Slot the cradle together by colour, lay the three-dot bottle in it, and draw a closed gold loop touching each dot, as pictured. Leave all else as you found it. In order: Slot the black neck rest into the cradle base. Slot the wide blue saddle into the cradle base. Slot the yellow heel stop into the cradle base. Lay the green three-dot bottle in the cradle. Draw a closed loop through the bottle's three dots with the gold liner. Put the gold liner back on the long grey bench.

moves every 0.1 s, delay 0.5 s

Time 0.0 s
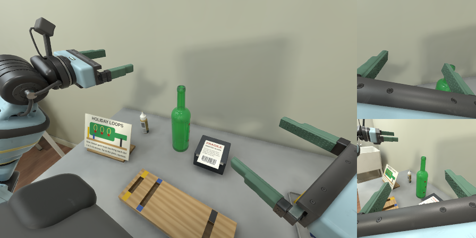C538 R535544297449506586582474551110e626555207 L457533365557508582580517442110e384590298 E532538

hold
E492503
E472510
E443521
E412532
E383542
E361550
E348555
E345556
E351554
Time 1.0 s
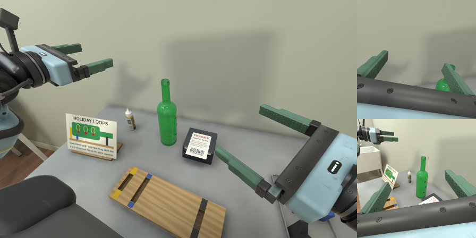C541 R525543302437506577574474562110e628554226 L439532358545508589587517455110e376589281 E524541

E366549
E388540
E418530
E452517
hold
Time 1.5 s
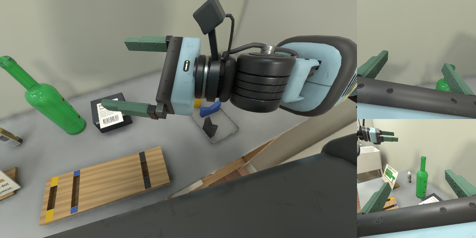C557 R470539303401506511509474596110e596550320 L368527282470508595594517529110e377584183 E480557

hold
hold
hold
hold
hold
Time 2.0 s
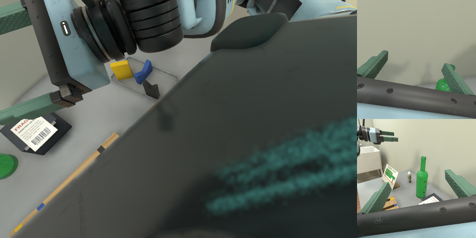C568 R441536282408506462462474589110e543548359 L362525216428508568569517571110e418582133 E451568

E501499
E511489
E525475
E531469
hold
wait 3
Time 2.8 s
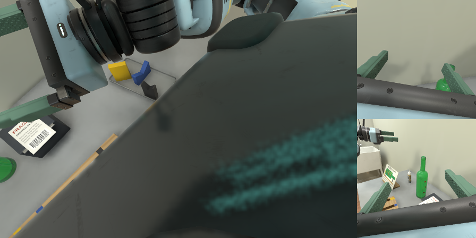C567 R441537283408506462462474589110e544548358 L362525216428508569569517570110e417582134 E451567

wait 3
E505497
E525488
E556473
E586458
E603450
E600452
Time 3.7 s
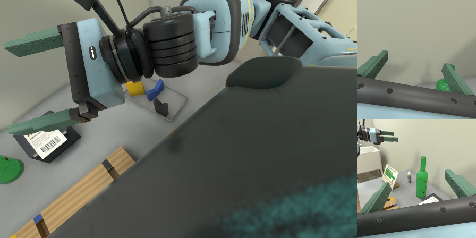C561 R446538287404506472471474592110e556549352 L361526228435508576576517563110e408583141 E457561

E576463
hold
hold
hold
hold
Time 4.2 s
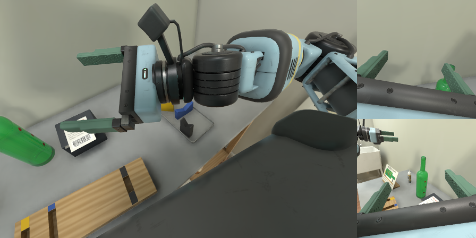C553 R464540299400506502501474597110e588551327 L365529269462508592591517537110e382585172 E475552

hold
hold
hold
B497502503
B488506515
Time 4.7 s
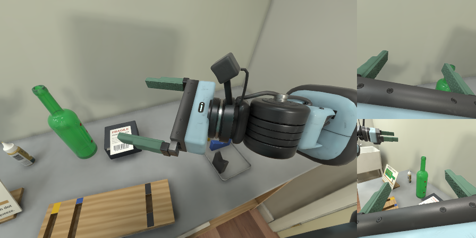C545 R482542304404506528526474593110e610553300 L379531302487508599598517512110e370587203 E490545

B474513532
B461519547
B453523556
B451523558
B455521554
B464517544
B477511529
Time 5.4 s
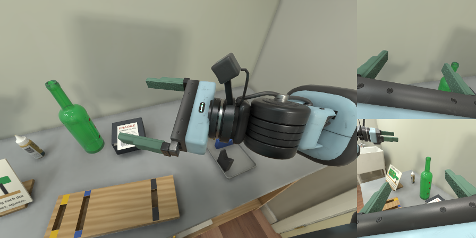C545 R482542304404506528526475593110e609553298 L379531302487508599598517512110e369587202 E490545

B491505512
hold
hold
hold
hold
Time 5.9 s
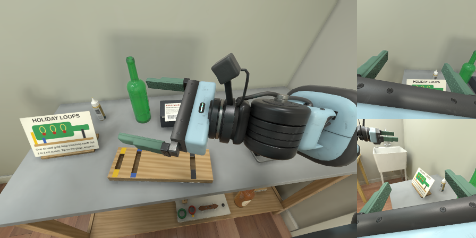C545 R482542305404506529526474593110e610553300 L379531302487507599598517511110e370588204 E490545

hold
hold
hold
hold
R504502505499501500500
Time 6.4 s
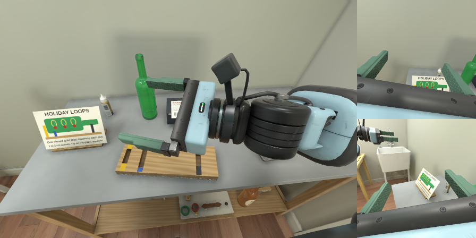C545 R482542304404506528526474593110e610553299 L379531302487508599598517512110e370587203 E490545

R509505513498503499500
R518509523496506498500
R526512532495509498460
R532516538494511497460
R536519540492513497460
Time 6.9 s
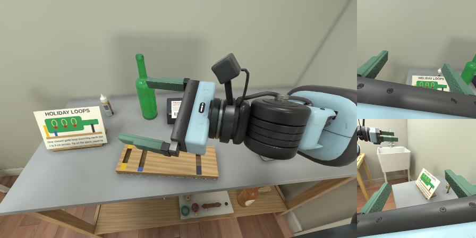C545 R482542305404506528526474593110e610553299 L379531302487508599598517512110e370587203 E490545

R539520538492514497460
R541522534491514496469
R544525529491515495500
R546526523491515496500
R547527519490516496500
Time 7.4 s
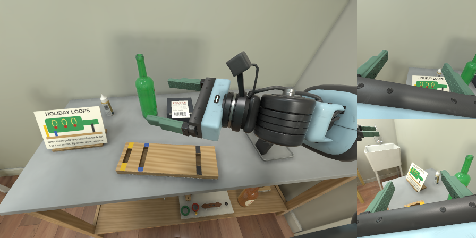C545 R493548318409512540537481591087e620552292 L379531302487508599598517512110e370587203 E490545

R549529517490516495500
R548530513491516495500
R549530510491516496500
R549531506490516496500
R550532503490516496500
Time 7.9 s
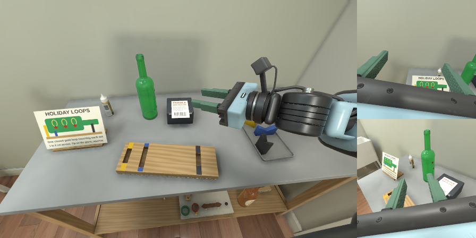C545 R517560336424526560560492580042e632551279 L379531302487508599598517512110e370587203 E490545

R549532499490516496500
R548533496490516495500
R547533492491515495500
R546531488491515496500
R542529483492513497500
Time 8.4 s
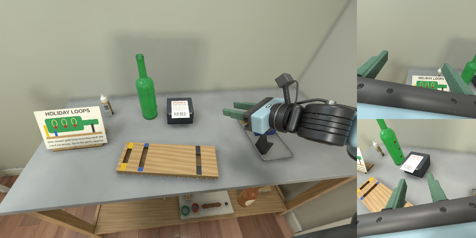C545 R544577342447544573581500559042e640549265 L379531302487508599598517512110e370587203 E490545

R535525481493511497500
R525518484495508497500
R515511490497505498500
R506505495
hold
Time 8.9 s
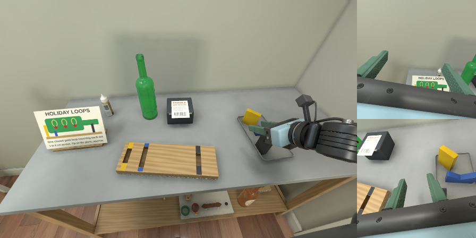C545 R571595339474560575595501532042e645546252 L379531302487508599598517512110e370587203 E490545

R500500500
hold
hold
R500504502
R501510505
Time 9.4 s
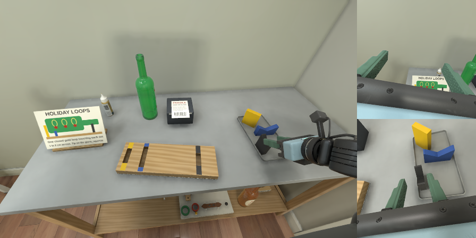C545 R583603332485567573598500520042e647543245 L379531302487508599598517512110e370587203 E490545

R501518508
R501524511
R500524512
R499521511
R499516509
R499510506
R499505503
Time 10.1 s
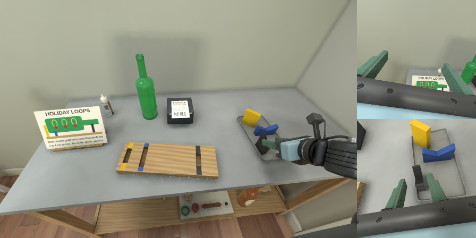C545 R583608334485567573598500520042e647545247 L379531302487508599598517512110e370587203 E490545

hold
hold
R500500500500500500460
R500500500500500500460
R500500500500500500460
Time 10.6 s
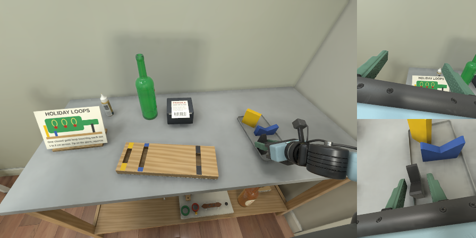C545 R583618339485567573598500520042e645550254 L379531302487508599598517512110e370587203 E490545

hold
hold
hold
hold
hold
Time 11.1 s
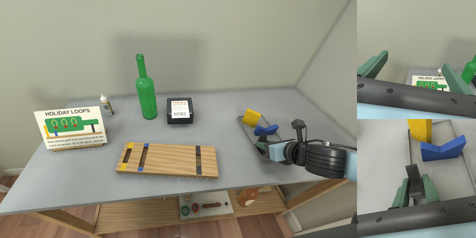C545 R583618339485567573598500520019e645550254 L379531302487508599598517512110e370587203 E490545

R500493500
R497486500
R485480500500502500500
R470478500500504500500
R458479500500505500500e486511534
R451483500500505500500e478514545
R447486499500506500500
R447490497500506500500
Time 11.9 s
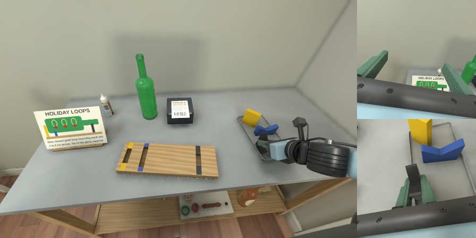C545 R582615339485567573598500520017e645549253 L379531302487508599598517512110e370587203 E490545

R448493493500506499500
R449497487500506499500
R450500482501506500500
R453503478500506500500e443521534
R457505477500506500500e443518528
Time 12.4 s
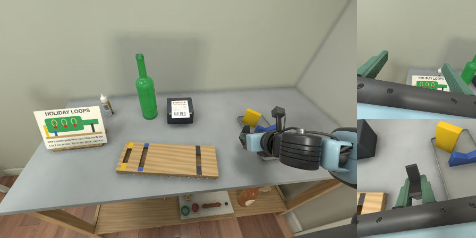C545 R559605339492567574599501511017e635556273 L379530302487508599598517512110e370587203 E490545

R461507479500505499500
R472507485500503499500
R483504491500502500500
R493503496
R498501499
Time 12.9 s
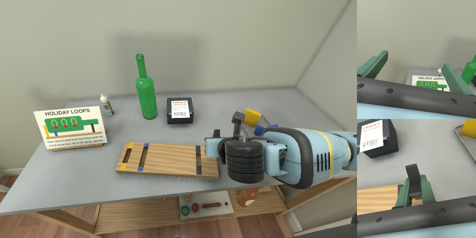C545 R531604331500567574600500499017e608568296 L379530302487508599598517512110e370587203 E490545

hold
hold
R502504501
R504509503500500501500
R504512503
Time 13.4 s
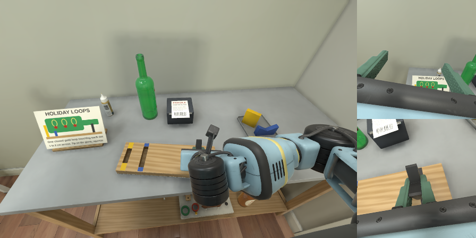C545 R518607324505567574600500493017e589575303 L379531302487508599598517512110e370587203 E490545

R503511503
R502510501
R500508500
R500506500
R500507500
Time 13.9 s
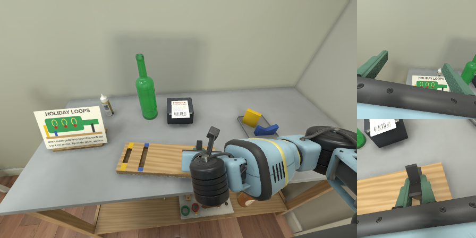C545 R519609325505567574600501493017e591576302 L379531302487508599598517512110e370587203 E490545

hold
hold
hold
R500503500
R500505500
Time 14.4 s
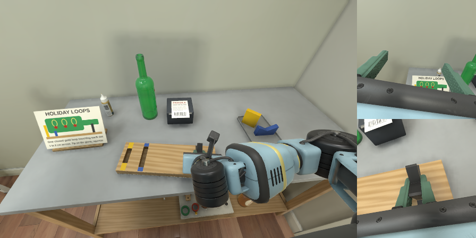C545 R519613326504567574600501493017e592577301 L379531302487508599598517512110e370587203 E490545

R500507500
R500509500
R500508500499500500500
R500506500
R500506500
hold
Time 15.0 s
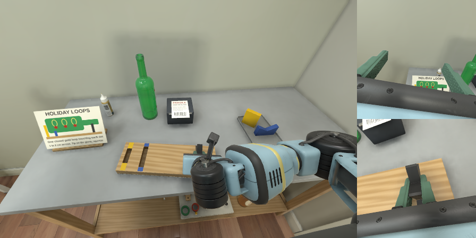C545 R519615326504567574600501493017e592578301 L379531302487508599598517512110e370587203 E490545

hold
R500503500500500500517
R500502500
R500500501
hold
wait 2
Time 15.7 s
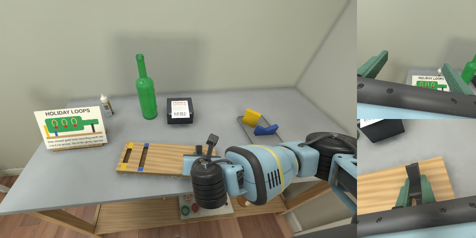C545 R519617326505567574600501493017e592579300 L379531302487507599598517512110e370587204 E490545

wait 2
R500494498
R500487495
R499478492
R501470491
R508468501
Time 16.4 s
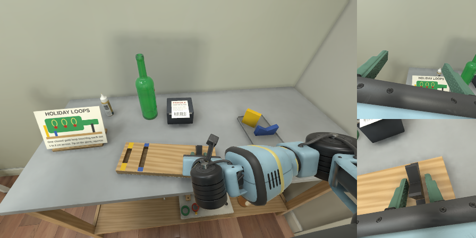C545 R519617326505567574600501493034e592579300 L379531302487508599598517512110e370587203 E490545

R516472514501499500540
R527481525502498500540
R535489530502498500540
R540493529502498500540
R542494526502497500537
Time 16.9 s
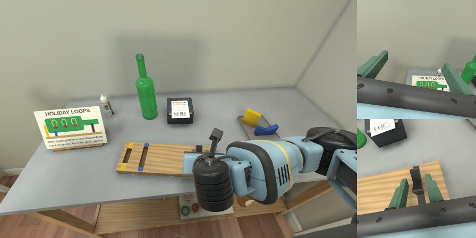C545 R520606322504567574600501493034e591576302 L379531302487508599598517512110e370587203 E490545

R545496522502497500500
R547498517502498500500
R548500513502498500500
R549502511502498500500
R549505510502498500500
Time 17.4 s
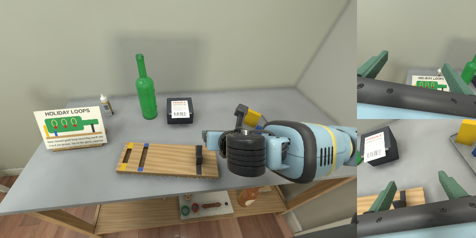C545 R537598336502564576600501497093e610566296 L379531302487508599598517511110e370587203 E490545

R548507510502497500500
R547509510502497500500
R546510510503498500500
R543511509502498500500
R537510508501498500500
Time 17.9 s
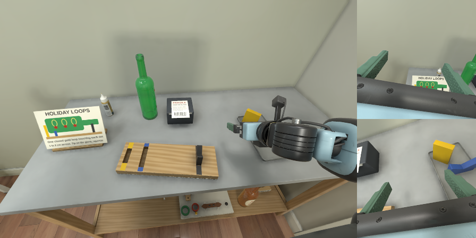C545 R561597344499562579600501501108e634557275 L379531302487507599598517511110e370587203 E490545

R527507506501499500500
R516505503501499500500
R507503501
hold
hold
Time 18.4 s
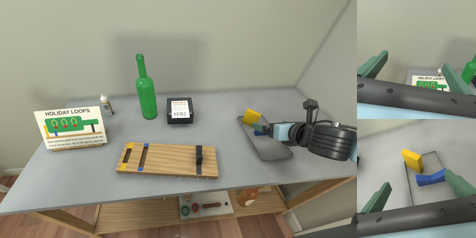C545 R589602350495558581600500506108e644549255 L379531302487508599598517512110e370587203 E490545

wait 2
R499504503
R499509506
R500517510
R500523514
R499524515
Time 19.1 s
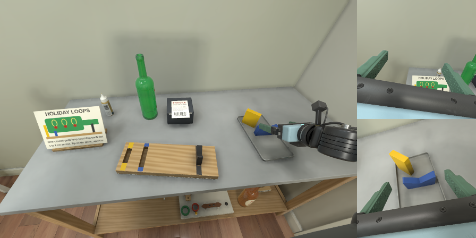C545 R595604351494557582600500508108e646547251 L379531302487508599598517512110e370587203 E490545

R499521513
R499515510e495505512
R499509507
R500503504
hold
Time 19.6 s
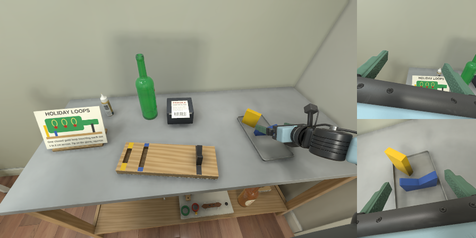C545 R595611355494557582600500508108e644550255 L379531302487508599598517512110e370587203 E490545

hold
R500500500500500500460
R500500500500500500460
R500500500500500500460
R500500500500500500460
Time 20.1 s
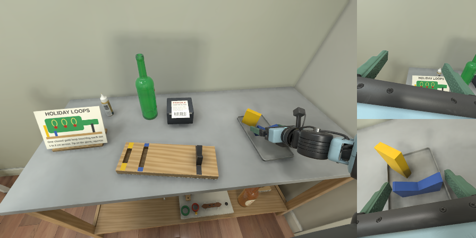C545 R595618360494557582600500508108e642554261 L379531302487508599598517512110e370587203 E490545

R500500500500500500490
R500500500500500500490
R500500500500500500490
hold
hold
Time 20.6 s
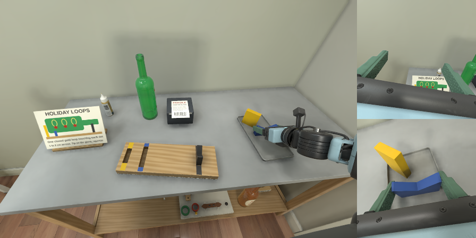C545 R595618360494557582600500508083e642554261 L379531302487508599598517512110e370587203 E490545

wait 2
R500494500
R497487499
R484482496500495500500
R467482492500489500500
R455484490500486500500
R448486488500484501500
R446487487500483501500
R445487486500482500500
R446487486500483500500
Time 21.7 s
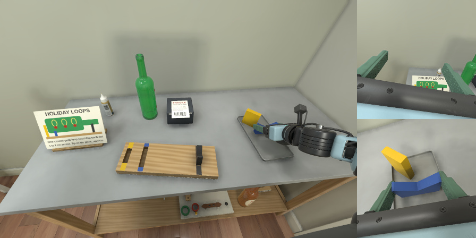C545 R592614359491558581599500511083e642552260 L379531302487508599598517512110e370587203 E490545

R446487486500483500500
R447488486500483500500e488499522
R446488486500482501500
R447487486500482501500
R446489485500483500500
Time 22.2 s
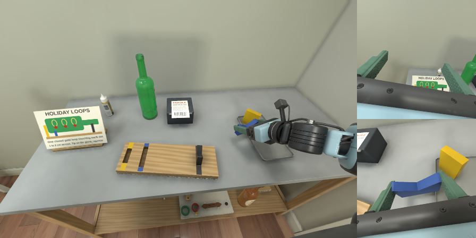C545 R564606353468557575592500540083e640553265 L379531302487508599598517512110e370587203 E490545

R447494485500483500500
R446499484500482500500
R447504485500483500500
R448509485500483500500
R448511484500483501500
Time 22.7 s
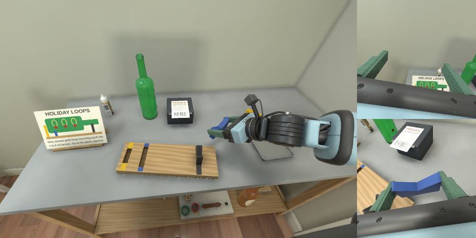C545 R534599345444557560574500568083e632554278 L379531302487508599598517512110e370587203 E490545

R447511484500483501500
R448510484500483500500e457491527
R449510484500483500500e452476527
R452510485500484500500e445462525
R458509487500486500500e439451520
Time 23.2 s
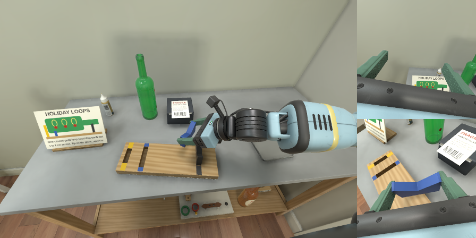C545 R504599337428557540548500588083e617556294 L379531302487508599598517512110e370587203 E490545

R471507492500490499500e450456511
R484503496500494499500
R493501498500497500500
hold
hold
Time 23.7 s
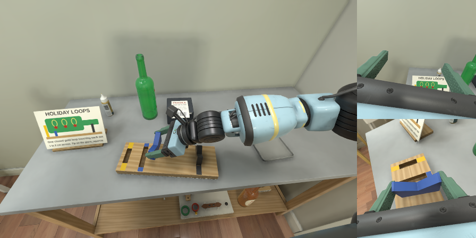C545 R478605329419557517520500598083e591547309 L379531302487508599598517512110e370587203 E490545

hold
R499504500
R499509500500500501500
R499511501
R499510501
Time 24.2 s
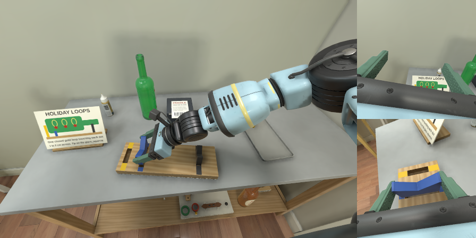C545 R466607326418557505506500600083e574533312 L379531302487508599598517512110e370588203 E490545

R498508500
R499507500
R500507500
R499508499
R499509499
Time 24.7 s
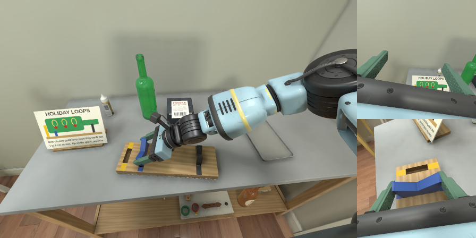C545 R466611326418556505507500600083e575538312 L379531302487508599598517512110e370588203 E490545

hold
hold
hold
R499510500
R499512500
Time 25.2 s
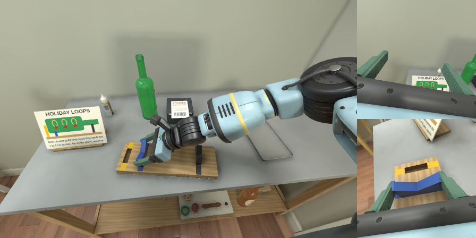C545 R465612327417556506507499600083e575541313 L379531302487507599598517512110e370588204 E490545

R499515499499500498500
R499517499
R499516500500500498500
R499514500500500498500
R499512500
hold
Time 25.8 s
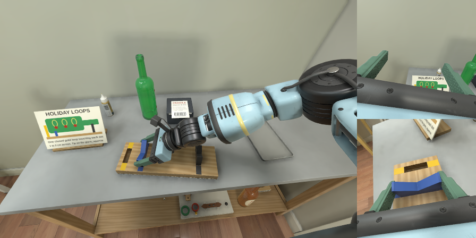C545 R466614327417556506507499600083e575542313 L379531302487507599598517512110e370588204 E490545

hold
R500507500499500499517
R500503500500500500500
R499501499
hold
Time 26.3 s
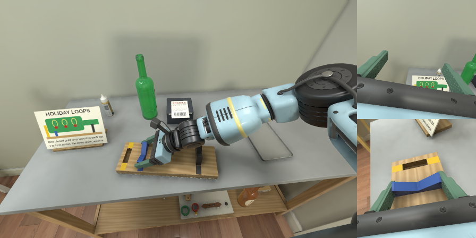C545 R465616327418557506507499600083e574544313 L379531302487507599598517512110e370588204 E490545

hold
hold
hold
hold
R503494500
R506486500
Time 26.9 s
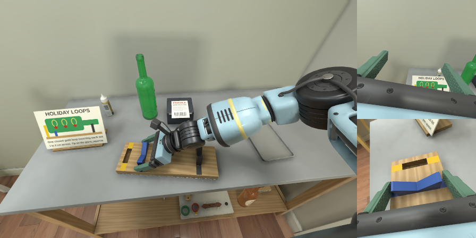C545 R466617326418557506507499600100e575545312 L379531302487508599598517512110e370588203 E490545

R511475500
R515468500500502500500
R522470504499507500500e532491493
R528478508499512500500e543514490
R530485513500516500500e546530487
R531491515500518500484e541533485
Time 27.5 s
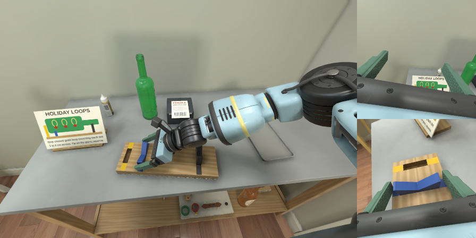C545 R467614326418557506507499600100e577542312 L379531302487508599598517512110e370588203 E490545

R531494515500519500500e532527485
R530494516500520500500
R530495516500519500500
R531496515501519500500
R531496514501519500500
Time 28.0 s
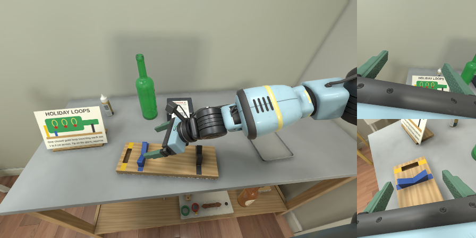C545 R479600330420557519523500597100e595542307 L379531302487507599598517511110e370588203 E490545

R532496514500519500500
R532497514500519500500
R531498514500519500500
R532499514500519500500
R533499513500519500500
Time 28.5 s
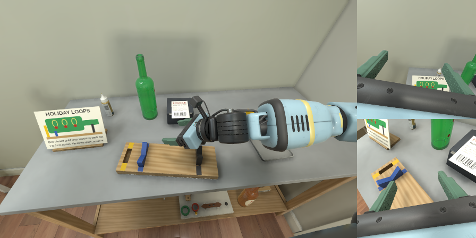C545 R495598337431557544554500584084e609553300 L379531302487508599598517512110e370588203 E490545

R533499513500519500500
R532499513500519499500
R532501512500518499500
R533501512500519500500
R533501512500519500500
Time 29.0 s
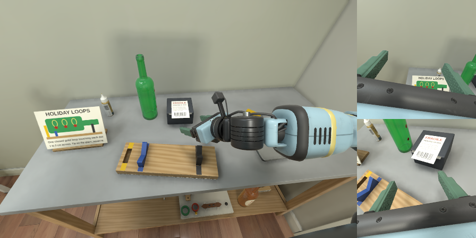C545 R515596346453556568582500557084e616556294 L379531302487508599598517512110e370588203 E490545

R533501512500519500500e500498500
R533502512500519499500
R533502511500519499500
R533503511500519500500
R534504511500519500500
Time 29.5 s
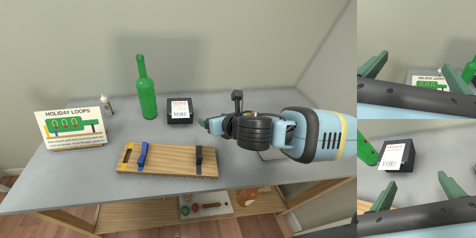C545 R533596352480557580597500524084e619557292 L379531302487508599598517512110e370588203 E490545

R533504510500519500500
R533504509500519500500
R533505509500519499500
R532506510500519499500
R530505509500517500500e496499503
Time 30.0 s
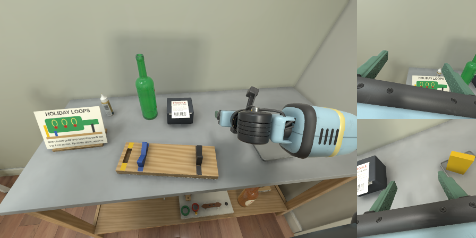C545 R550596358507557582600500491084e620557291 L379531302487508599598517512110e370588203 E490545

R527504507500515500500
R520503505500512500500
R511503503499507500500
R505501501500503500500
hold
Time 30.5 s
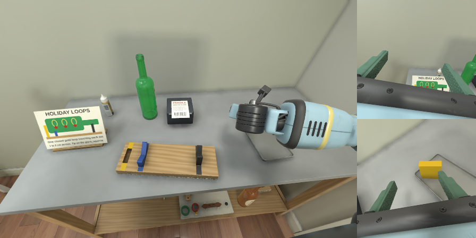C545 R568599363536557574590500456084e619559292 L379531302487508599598517512110e370588203 E490545

R500500500
hold
hold
hold
R501504502
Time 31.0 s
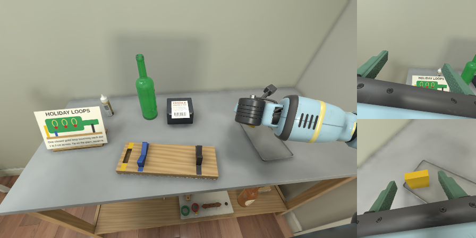C545 R579601366551558564578500438084e618559292 L379531302487508599598517512110e370588203 E490545

R503510505500501500500
R506518510499502500500
R508524513499503500500
R508524513
R507521511500501500500
R507515509
R505510506
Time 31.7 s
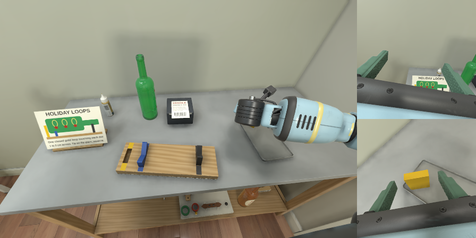C545 R580602367551557564578500437084e617560293 L379531302487508599598517512110e370588203 E490545

R502505503
hold
hold
R500499500500500500460
R500500500500500500460
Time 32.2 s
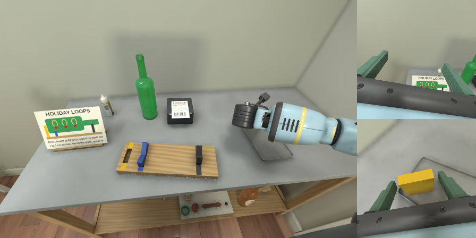C545 R584614374554558561575500434084e614564294 L379531302487508599598517512110e370588203 E490545

R500500500500500500460
R500500500500500500460
R500500500500500500490
R500500500500500500490
R500500500500500500490
hold
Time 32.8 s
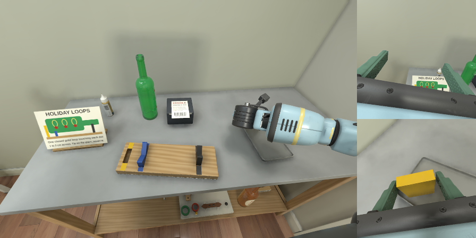C545 R585616374553558562576500435068e614565294 L379531302487508599598517512110e370588203 E490545

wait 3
R500493500
R497486499500499500500
R486483496500493500500
R473484492500487500500
R465486490500484500500e503492500
R461490490500482500500
R460493489500481500500
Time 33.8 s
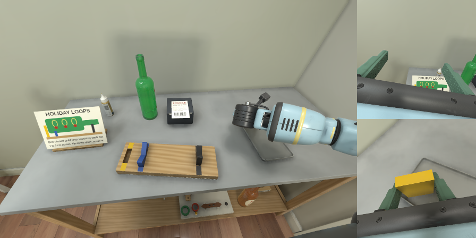C545 R585614374553558562576500435059e614564294 L379531302487508599598517512110e370588203 E490545

R459493488500480501500
R458493488500480501500
R458493488500481500500
R459494488500481500500
R459495487500480500500e497495504
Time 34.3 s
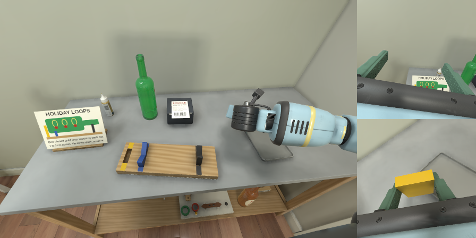C545 R568607370535558574591500458059e616561293 L379531302487508599598517512110e370588203 E490545

R459495487500480500500
R459495487500481501500
R458496486499481501500
R458496486500481500500
R459497485500481500500
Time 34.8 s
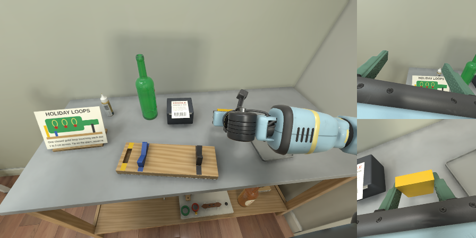C545 R545603363505558582600500494059e615560294 L379531302487508599598517512110e370588203 E490545

R460497485500481501500
R459497485500480501500
R459497485500480500500e487494509
R460497485500481500500e485492510
R460497484500481500500
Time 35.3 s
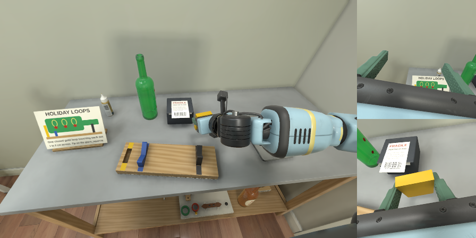C545 R522600356476558578595500530059e611559297 L379531302487508599598517512110e370588203 E490545

R460498484500481500500
R460498484500480501500
R460498484499480501500
R461497483499481500500
R461497483500481500500
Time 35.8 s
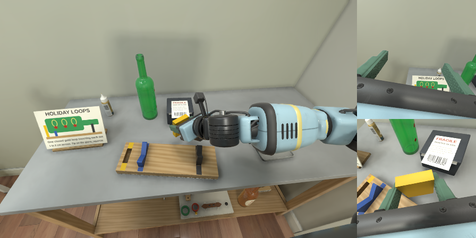C545 R499599347449558564578500563059e604557302 L379531302487508599598517512110e370588203 E490545

R461497483500481500500
R461500483500480500500
R462504482500480500500
R465509483500482500500
R468512485499484500500
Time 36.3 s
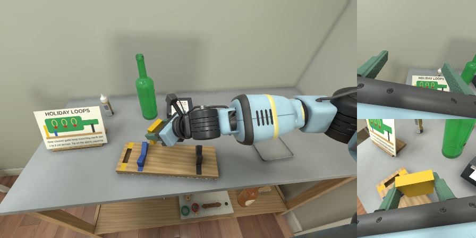C545 R477597338429558541550500587059e593553308 L379531302487508599598517512110e370587203 E490545

R476511488499488500500e450455497
R487506496501493500500e458459492
R496503500e478477494
Re493494498
hold
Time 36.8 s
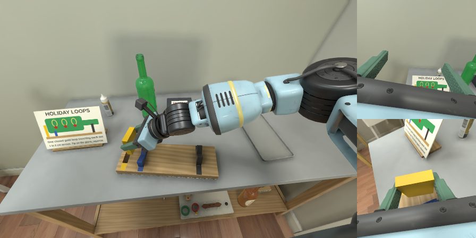C545 R456600329419558513516500599059e574541312 L379531302487508599598517512110e370587203 E490545

hold
R499505499
R499511499
R499513499499500501500
R499513500
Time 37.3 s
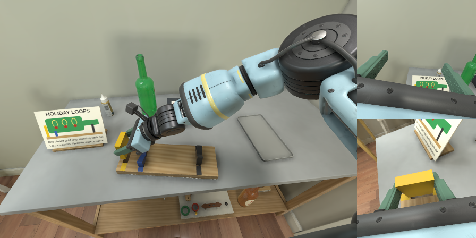C545 R451603327418558506507500600059e556525311 L379531302487508599598517512110e370588203 E490545

R499511500
R499508500
R500508500
R499509499500500499500
hold
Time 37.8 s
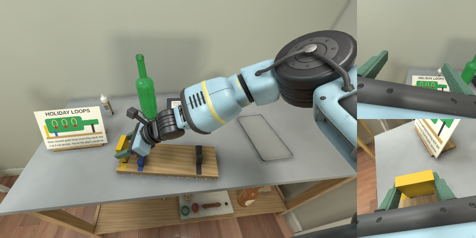C545 R450606327418557505507500600059e557531312 L379531302487508599598517512110e370588203 E490545

hold
R499506499500500500510
R499502499
hold
hold
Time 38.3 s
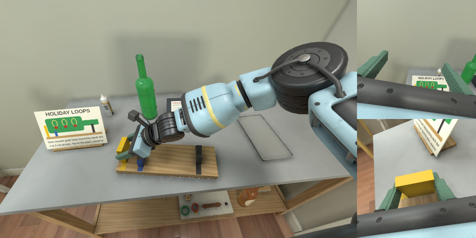C545 R450609327418557505507501600059e558535313 L379531302487507599598517512110e370588204 E490545

hold
hold
hold
R500499500
hold
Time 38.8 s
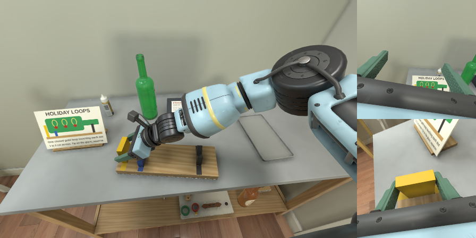C545 R450610327418557505507501600069e559536312 L379531302487508599598517512110e370588203 E490545

R500500500
hold
R500499500
R501495500
R501489500500500499500
R502481500500500497500e488463493
R502476500500500496500
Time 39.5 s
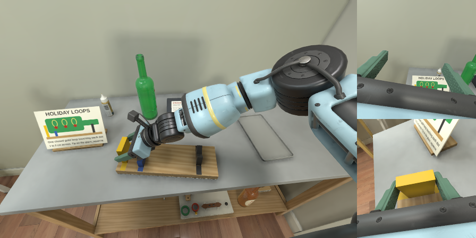C545 R450609327418557506507500600069e559536312 L379531302487508599598517512110e370588203 E490545

R502479500500500497500
R502487500500500498500
R501493501
R501498501500500499500
hold
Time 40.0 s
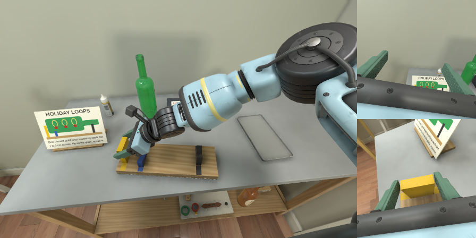C545 R451605327419558505507500600069e556528311 L379531302487508599598517512110e370588203 E490545

R499499500500500500460
R500500500500500500460
R500500500500500500460
R500500500500500500460
R500500500500500500461
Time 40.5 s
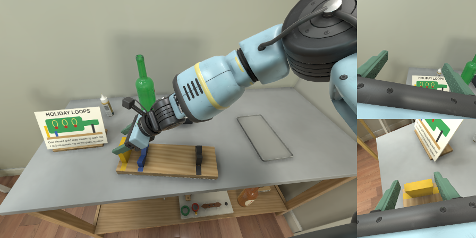C545 R451599327421561505507500600069e551515307 L379531302487508599598517512110e370588203 E490545

hold
hold
hold
hold
hold
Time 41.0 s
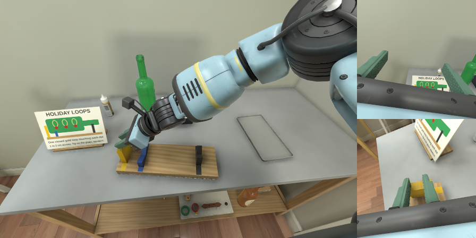C545 R451599327421561505507500600018e551515307 L379531302487508599598517512110e370588203 E490545

R500502500
R500505500
R500507500
R500509500
R500513499
R501517499
R502520499
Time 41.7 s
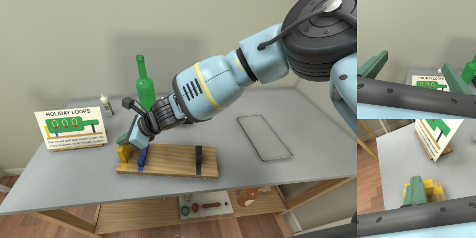C545 R451599327421561505507500600000e551516307 L379531302487508599598517512110e370588203 E490545

R501521498
R500516499
R502515499
hold
R502515500
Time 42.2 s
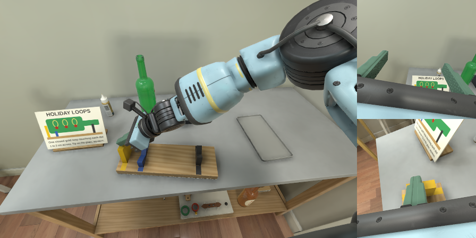C545 R451601328420560506507500600000e553521309 L379531302487507599598517512110e370588204 E490545

hold
hold
R503516500
R503517500
hold
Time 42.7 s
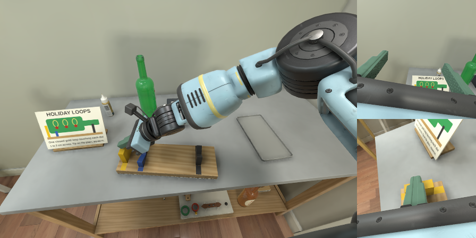C545 R451604328419559505507500600000e555525311 L379531302487507599598517512110e370588204 E490545

R502518500
hold
hold
R502512500499500497500
R502504499
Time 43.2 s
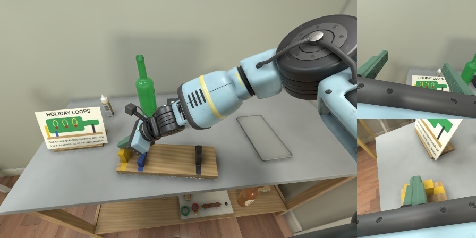C545 R451604328419559505506500600000e555526311 L379531302487507599598517512110e370588204 E490545

R502491499500500499500
R504476499500500501500
R512465500500501501500e507463489
R519464505500503500540e510459486
R519472520500509500540
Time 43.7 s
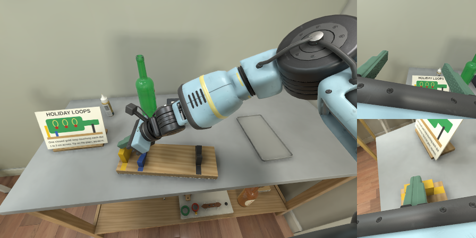C545 R451604328419558505506500600000e555526311 L379531302487507599598517512110e370588204 E490545

R518480537501514501540
R517488544501517501540
R517492545500518501540
R518495545500518501540
R518498546501518501540
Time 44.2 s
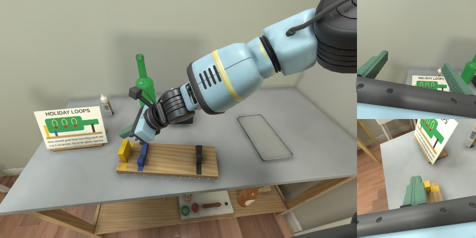C545 R457588329419558508510500599006e559512307 L379531302487507599598517512110e370588204 E490545

R519502546501518501537
R519505545501518501500
R517507541501517501500
R515508536501515501500
R511507525501510501500
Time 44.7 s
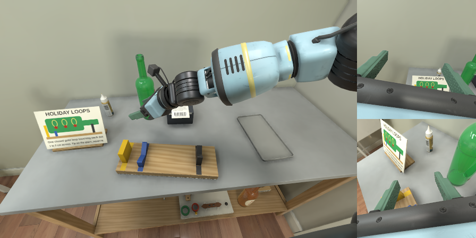C545 R467583352425556534542500591078e574520309 L379531302487508599598517512110e370588203 E490545

R506505515500506500500
R503502507500503500500
hold
hold
hold
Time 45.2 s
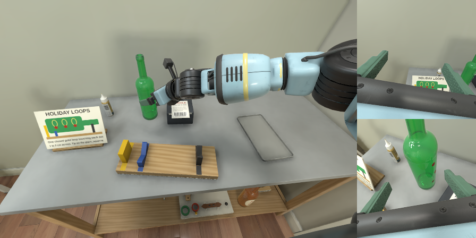C545 R476585373437555555566500575108e577532311 L379531302487508599598517512110e370588203 E490545

R496503503
R493506506
R487511511
R483514515
R481516516
R483515516
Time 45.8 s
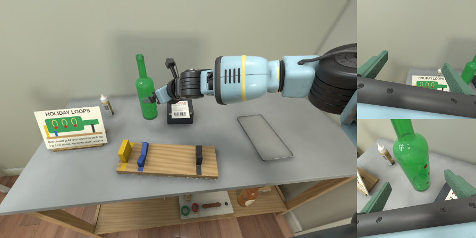C545 R478587377440554559570500571108e577534312 L379531302487508599598517512110e370588203 E490545

R485514515
R487511514
R490509510
R493507507
R496503504
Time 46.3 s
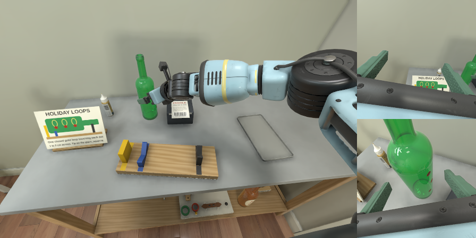C545 R472592383440554559570500572108e566538313 L379531302487508599598517512110e370588203 E490545

hold
R500500500
R500500500500500500460
R500500500500500500460
R500500500500500500460
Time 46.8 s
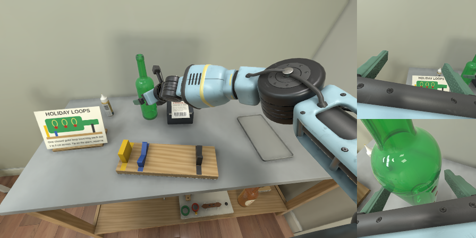C545 R464599390440554559570500572108e553542312 L379531302487508599598517512110e370588203 E490545

R500500500500500500460
R500500500500500500460
R500500500500500500490
R500500500500500500490
R500500500500500500490
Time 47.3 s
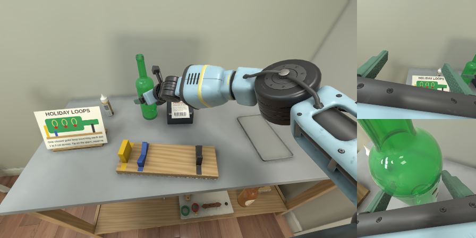C545 R464599391440554559570500571097e552542312 L379531302487508599598517512110e370588203 E490545

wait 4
R500494500
R500487499500501500500
R502481497497504501500
R504481493494507501500
R506486490491510502500
R506494488488512503500
R507498487487513502500
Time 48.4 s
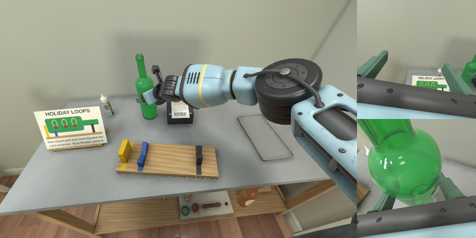C545 R464598390440555558570500571077e552541312 L379531302487508599598517512110e370588203 E490545

R507497486487513502500
R507497486488513502500
R507498486488513502500
R507498485487513503500e502489499
R507498485487513503500
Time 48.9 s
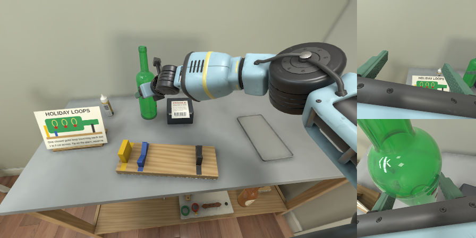C545 R466592386447561559580512560077e556535312 L379531302487508599598517512110e370588203 E490545

R507497486487513502500
R506498485487513502500
R507497485488513502500
R507497485488513502500
R506497485487513502500
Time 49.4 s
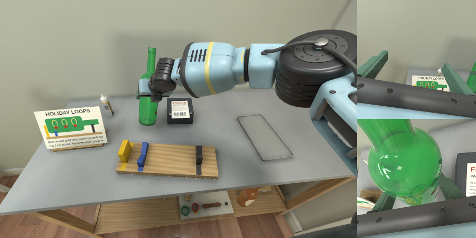C545 R470591378458573554590528533077e557530311 L379531302487508599598517512110e370588203 E490545

R506497485487513502500
R506497485487513502500
R507497485487513502500
R506497484487513502500e502495499
R506497484487513502500
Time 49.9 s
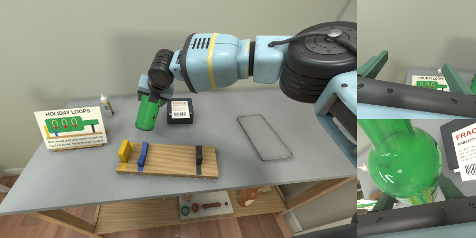C545 R474591370467584544593536501077e558527311 L379531302487508599598517512110e370588203 E490545

R506497484487513502500
R506496485487514502500
R506498484487513502500
R505498484487513502500
R505499485488513502500
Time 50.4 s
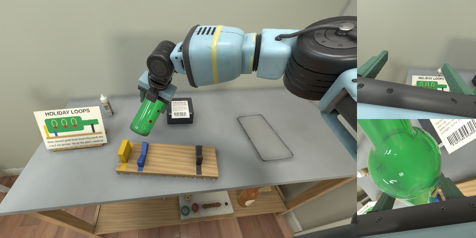C545 R477589361472592527587536466077e559525311 L379531302487508599598517512110e370587203 E490545

R505501485487513502500e506500500
R505503484487513502500
R505503485487513502500
R505504484487513502500
R505505484487513503500
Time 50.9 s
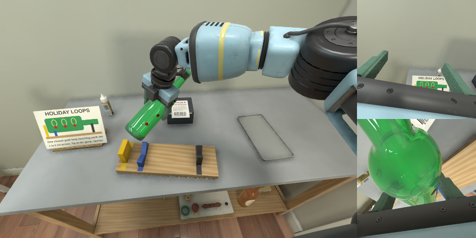C545 R480588353473595512574529439077e562525311 L379530302487508599598517512110e370587203 E490545

R505505484487513503500
R505504485487513502500
R504504485487513502500e511504500
R504504484487513502500e511504500
R505504485487513502500e513508500
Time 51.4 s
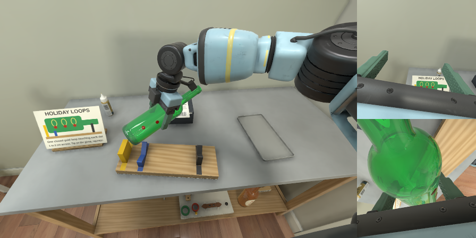C545 R483591344469595494553512416077e567527311 L379530302487508599598517512110e370587203 E490545

R505505485487513502500e513509500
R504504485487513503500e515508499
R504504485487513503500e515509499
R505504486487513502500e516508498
R504504486487512502500e514508498
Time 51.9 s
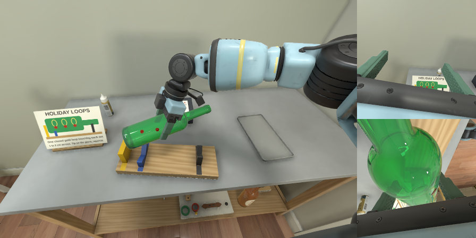C545 R485594336461590480529491405077e573531312 L379531302487508599598517512110e370587203 E490545

R504506486488511502500e513509498
R503508488489510502500e514509497
R502510492493507502500
R501510496496504501500
R501506499
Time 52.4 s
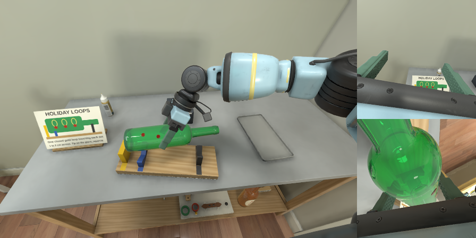C545 R487598328450581470506468405077e581536311 L379531302487508599598517512110e370588203 E490545

hold
hold
hold
R495502501500500501500
R491506501501500502500
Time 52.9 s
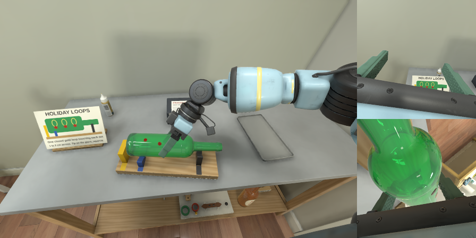C545 R488603323443575466494454411077e587541310 L379531302487508599598517512110e370588203 E490545

R489509501501501502500
R490510501500501502500
R495508501
R499506500
hold
R500501499
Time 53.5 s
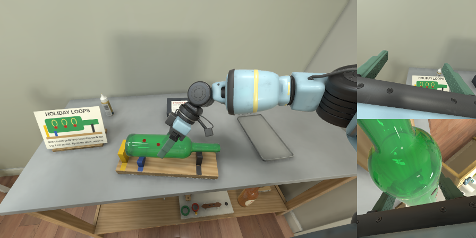C545 R487604324443574466494455411077e585543310 L379531302487508599598517512110e370588203 E490545

hold
hold
R500501500500500501517
R500500500
hold
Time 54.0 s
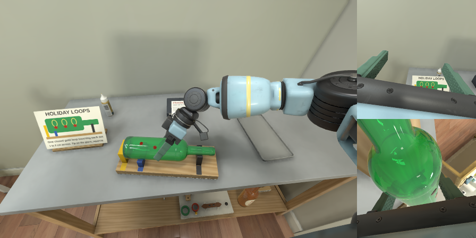C545 R484609324441574467494455411077e583546311 L379531302487508599598517512110e370588203 E490545

hold
hold
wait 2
R504495502
R508489505e505490499
R515481509
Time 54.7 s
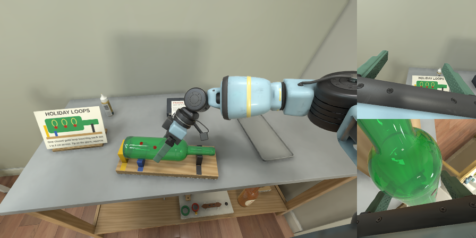C545 R484609324441574467494455411094e583546311 L379531302487508599598517512110e370588203 E490545

R521473512
R523465513500500499500
R520460512
R513458509e508478496
R506461504e503478497
R501470501
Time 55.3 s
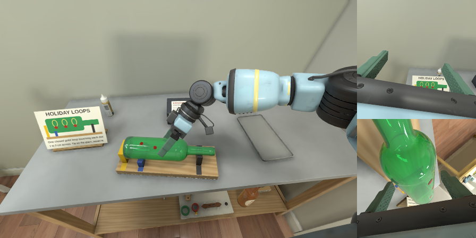C545 R487604326441573467494455411094e586543310 L379531302487507599598517512110e370588203 E490545

R500481500
R500491500
hold
hold
hold
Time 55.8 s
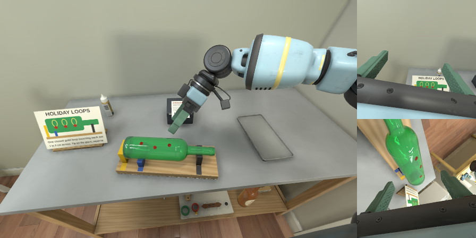C545 R496581331441574467494455411094e593533308 L379531302487508599598517512110e370588203 E490545

B500501499
B500503497
B500506494
B499509490
B499513486
B499516483
B499519481
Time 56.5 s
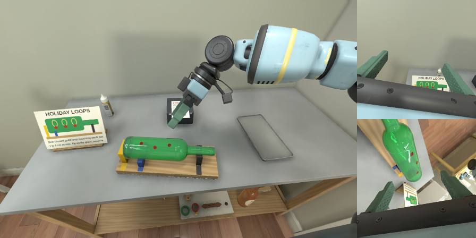C545 R496578331441574467494455411094e593531307 L379531302487508599598517512110e370588203 E490545

B498521478
B498524475
B498527472
B498529470
B498531467
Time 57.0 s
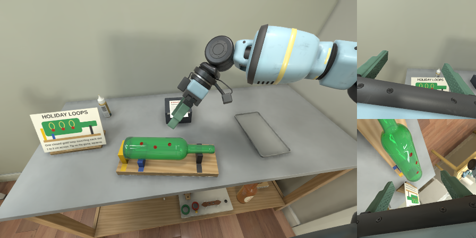C545 R496578331441574467494455411094e592531306 L379531302487508599598517512110e369588204 E490545

B498532466
B498534464
B498536462
B498538461
B498538461
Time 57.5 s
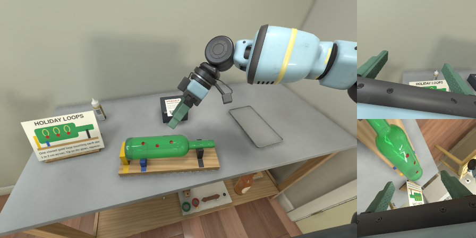C545 R496578331441574467494455411094e592531306 L379531302487508599598517512110e368588205 E490545

B498538460
B498539459
B498539459
B498539460
B498538460
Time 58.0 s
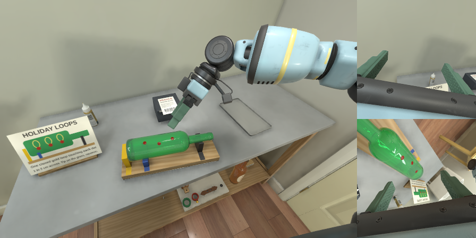C545 R496578331441574467494455411094e593531307 L379531302487508599598517512110e370588203 E490545

B498537461
B498536462
B498535464
B498533465
B498532466
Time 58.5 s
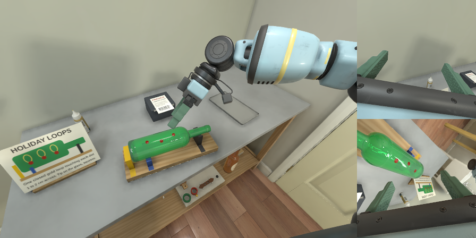C545 R496578331441574467494455411094e593531307 L379531302487508599598517512110e370588203 E490545

B499530468
B499527471
B498525474
B498523476
B499520479
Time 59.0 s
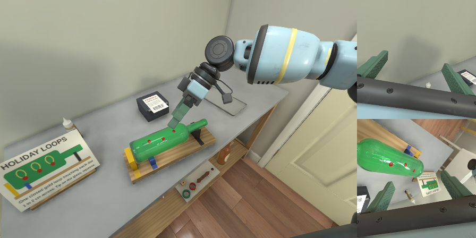C545 R496578331441574467494455411094e593531307 L379531302487508599598517512110e370588203 E490545

B499517482
B499514486
B499511489
B499508492
B499504495
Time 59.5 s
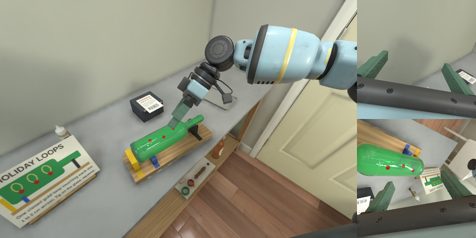C545 R496578331441574467494455411094e593531306 L379531302487508599598517512110e369588204 E490545

hold
hold
hold
hold
R505500503500501500500 L500505502500502500500
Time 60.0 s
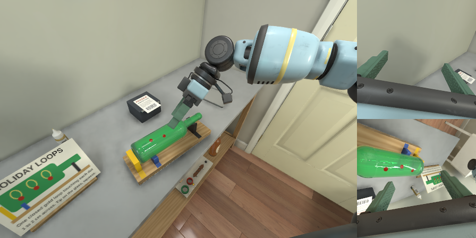C545 R496578331441574467494455411094e593531307 L379531302487508599598517512110e370588204 E490545

R513500507500503500500 L501512505499505499460
R525500514500507500500 L501523510498509499460
R534500519500510500500e526500489 L502532514497513499460
R542500522500511500500e530500486 L503540517497515499465
R546500522500512500500e532501483 L503543518496517498500
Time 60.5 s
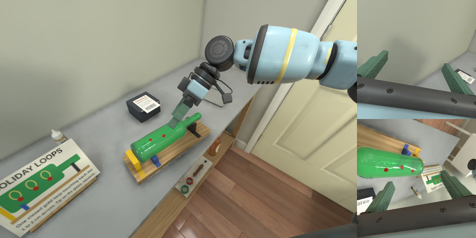C545 R496578331441574467494455411094e593531307 L379531302487508599598517512110e370588203 E490545

R549500522500513500500e531501482 L502545519496518498500
R550500520500513500500e530503481 L502545518496518498500
R551500517500513500500e530504479 L503545518496518498500
R552500514500512499500e528503477 L503544517497518499500e505508518
R551500511500512499500e527503476 L503544517497517499500e506510524
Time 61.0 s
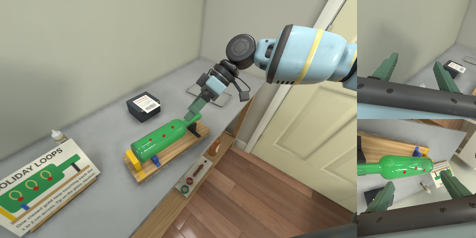C545 R511578339437574475482455413094e604531302 L380545308506512599599515492066e375593200 E490545

R551500509500512500500e526504475 L503544517496517498500e504507527
R553500506500513500500e525504473 L502544517496518498500e503504531
R553500504500513500500e524505472 L501544516496518499500e503502535
R548500502500511500500e520505474 L501541515497516499500e503499535
R543500501500510500500 L501536513497514499500e504496534
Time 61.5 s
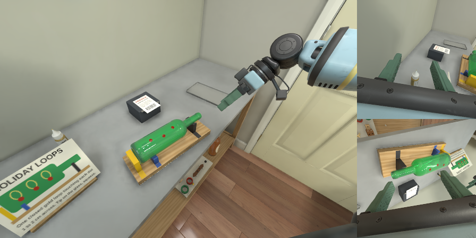C545 R539578349433574491461455420094e621533291 L380570318539518590591509459059e376596202 E490545

R531501500500507499500 L500526509497510500500
R519501500500504499500 L500516506498506500500
R509500500500502500500 L499508503
L499503501
hold
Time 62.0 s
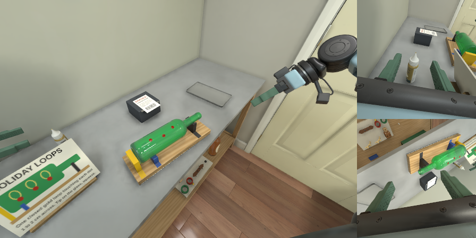C545 R568577352433574507443455431094e634535276 L382594327566521572573503432059e379598220 E490545

hold
hold
L500499500e493494495
Le486487491
Le484483490
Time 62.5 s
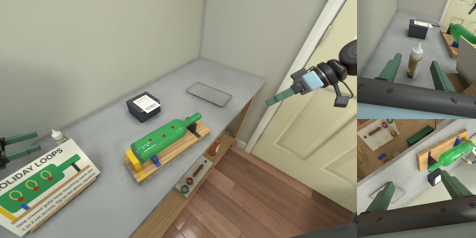C545 R578578352434574512438455436094e637537271 L382602330574522564565500424059e380597229 E490545

L501500500e485482492
Le486482494
Le487482495
Le488482496
L500500499e489482498
Le490482499
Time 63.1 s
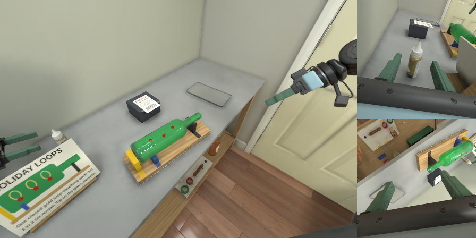C545 R578578352434574512438455436094e637537271 L382602330573523564566500425059e375592226 E490545

L500500500500500499500e491483500
Le489479501
L499500500500500500500e491481501
Le494485502
Le495485502
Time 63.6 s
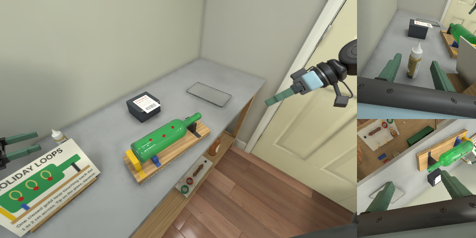C545 R578578352434574512438455436094e637537271 L382602330573523564566500425059e368582223 E490545

Le495485502
Le496487502
Le496486503
L501499500e497487503
Le497489504
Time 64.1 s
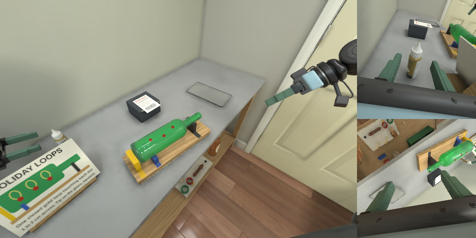C545 R578578352434574512438455436094e637537271 L382602330574522564566500425059e364573223 E490545

hold
Le499495502
hold
hold
hold
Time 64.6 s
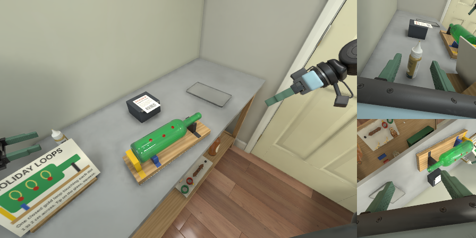C545 R578578352434574512438455436094e637537271 L382602330573522564566500425059e362566224 E490545

hold
L503505503
L507510506
L513518511
L517524515499500499500
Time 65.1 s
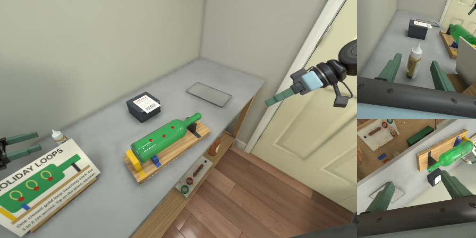C545 R578578352434574512438455435094e637537271 L382602330573522564566500425059e361563225 E490545

L519522517
L519516516
L516511513
L511507509
L505503505
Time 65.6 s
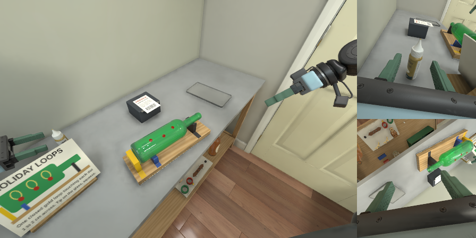C545 R578578352434574512438455436094e637537271 L385607332573522564566500425059e363566228 E490545

hold
hold
L500500500500500500497
L500500500500500500496
hold
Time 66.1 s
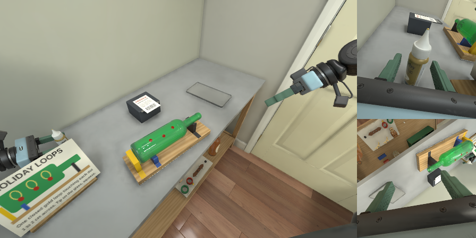C545 R578578352434574512438455436094e637537271 L394615340574522564566499425059e367573236 E490545

L500500500500500500497
hold
L500500500500500500497
hold
L500500500500500500497
hold
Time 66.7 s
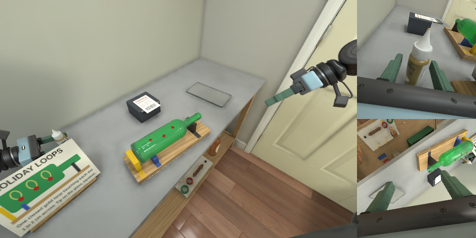C545 R578578352434574512438455436094e637537271 L394616340574522564566499425055e368573236 E490545

L500500500500500500497
hold
L500500500500500500497
hold
L500500500500500500497
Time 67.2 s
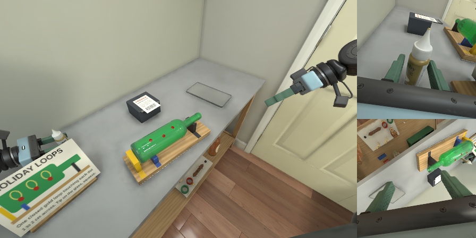C545 R578578352434574512438455436094e637537271 L394616340574522564566499425046e368573236 E490545

hold
L500500500500500500497
hold
L500500500500500500497
hold
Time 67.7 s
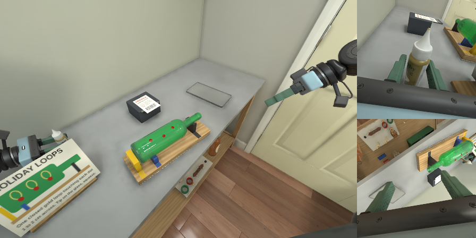C545 R578578352434574512438455436094e637537271 L394616340574522564566499425040e368573236 E490545

hold
hold
hold
L500493500
L501484499499500500500
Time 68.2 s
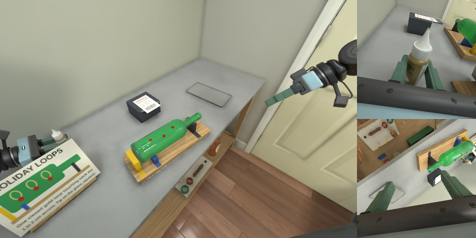C545 R578578352434574512438455436094e637537271 L394616340574522564566499425033e368573236 E490545

L504471499496499498500
L509461499493497495500
L515453499490495492500e488472487
L519450499488494491500
L519450499487493490500
L519454499486493489500
L520463499486493489500
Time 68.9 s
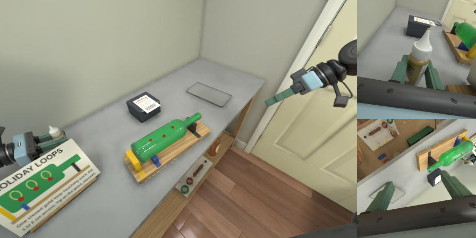C545 R578578352434574512438455436094e637537271 L395609340574523564566496425033e366569234 E490545

L521473499486493489500
L521485499486493488500
L521493499486493488500
L520498500487492488500
L520500500487492488500
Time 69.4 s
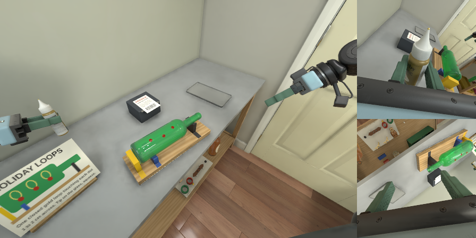C545 R578578352434574512438455436094e637537271 L404582340570525567571468438033e360555228 E490545

L521502499487492488500
L521501499487492488500
L520501499487492488500
L520502499487492488500
L520502500487492488500
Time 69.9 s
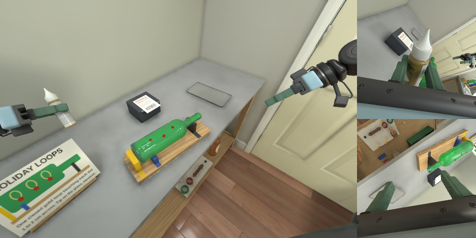C545 R578578352434574512438455436094e637537271 L415574340566527570569442457033e360549228 E490545

L520501500488491487500
L521501499488491487500
L520502499488492488500
L519502499488491488500
L520503499488491487500e508486514
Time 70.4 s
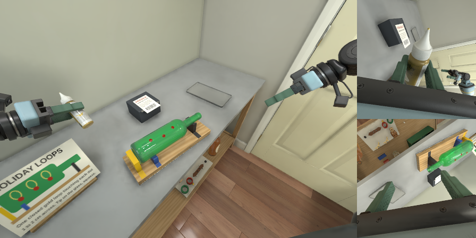C545 R578578352434574512438455436094e637537271 L426575339562530573558420484033e361542232 E490545

L521502499489491487500
L520503499489491487500
L520502500489491487500
L521503500489492487500
R500500500 L521502499490491487500
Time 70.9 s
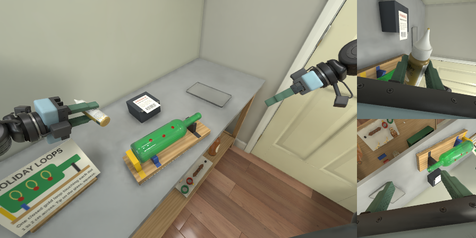C545 R578578352434574512438455436094e637537271 L439576339556532576534407514033e365528240 E490545

L521502499490491487500
L520502499490491487500
L520502499490491486500
L520502499491491486500
L521502500491490487500e512503518
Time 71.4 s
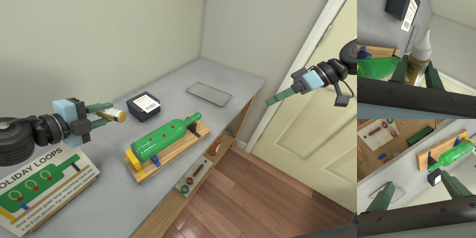C545 R578577351434574512438455436094e637537271 L450577339552535578506408538033e370525249 E490545

L521502500491490487500e513502518
L520502499491491486500
L520503499491490486500
L520501499491490486500
L521503499491490486500
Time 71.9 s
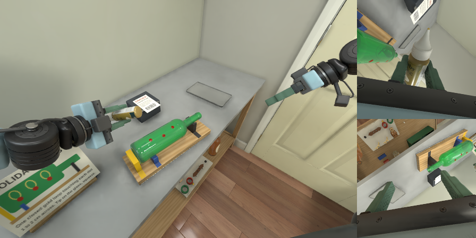C545 R578577351434574512438455436094e637537271 L460578338547537580478417552033e375527257 E490545

L521502499492490486500
L520502499492490486500e517510516
L520502500493490486500e518510516
L520502500493490486500
L520504499492490486500
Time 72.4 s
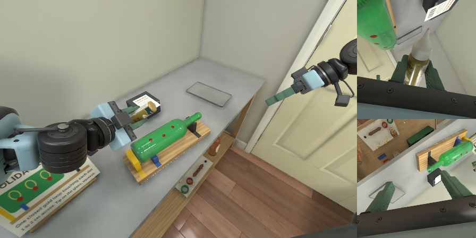C545 R578577351434574512438455436094e637537271 L472579338541540582445439557033e383530267 E490545

L519501499493490487500
L517503499494491488500
L513502500496494491500
L508501500498497495500
L503500500499498498500
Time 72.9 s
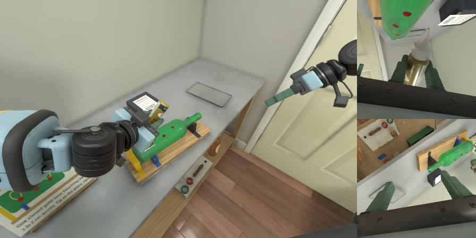C545 R578578352434574512438455436094e637537271 L483582338537542583423463552033e392538276 E490545

hold
hold
hold
L503501505e503497502
L506502510e507497504
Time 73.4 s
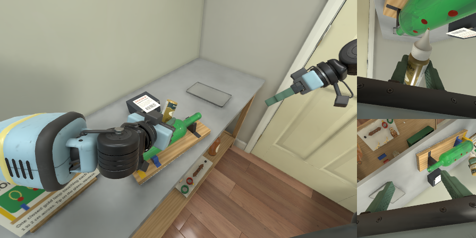C545 R578578352434574512438455436094e637537271 L491583337532544584410486542033e399544281 E490545

L510502516
L512503521
L514503523
L513503523
L513503522e516502507
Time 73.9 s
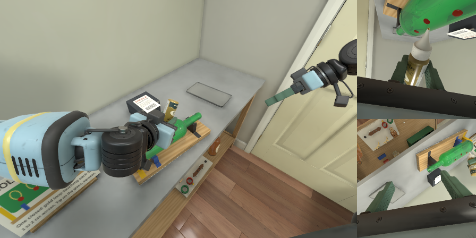C545 R578578352434574512438455436094e637537271 L493583339532544584410487541033e400544282 E490545

L512504520e517500507
L508505514
L503506506
L500504502
L500502500
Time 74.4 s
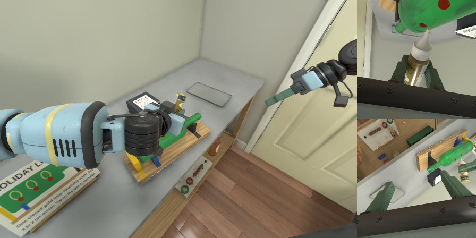C545 R578578352434574512438455436094e637537271 L499585349532544584410487541033e408545285 E490545

L500501500
hold
hold
hold
L499500499500500499497
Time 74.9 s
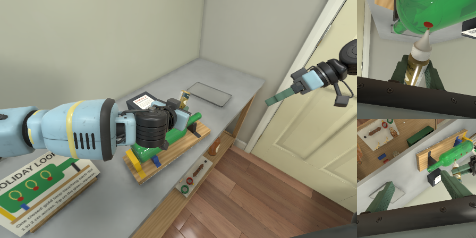C545 R578578352434574512438455436094e637537271 L502587356532544584410487541033e413546287 E490545

L498501498
L498501498500500500500
L497500499
L496500500
L495500500
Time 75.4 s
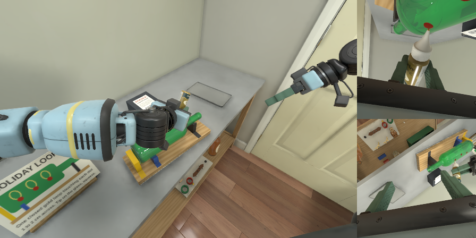C545 R578578352434574512438455436094e637537271 L502587356532544584410487541033e413547287 E490545

L496500501500500500497
L496500502
L497500503
L498500503
L498500504
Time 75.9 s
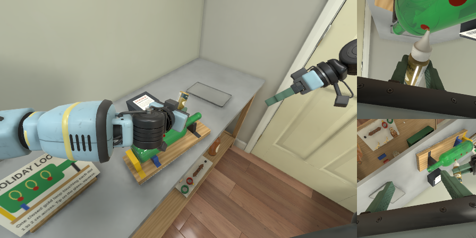C545 R578578352434574512438455436094e637537271 L501587355532544584410488541032e412547287 E490545

L499501504
L500501504
L501501504
L502500503
L503500502
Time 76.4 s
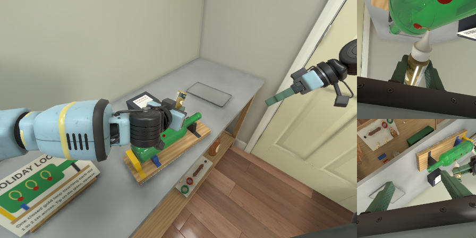C545 R578578352434574512438455436094e637537271 L499587356532544584410488541032e410547286 E490545

L504500501
L504500501
L504500500e503498501
L504500498e503497501
L504500497
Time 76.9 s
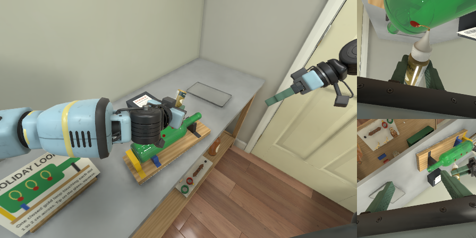C545 R578578352434574512438455436094e637537271 L499588358532544584410488541032e411547286 E490545

L503500497
L502500497
L502500496
L501500496
L499501496
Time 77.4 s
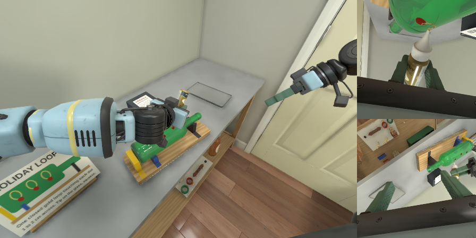C545 R578578352434574512438455435094e637537271 L501588358532544584410487541032e413547287 E490545

L498501497
L498501497
L498500499
hold
hold
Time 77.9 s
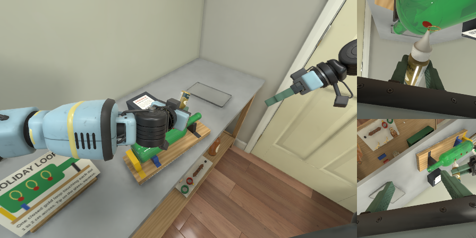C545 R578578352434574512438455436094e637537271 L502588356532544584410488541032e413547287 E490545

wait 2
L499500500501500500496
L498500499501500500509
L497500499500500500500
L497499499
L498495497
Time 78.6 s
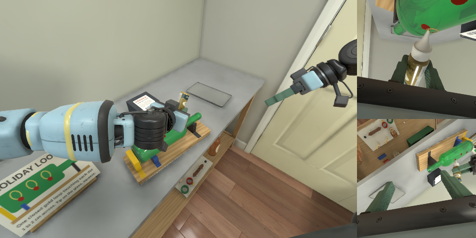C545 R578578352434574512438455436094e637537271 L502588355532544584410488541032e412547287 E490545

L497493493
L492496485
L488501480e486498494
L490505485
L494506494
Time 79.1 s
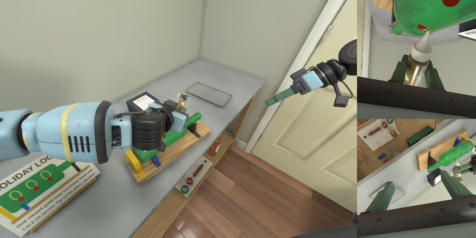C545 R578578352434574512438455436094e637537271 L500588354532544584410488541033e411547286 E490545

L498506499
hold
hold
hold
L499501499500500500507
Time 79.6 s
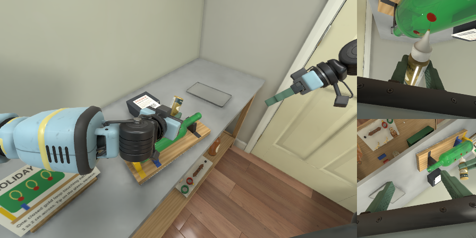C545 R578578352434574512438455436094e637537271 L496587347532544584410487541033e406546284 E490545

L498501498
L497501497
L497501497
L497500499
L496500500
L496499501
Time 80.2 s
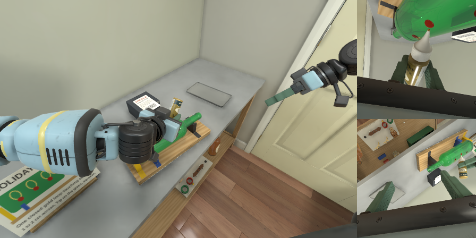C545 R578578352434574512438455436094e637537271 L496588347532544584410487541033e405547284 E490545

L496499502
L497499503
L497499503
L498499504
L499499505
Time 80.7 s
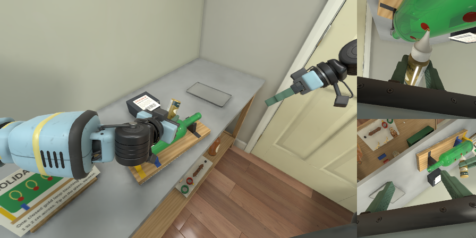C545 R578578352434574512438455436094e637537271 L494588346532544584410488541032e403547283 E490545

L500500504
L501500503
L502500503
L503500503
L504500502
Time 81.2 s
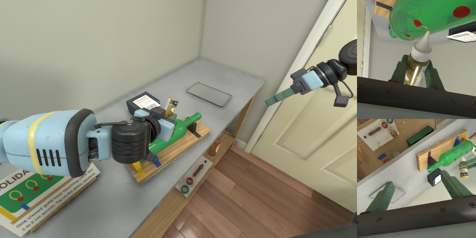C545 R578578352434574512438455436094e637537271 L492588347532544584410488541032e402547282 E490545

L504500501
L504500500
L504501498
L504501497e504498502
L503501497
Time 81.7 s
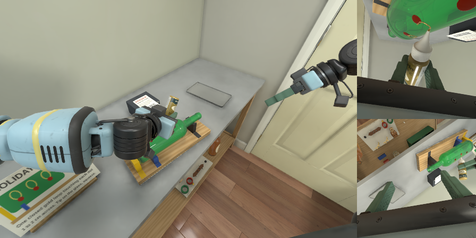C545 R578578352434574512438455436094e637537271 L493588349532544584410487541032e403547283 E490545

L502501497
L501502496
L500501496
L499501497
L498501497
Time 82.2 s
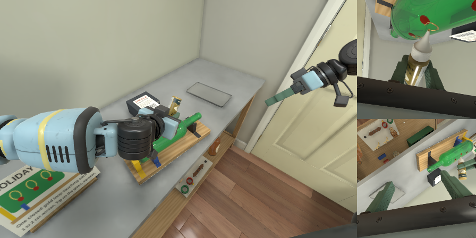C545 R578578352434574512438455436094e637537271 L495588349532544584410488541032e405547284 E490545

L497501497
hold
hold
hold
L499500500500500500509
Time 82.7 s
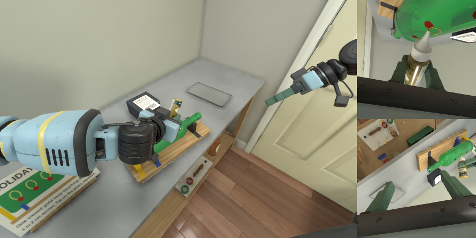C545 R578578352434574512438455436094e637537271 L495588347532544584410488541032e405547284 E490545

L498500499
L498499499
L498498499
L496495499
L493492497
L485494493
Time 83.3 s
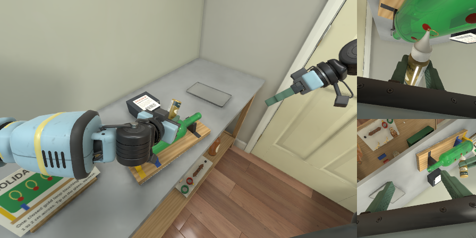C545 R578578352434574512438455436094e637537271 L495589346532544584410488541032e404547283 E490545

L480498490e481496489
L483503493
L491505497
L497505499
L500503500
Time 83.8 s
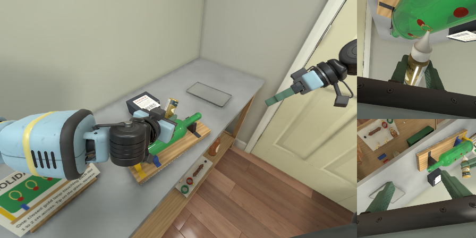C545 R578578352434574512438455436094e637537271 L492587345532544584410488541033e401546282 E490545

hold
hold
hold
L498500500500500500507
L497500499
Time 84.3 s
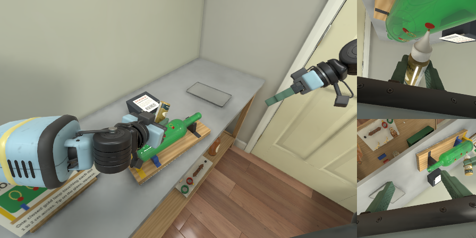C545 R578578352434574512438455436094e637537271 L486588342532544584410488541033e395546278 E490545

L497500498
L497500498
L496500499
L496500500
L496500501
L496500502
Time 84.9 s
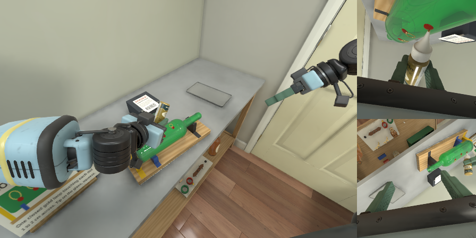C545 R578578352434574512438455436094e637537271 L485588342532544584410488541033e395547278 E490545

L497500502
L498500503
L498500504
L499501504
L500501504
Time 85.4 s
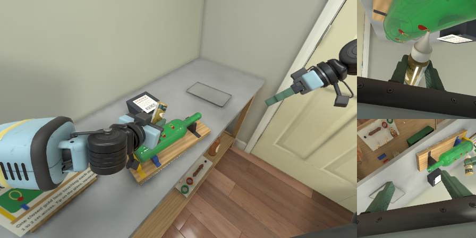C545 R578578352434574512438455436094e637537271 L483588341532544584410488541032e393547277 E490545

L501501504
L502500504
L503500502
L504500501
L504500501e504497503
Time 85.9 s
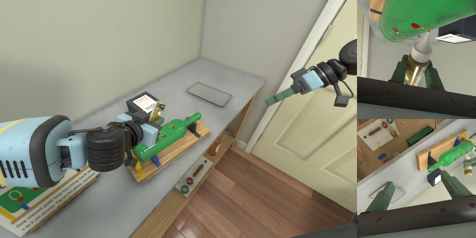C545 R578578352434574512438455436094e637537271 L482588343532544584410488541032e392547276 E490545

L504500500
L504500499
L504500497
L503500496
L502500496
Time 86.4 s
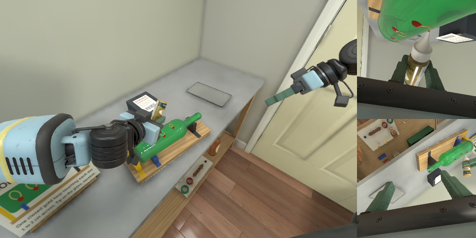C545 R578578352434574512438455436094e637537271 L483588344532544584410488541032e393547277 E490545

L501500496
L500500496
L499501497
L498501497
L498501497
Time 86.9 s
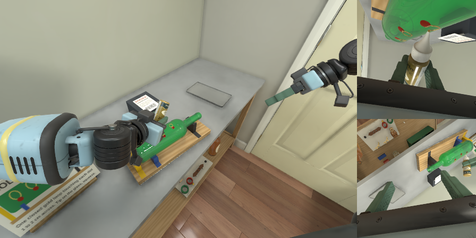C545 R578578352434574512438455436094e637537271 L485588344532544584410488541032e395546278 E490545

hold
hold
hold
L499500500501500500509
L498499499
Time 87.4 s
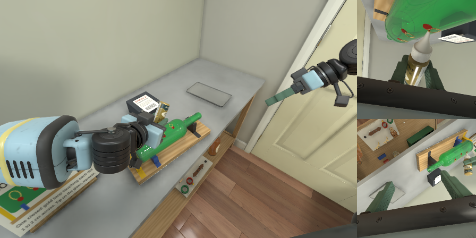C545 R578578352434574512438455436094e637537271 L485588342532544584410488541032e394547278 E490545

L497499499
L497498499
L498495499
L498491496
L496490488
L493491481e491491493
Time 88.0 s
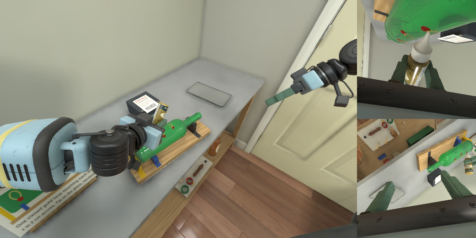C545 R578578352434574512438455436094e637537271 L484588341532544584410487541033e394547277 E490545

L493494482
L495496487
L497498494
hold
hold
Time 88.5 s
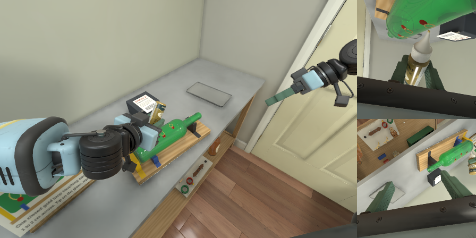C545 R578578352434574512438455436094e637537271 L482584337532544584410487541033e391545276 E490545

hold
L499500500500502502500
L496499500502504504500
L490498501504506508500
L486498501505508511500
L484498501506509513500
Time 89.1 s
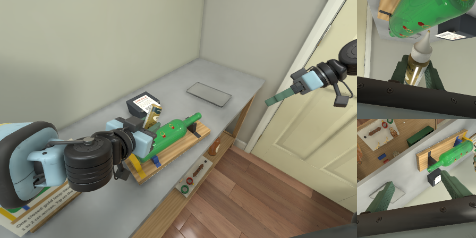C545 R578578352434574512438455436094e637537271 L480583332532544584410487541033e388543273 E490545

L482498502507510514500
L482498502507510514500
L482498502507510514500e488484485
L482497502508510514500
L483497502508510514500
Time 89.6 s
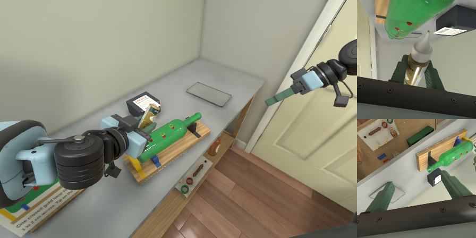C545 R578578352434574512438455436094e637537271 L476582333534543583416475548033e385540270 E490545

L483498501507510514500
L482497501508510514500
L482497502508510514500
L482498502508510514500
L482498502509510514500
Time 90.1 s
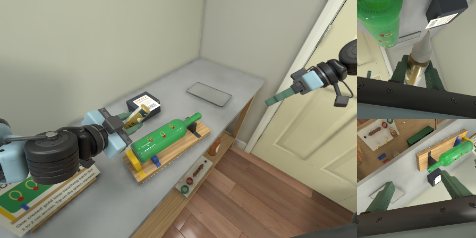C545 R578578352434574512438455436094e637537271 L467581334539542582436448557033e377533262 E490545

L482498501509510513500
L482497501509509513500
L482497502509509514500
L483498502509510514500
L483498502509510513500
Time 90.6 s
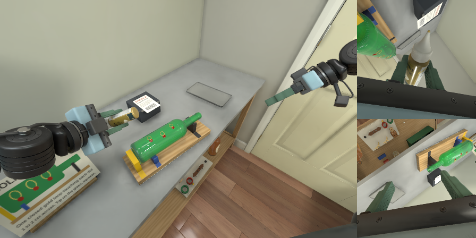C545 R578578352434574512438455436094e637537271 L458580334544541580462428558033e372528253 E490545

L482497502509509513500
L482497501510509513500
L482498502510510513500
L483498502510510513500
L482498502510509513500
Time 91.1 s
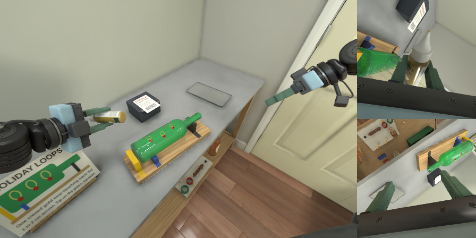C545 R578578352434574512438455436094e637537271 L447578335549539578497411546033e368525245 E490545

L482498501510509512500
L482497501511510512500
L482497502511509513500
L483498502511509512500
L483498502511509512500
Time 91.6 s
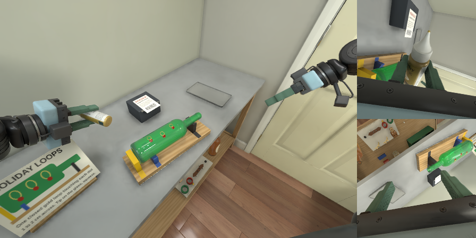C545 R578578352434574512438455436094e637537271 L438577336553538576524407529033e365525239 E490545

L482498502511509512500
L482497502512509512500
L483498501512509512500
L483498501512509512500
L483499502512509511500
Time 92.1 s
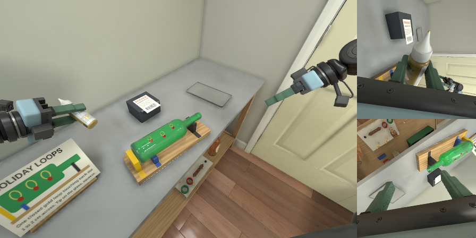C545 R578578352434574512438455436094e637537271 L428576337557536573550413504033e362530233 E490545

L482501502512509511500
L482503502512509511500
L482505502512509512500
L483509502513508512500
L483514501513508511500
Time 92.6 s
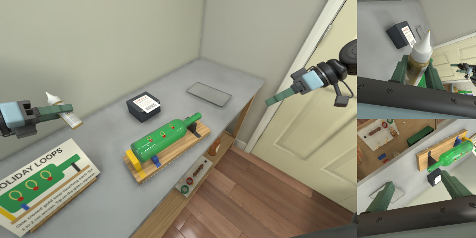C545 R578578352434574512438455436094e637537271 L418575338562535570568432474033e360538228 E490545

L483525501513509511500
L483536502513509511500
L483545503513508510500
L482549503513508510500e507523514
L484547502512507510500e507521515
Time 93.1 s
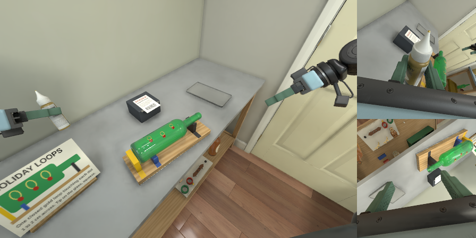C545 R578578352434574512438455436094e637537271 L408577339566533567574457448033e359544228 E490545

L487542501511506509500e508521514
L493532501507504505500
L497518501
L499510500500500501500
hold
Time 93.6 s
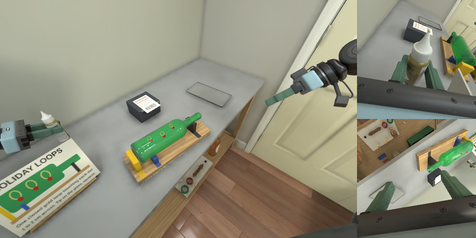C545 R578578352434574512438455436094e637537271 L398598340570531564570486430033e362555233 E490545

hold
hold
L500504500500500501500
L501508500
L501508500
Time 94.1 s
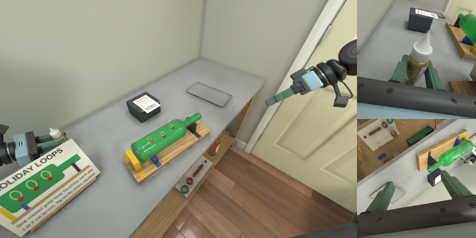C545 R578578352434574512438455436094e637537271 L394613340572531562566500425033e365563237 E490545

L500506500
L500503500
hold
hold
L500502500500501500517
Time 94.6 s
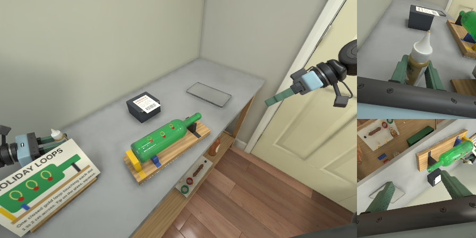C545 R578578352434574512438455436094e637537271 L394615340571532562566500425033e365564238 E490545

L500501500
hold
L500499500
hold
hold
hold
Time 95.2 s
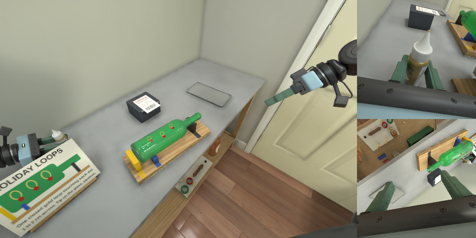C545 R578578352434574512438455436094e637537271 L394616340572531562565501424038e366565238 E490545

hold
L496497496
L490492491
L484485486
L480477482500500500540
L480468482
L481461483
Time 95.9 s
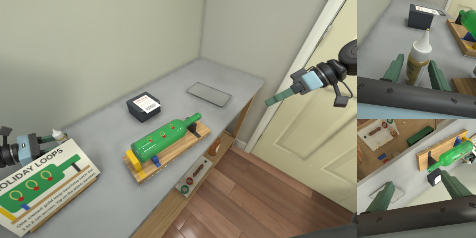C545 R578578352434574512438455436094e637537271 L394616340572531562565501424050e366565238 E490545

L483459485
L484461486
L488471489500500500500
L493483494
L497492498
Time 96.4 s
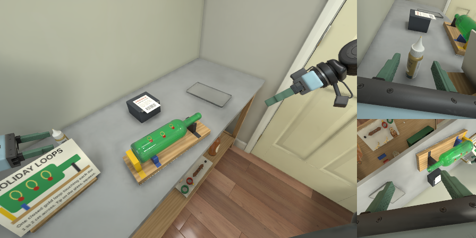C545 R578578352434574512438455436094e637537271 L385606333572531562565501424071e361558229 E490545

hold
hold
hold
hold
hold
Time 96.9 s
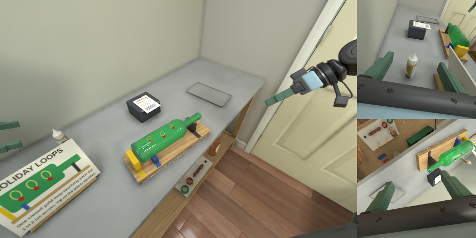C545 R578578352434574512438455436094e637537271 L378588326572531562565501424090e358551221 E490545

hold
hold
hold
hold
hold
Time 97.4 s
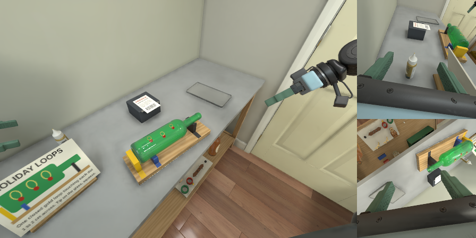C545 R578578352434574512438455436094e637537271 L378587326572531562565501424090e358551220 E490545

hold
hold
hold
hold
hold
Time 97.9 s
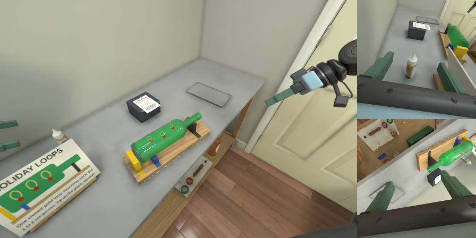C545 R578578352434574512438455436094e637537271 L378588326572531562565501424090e358551220 E490545

done
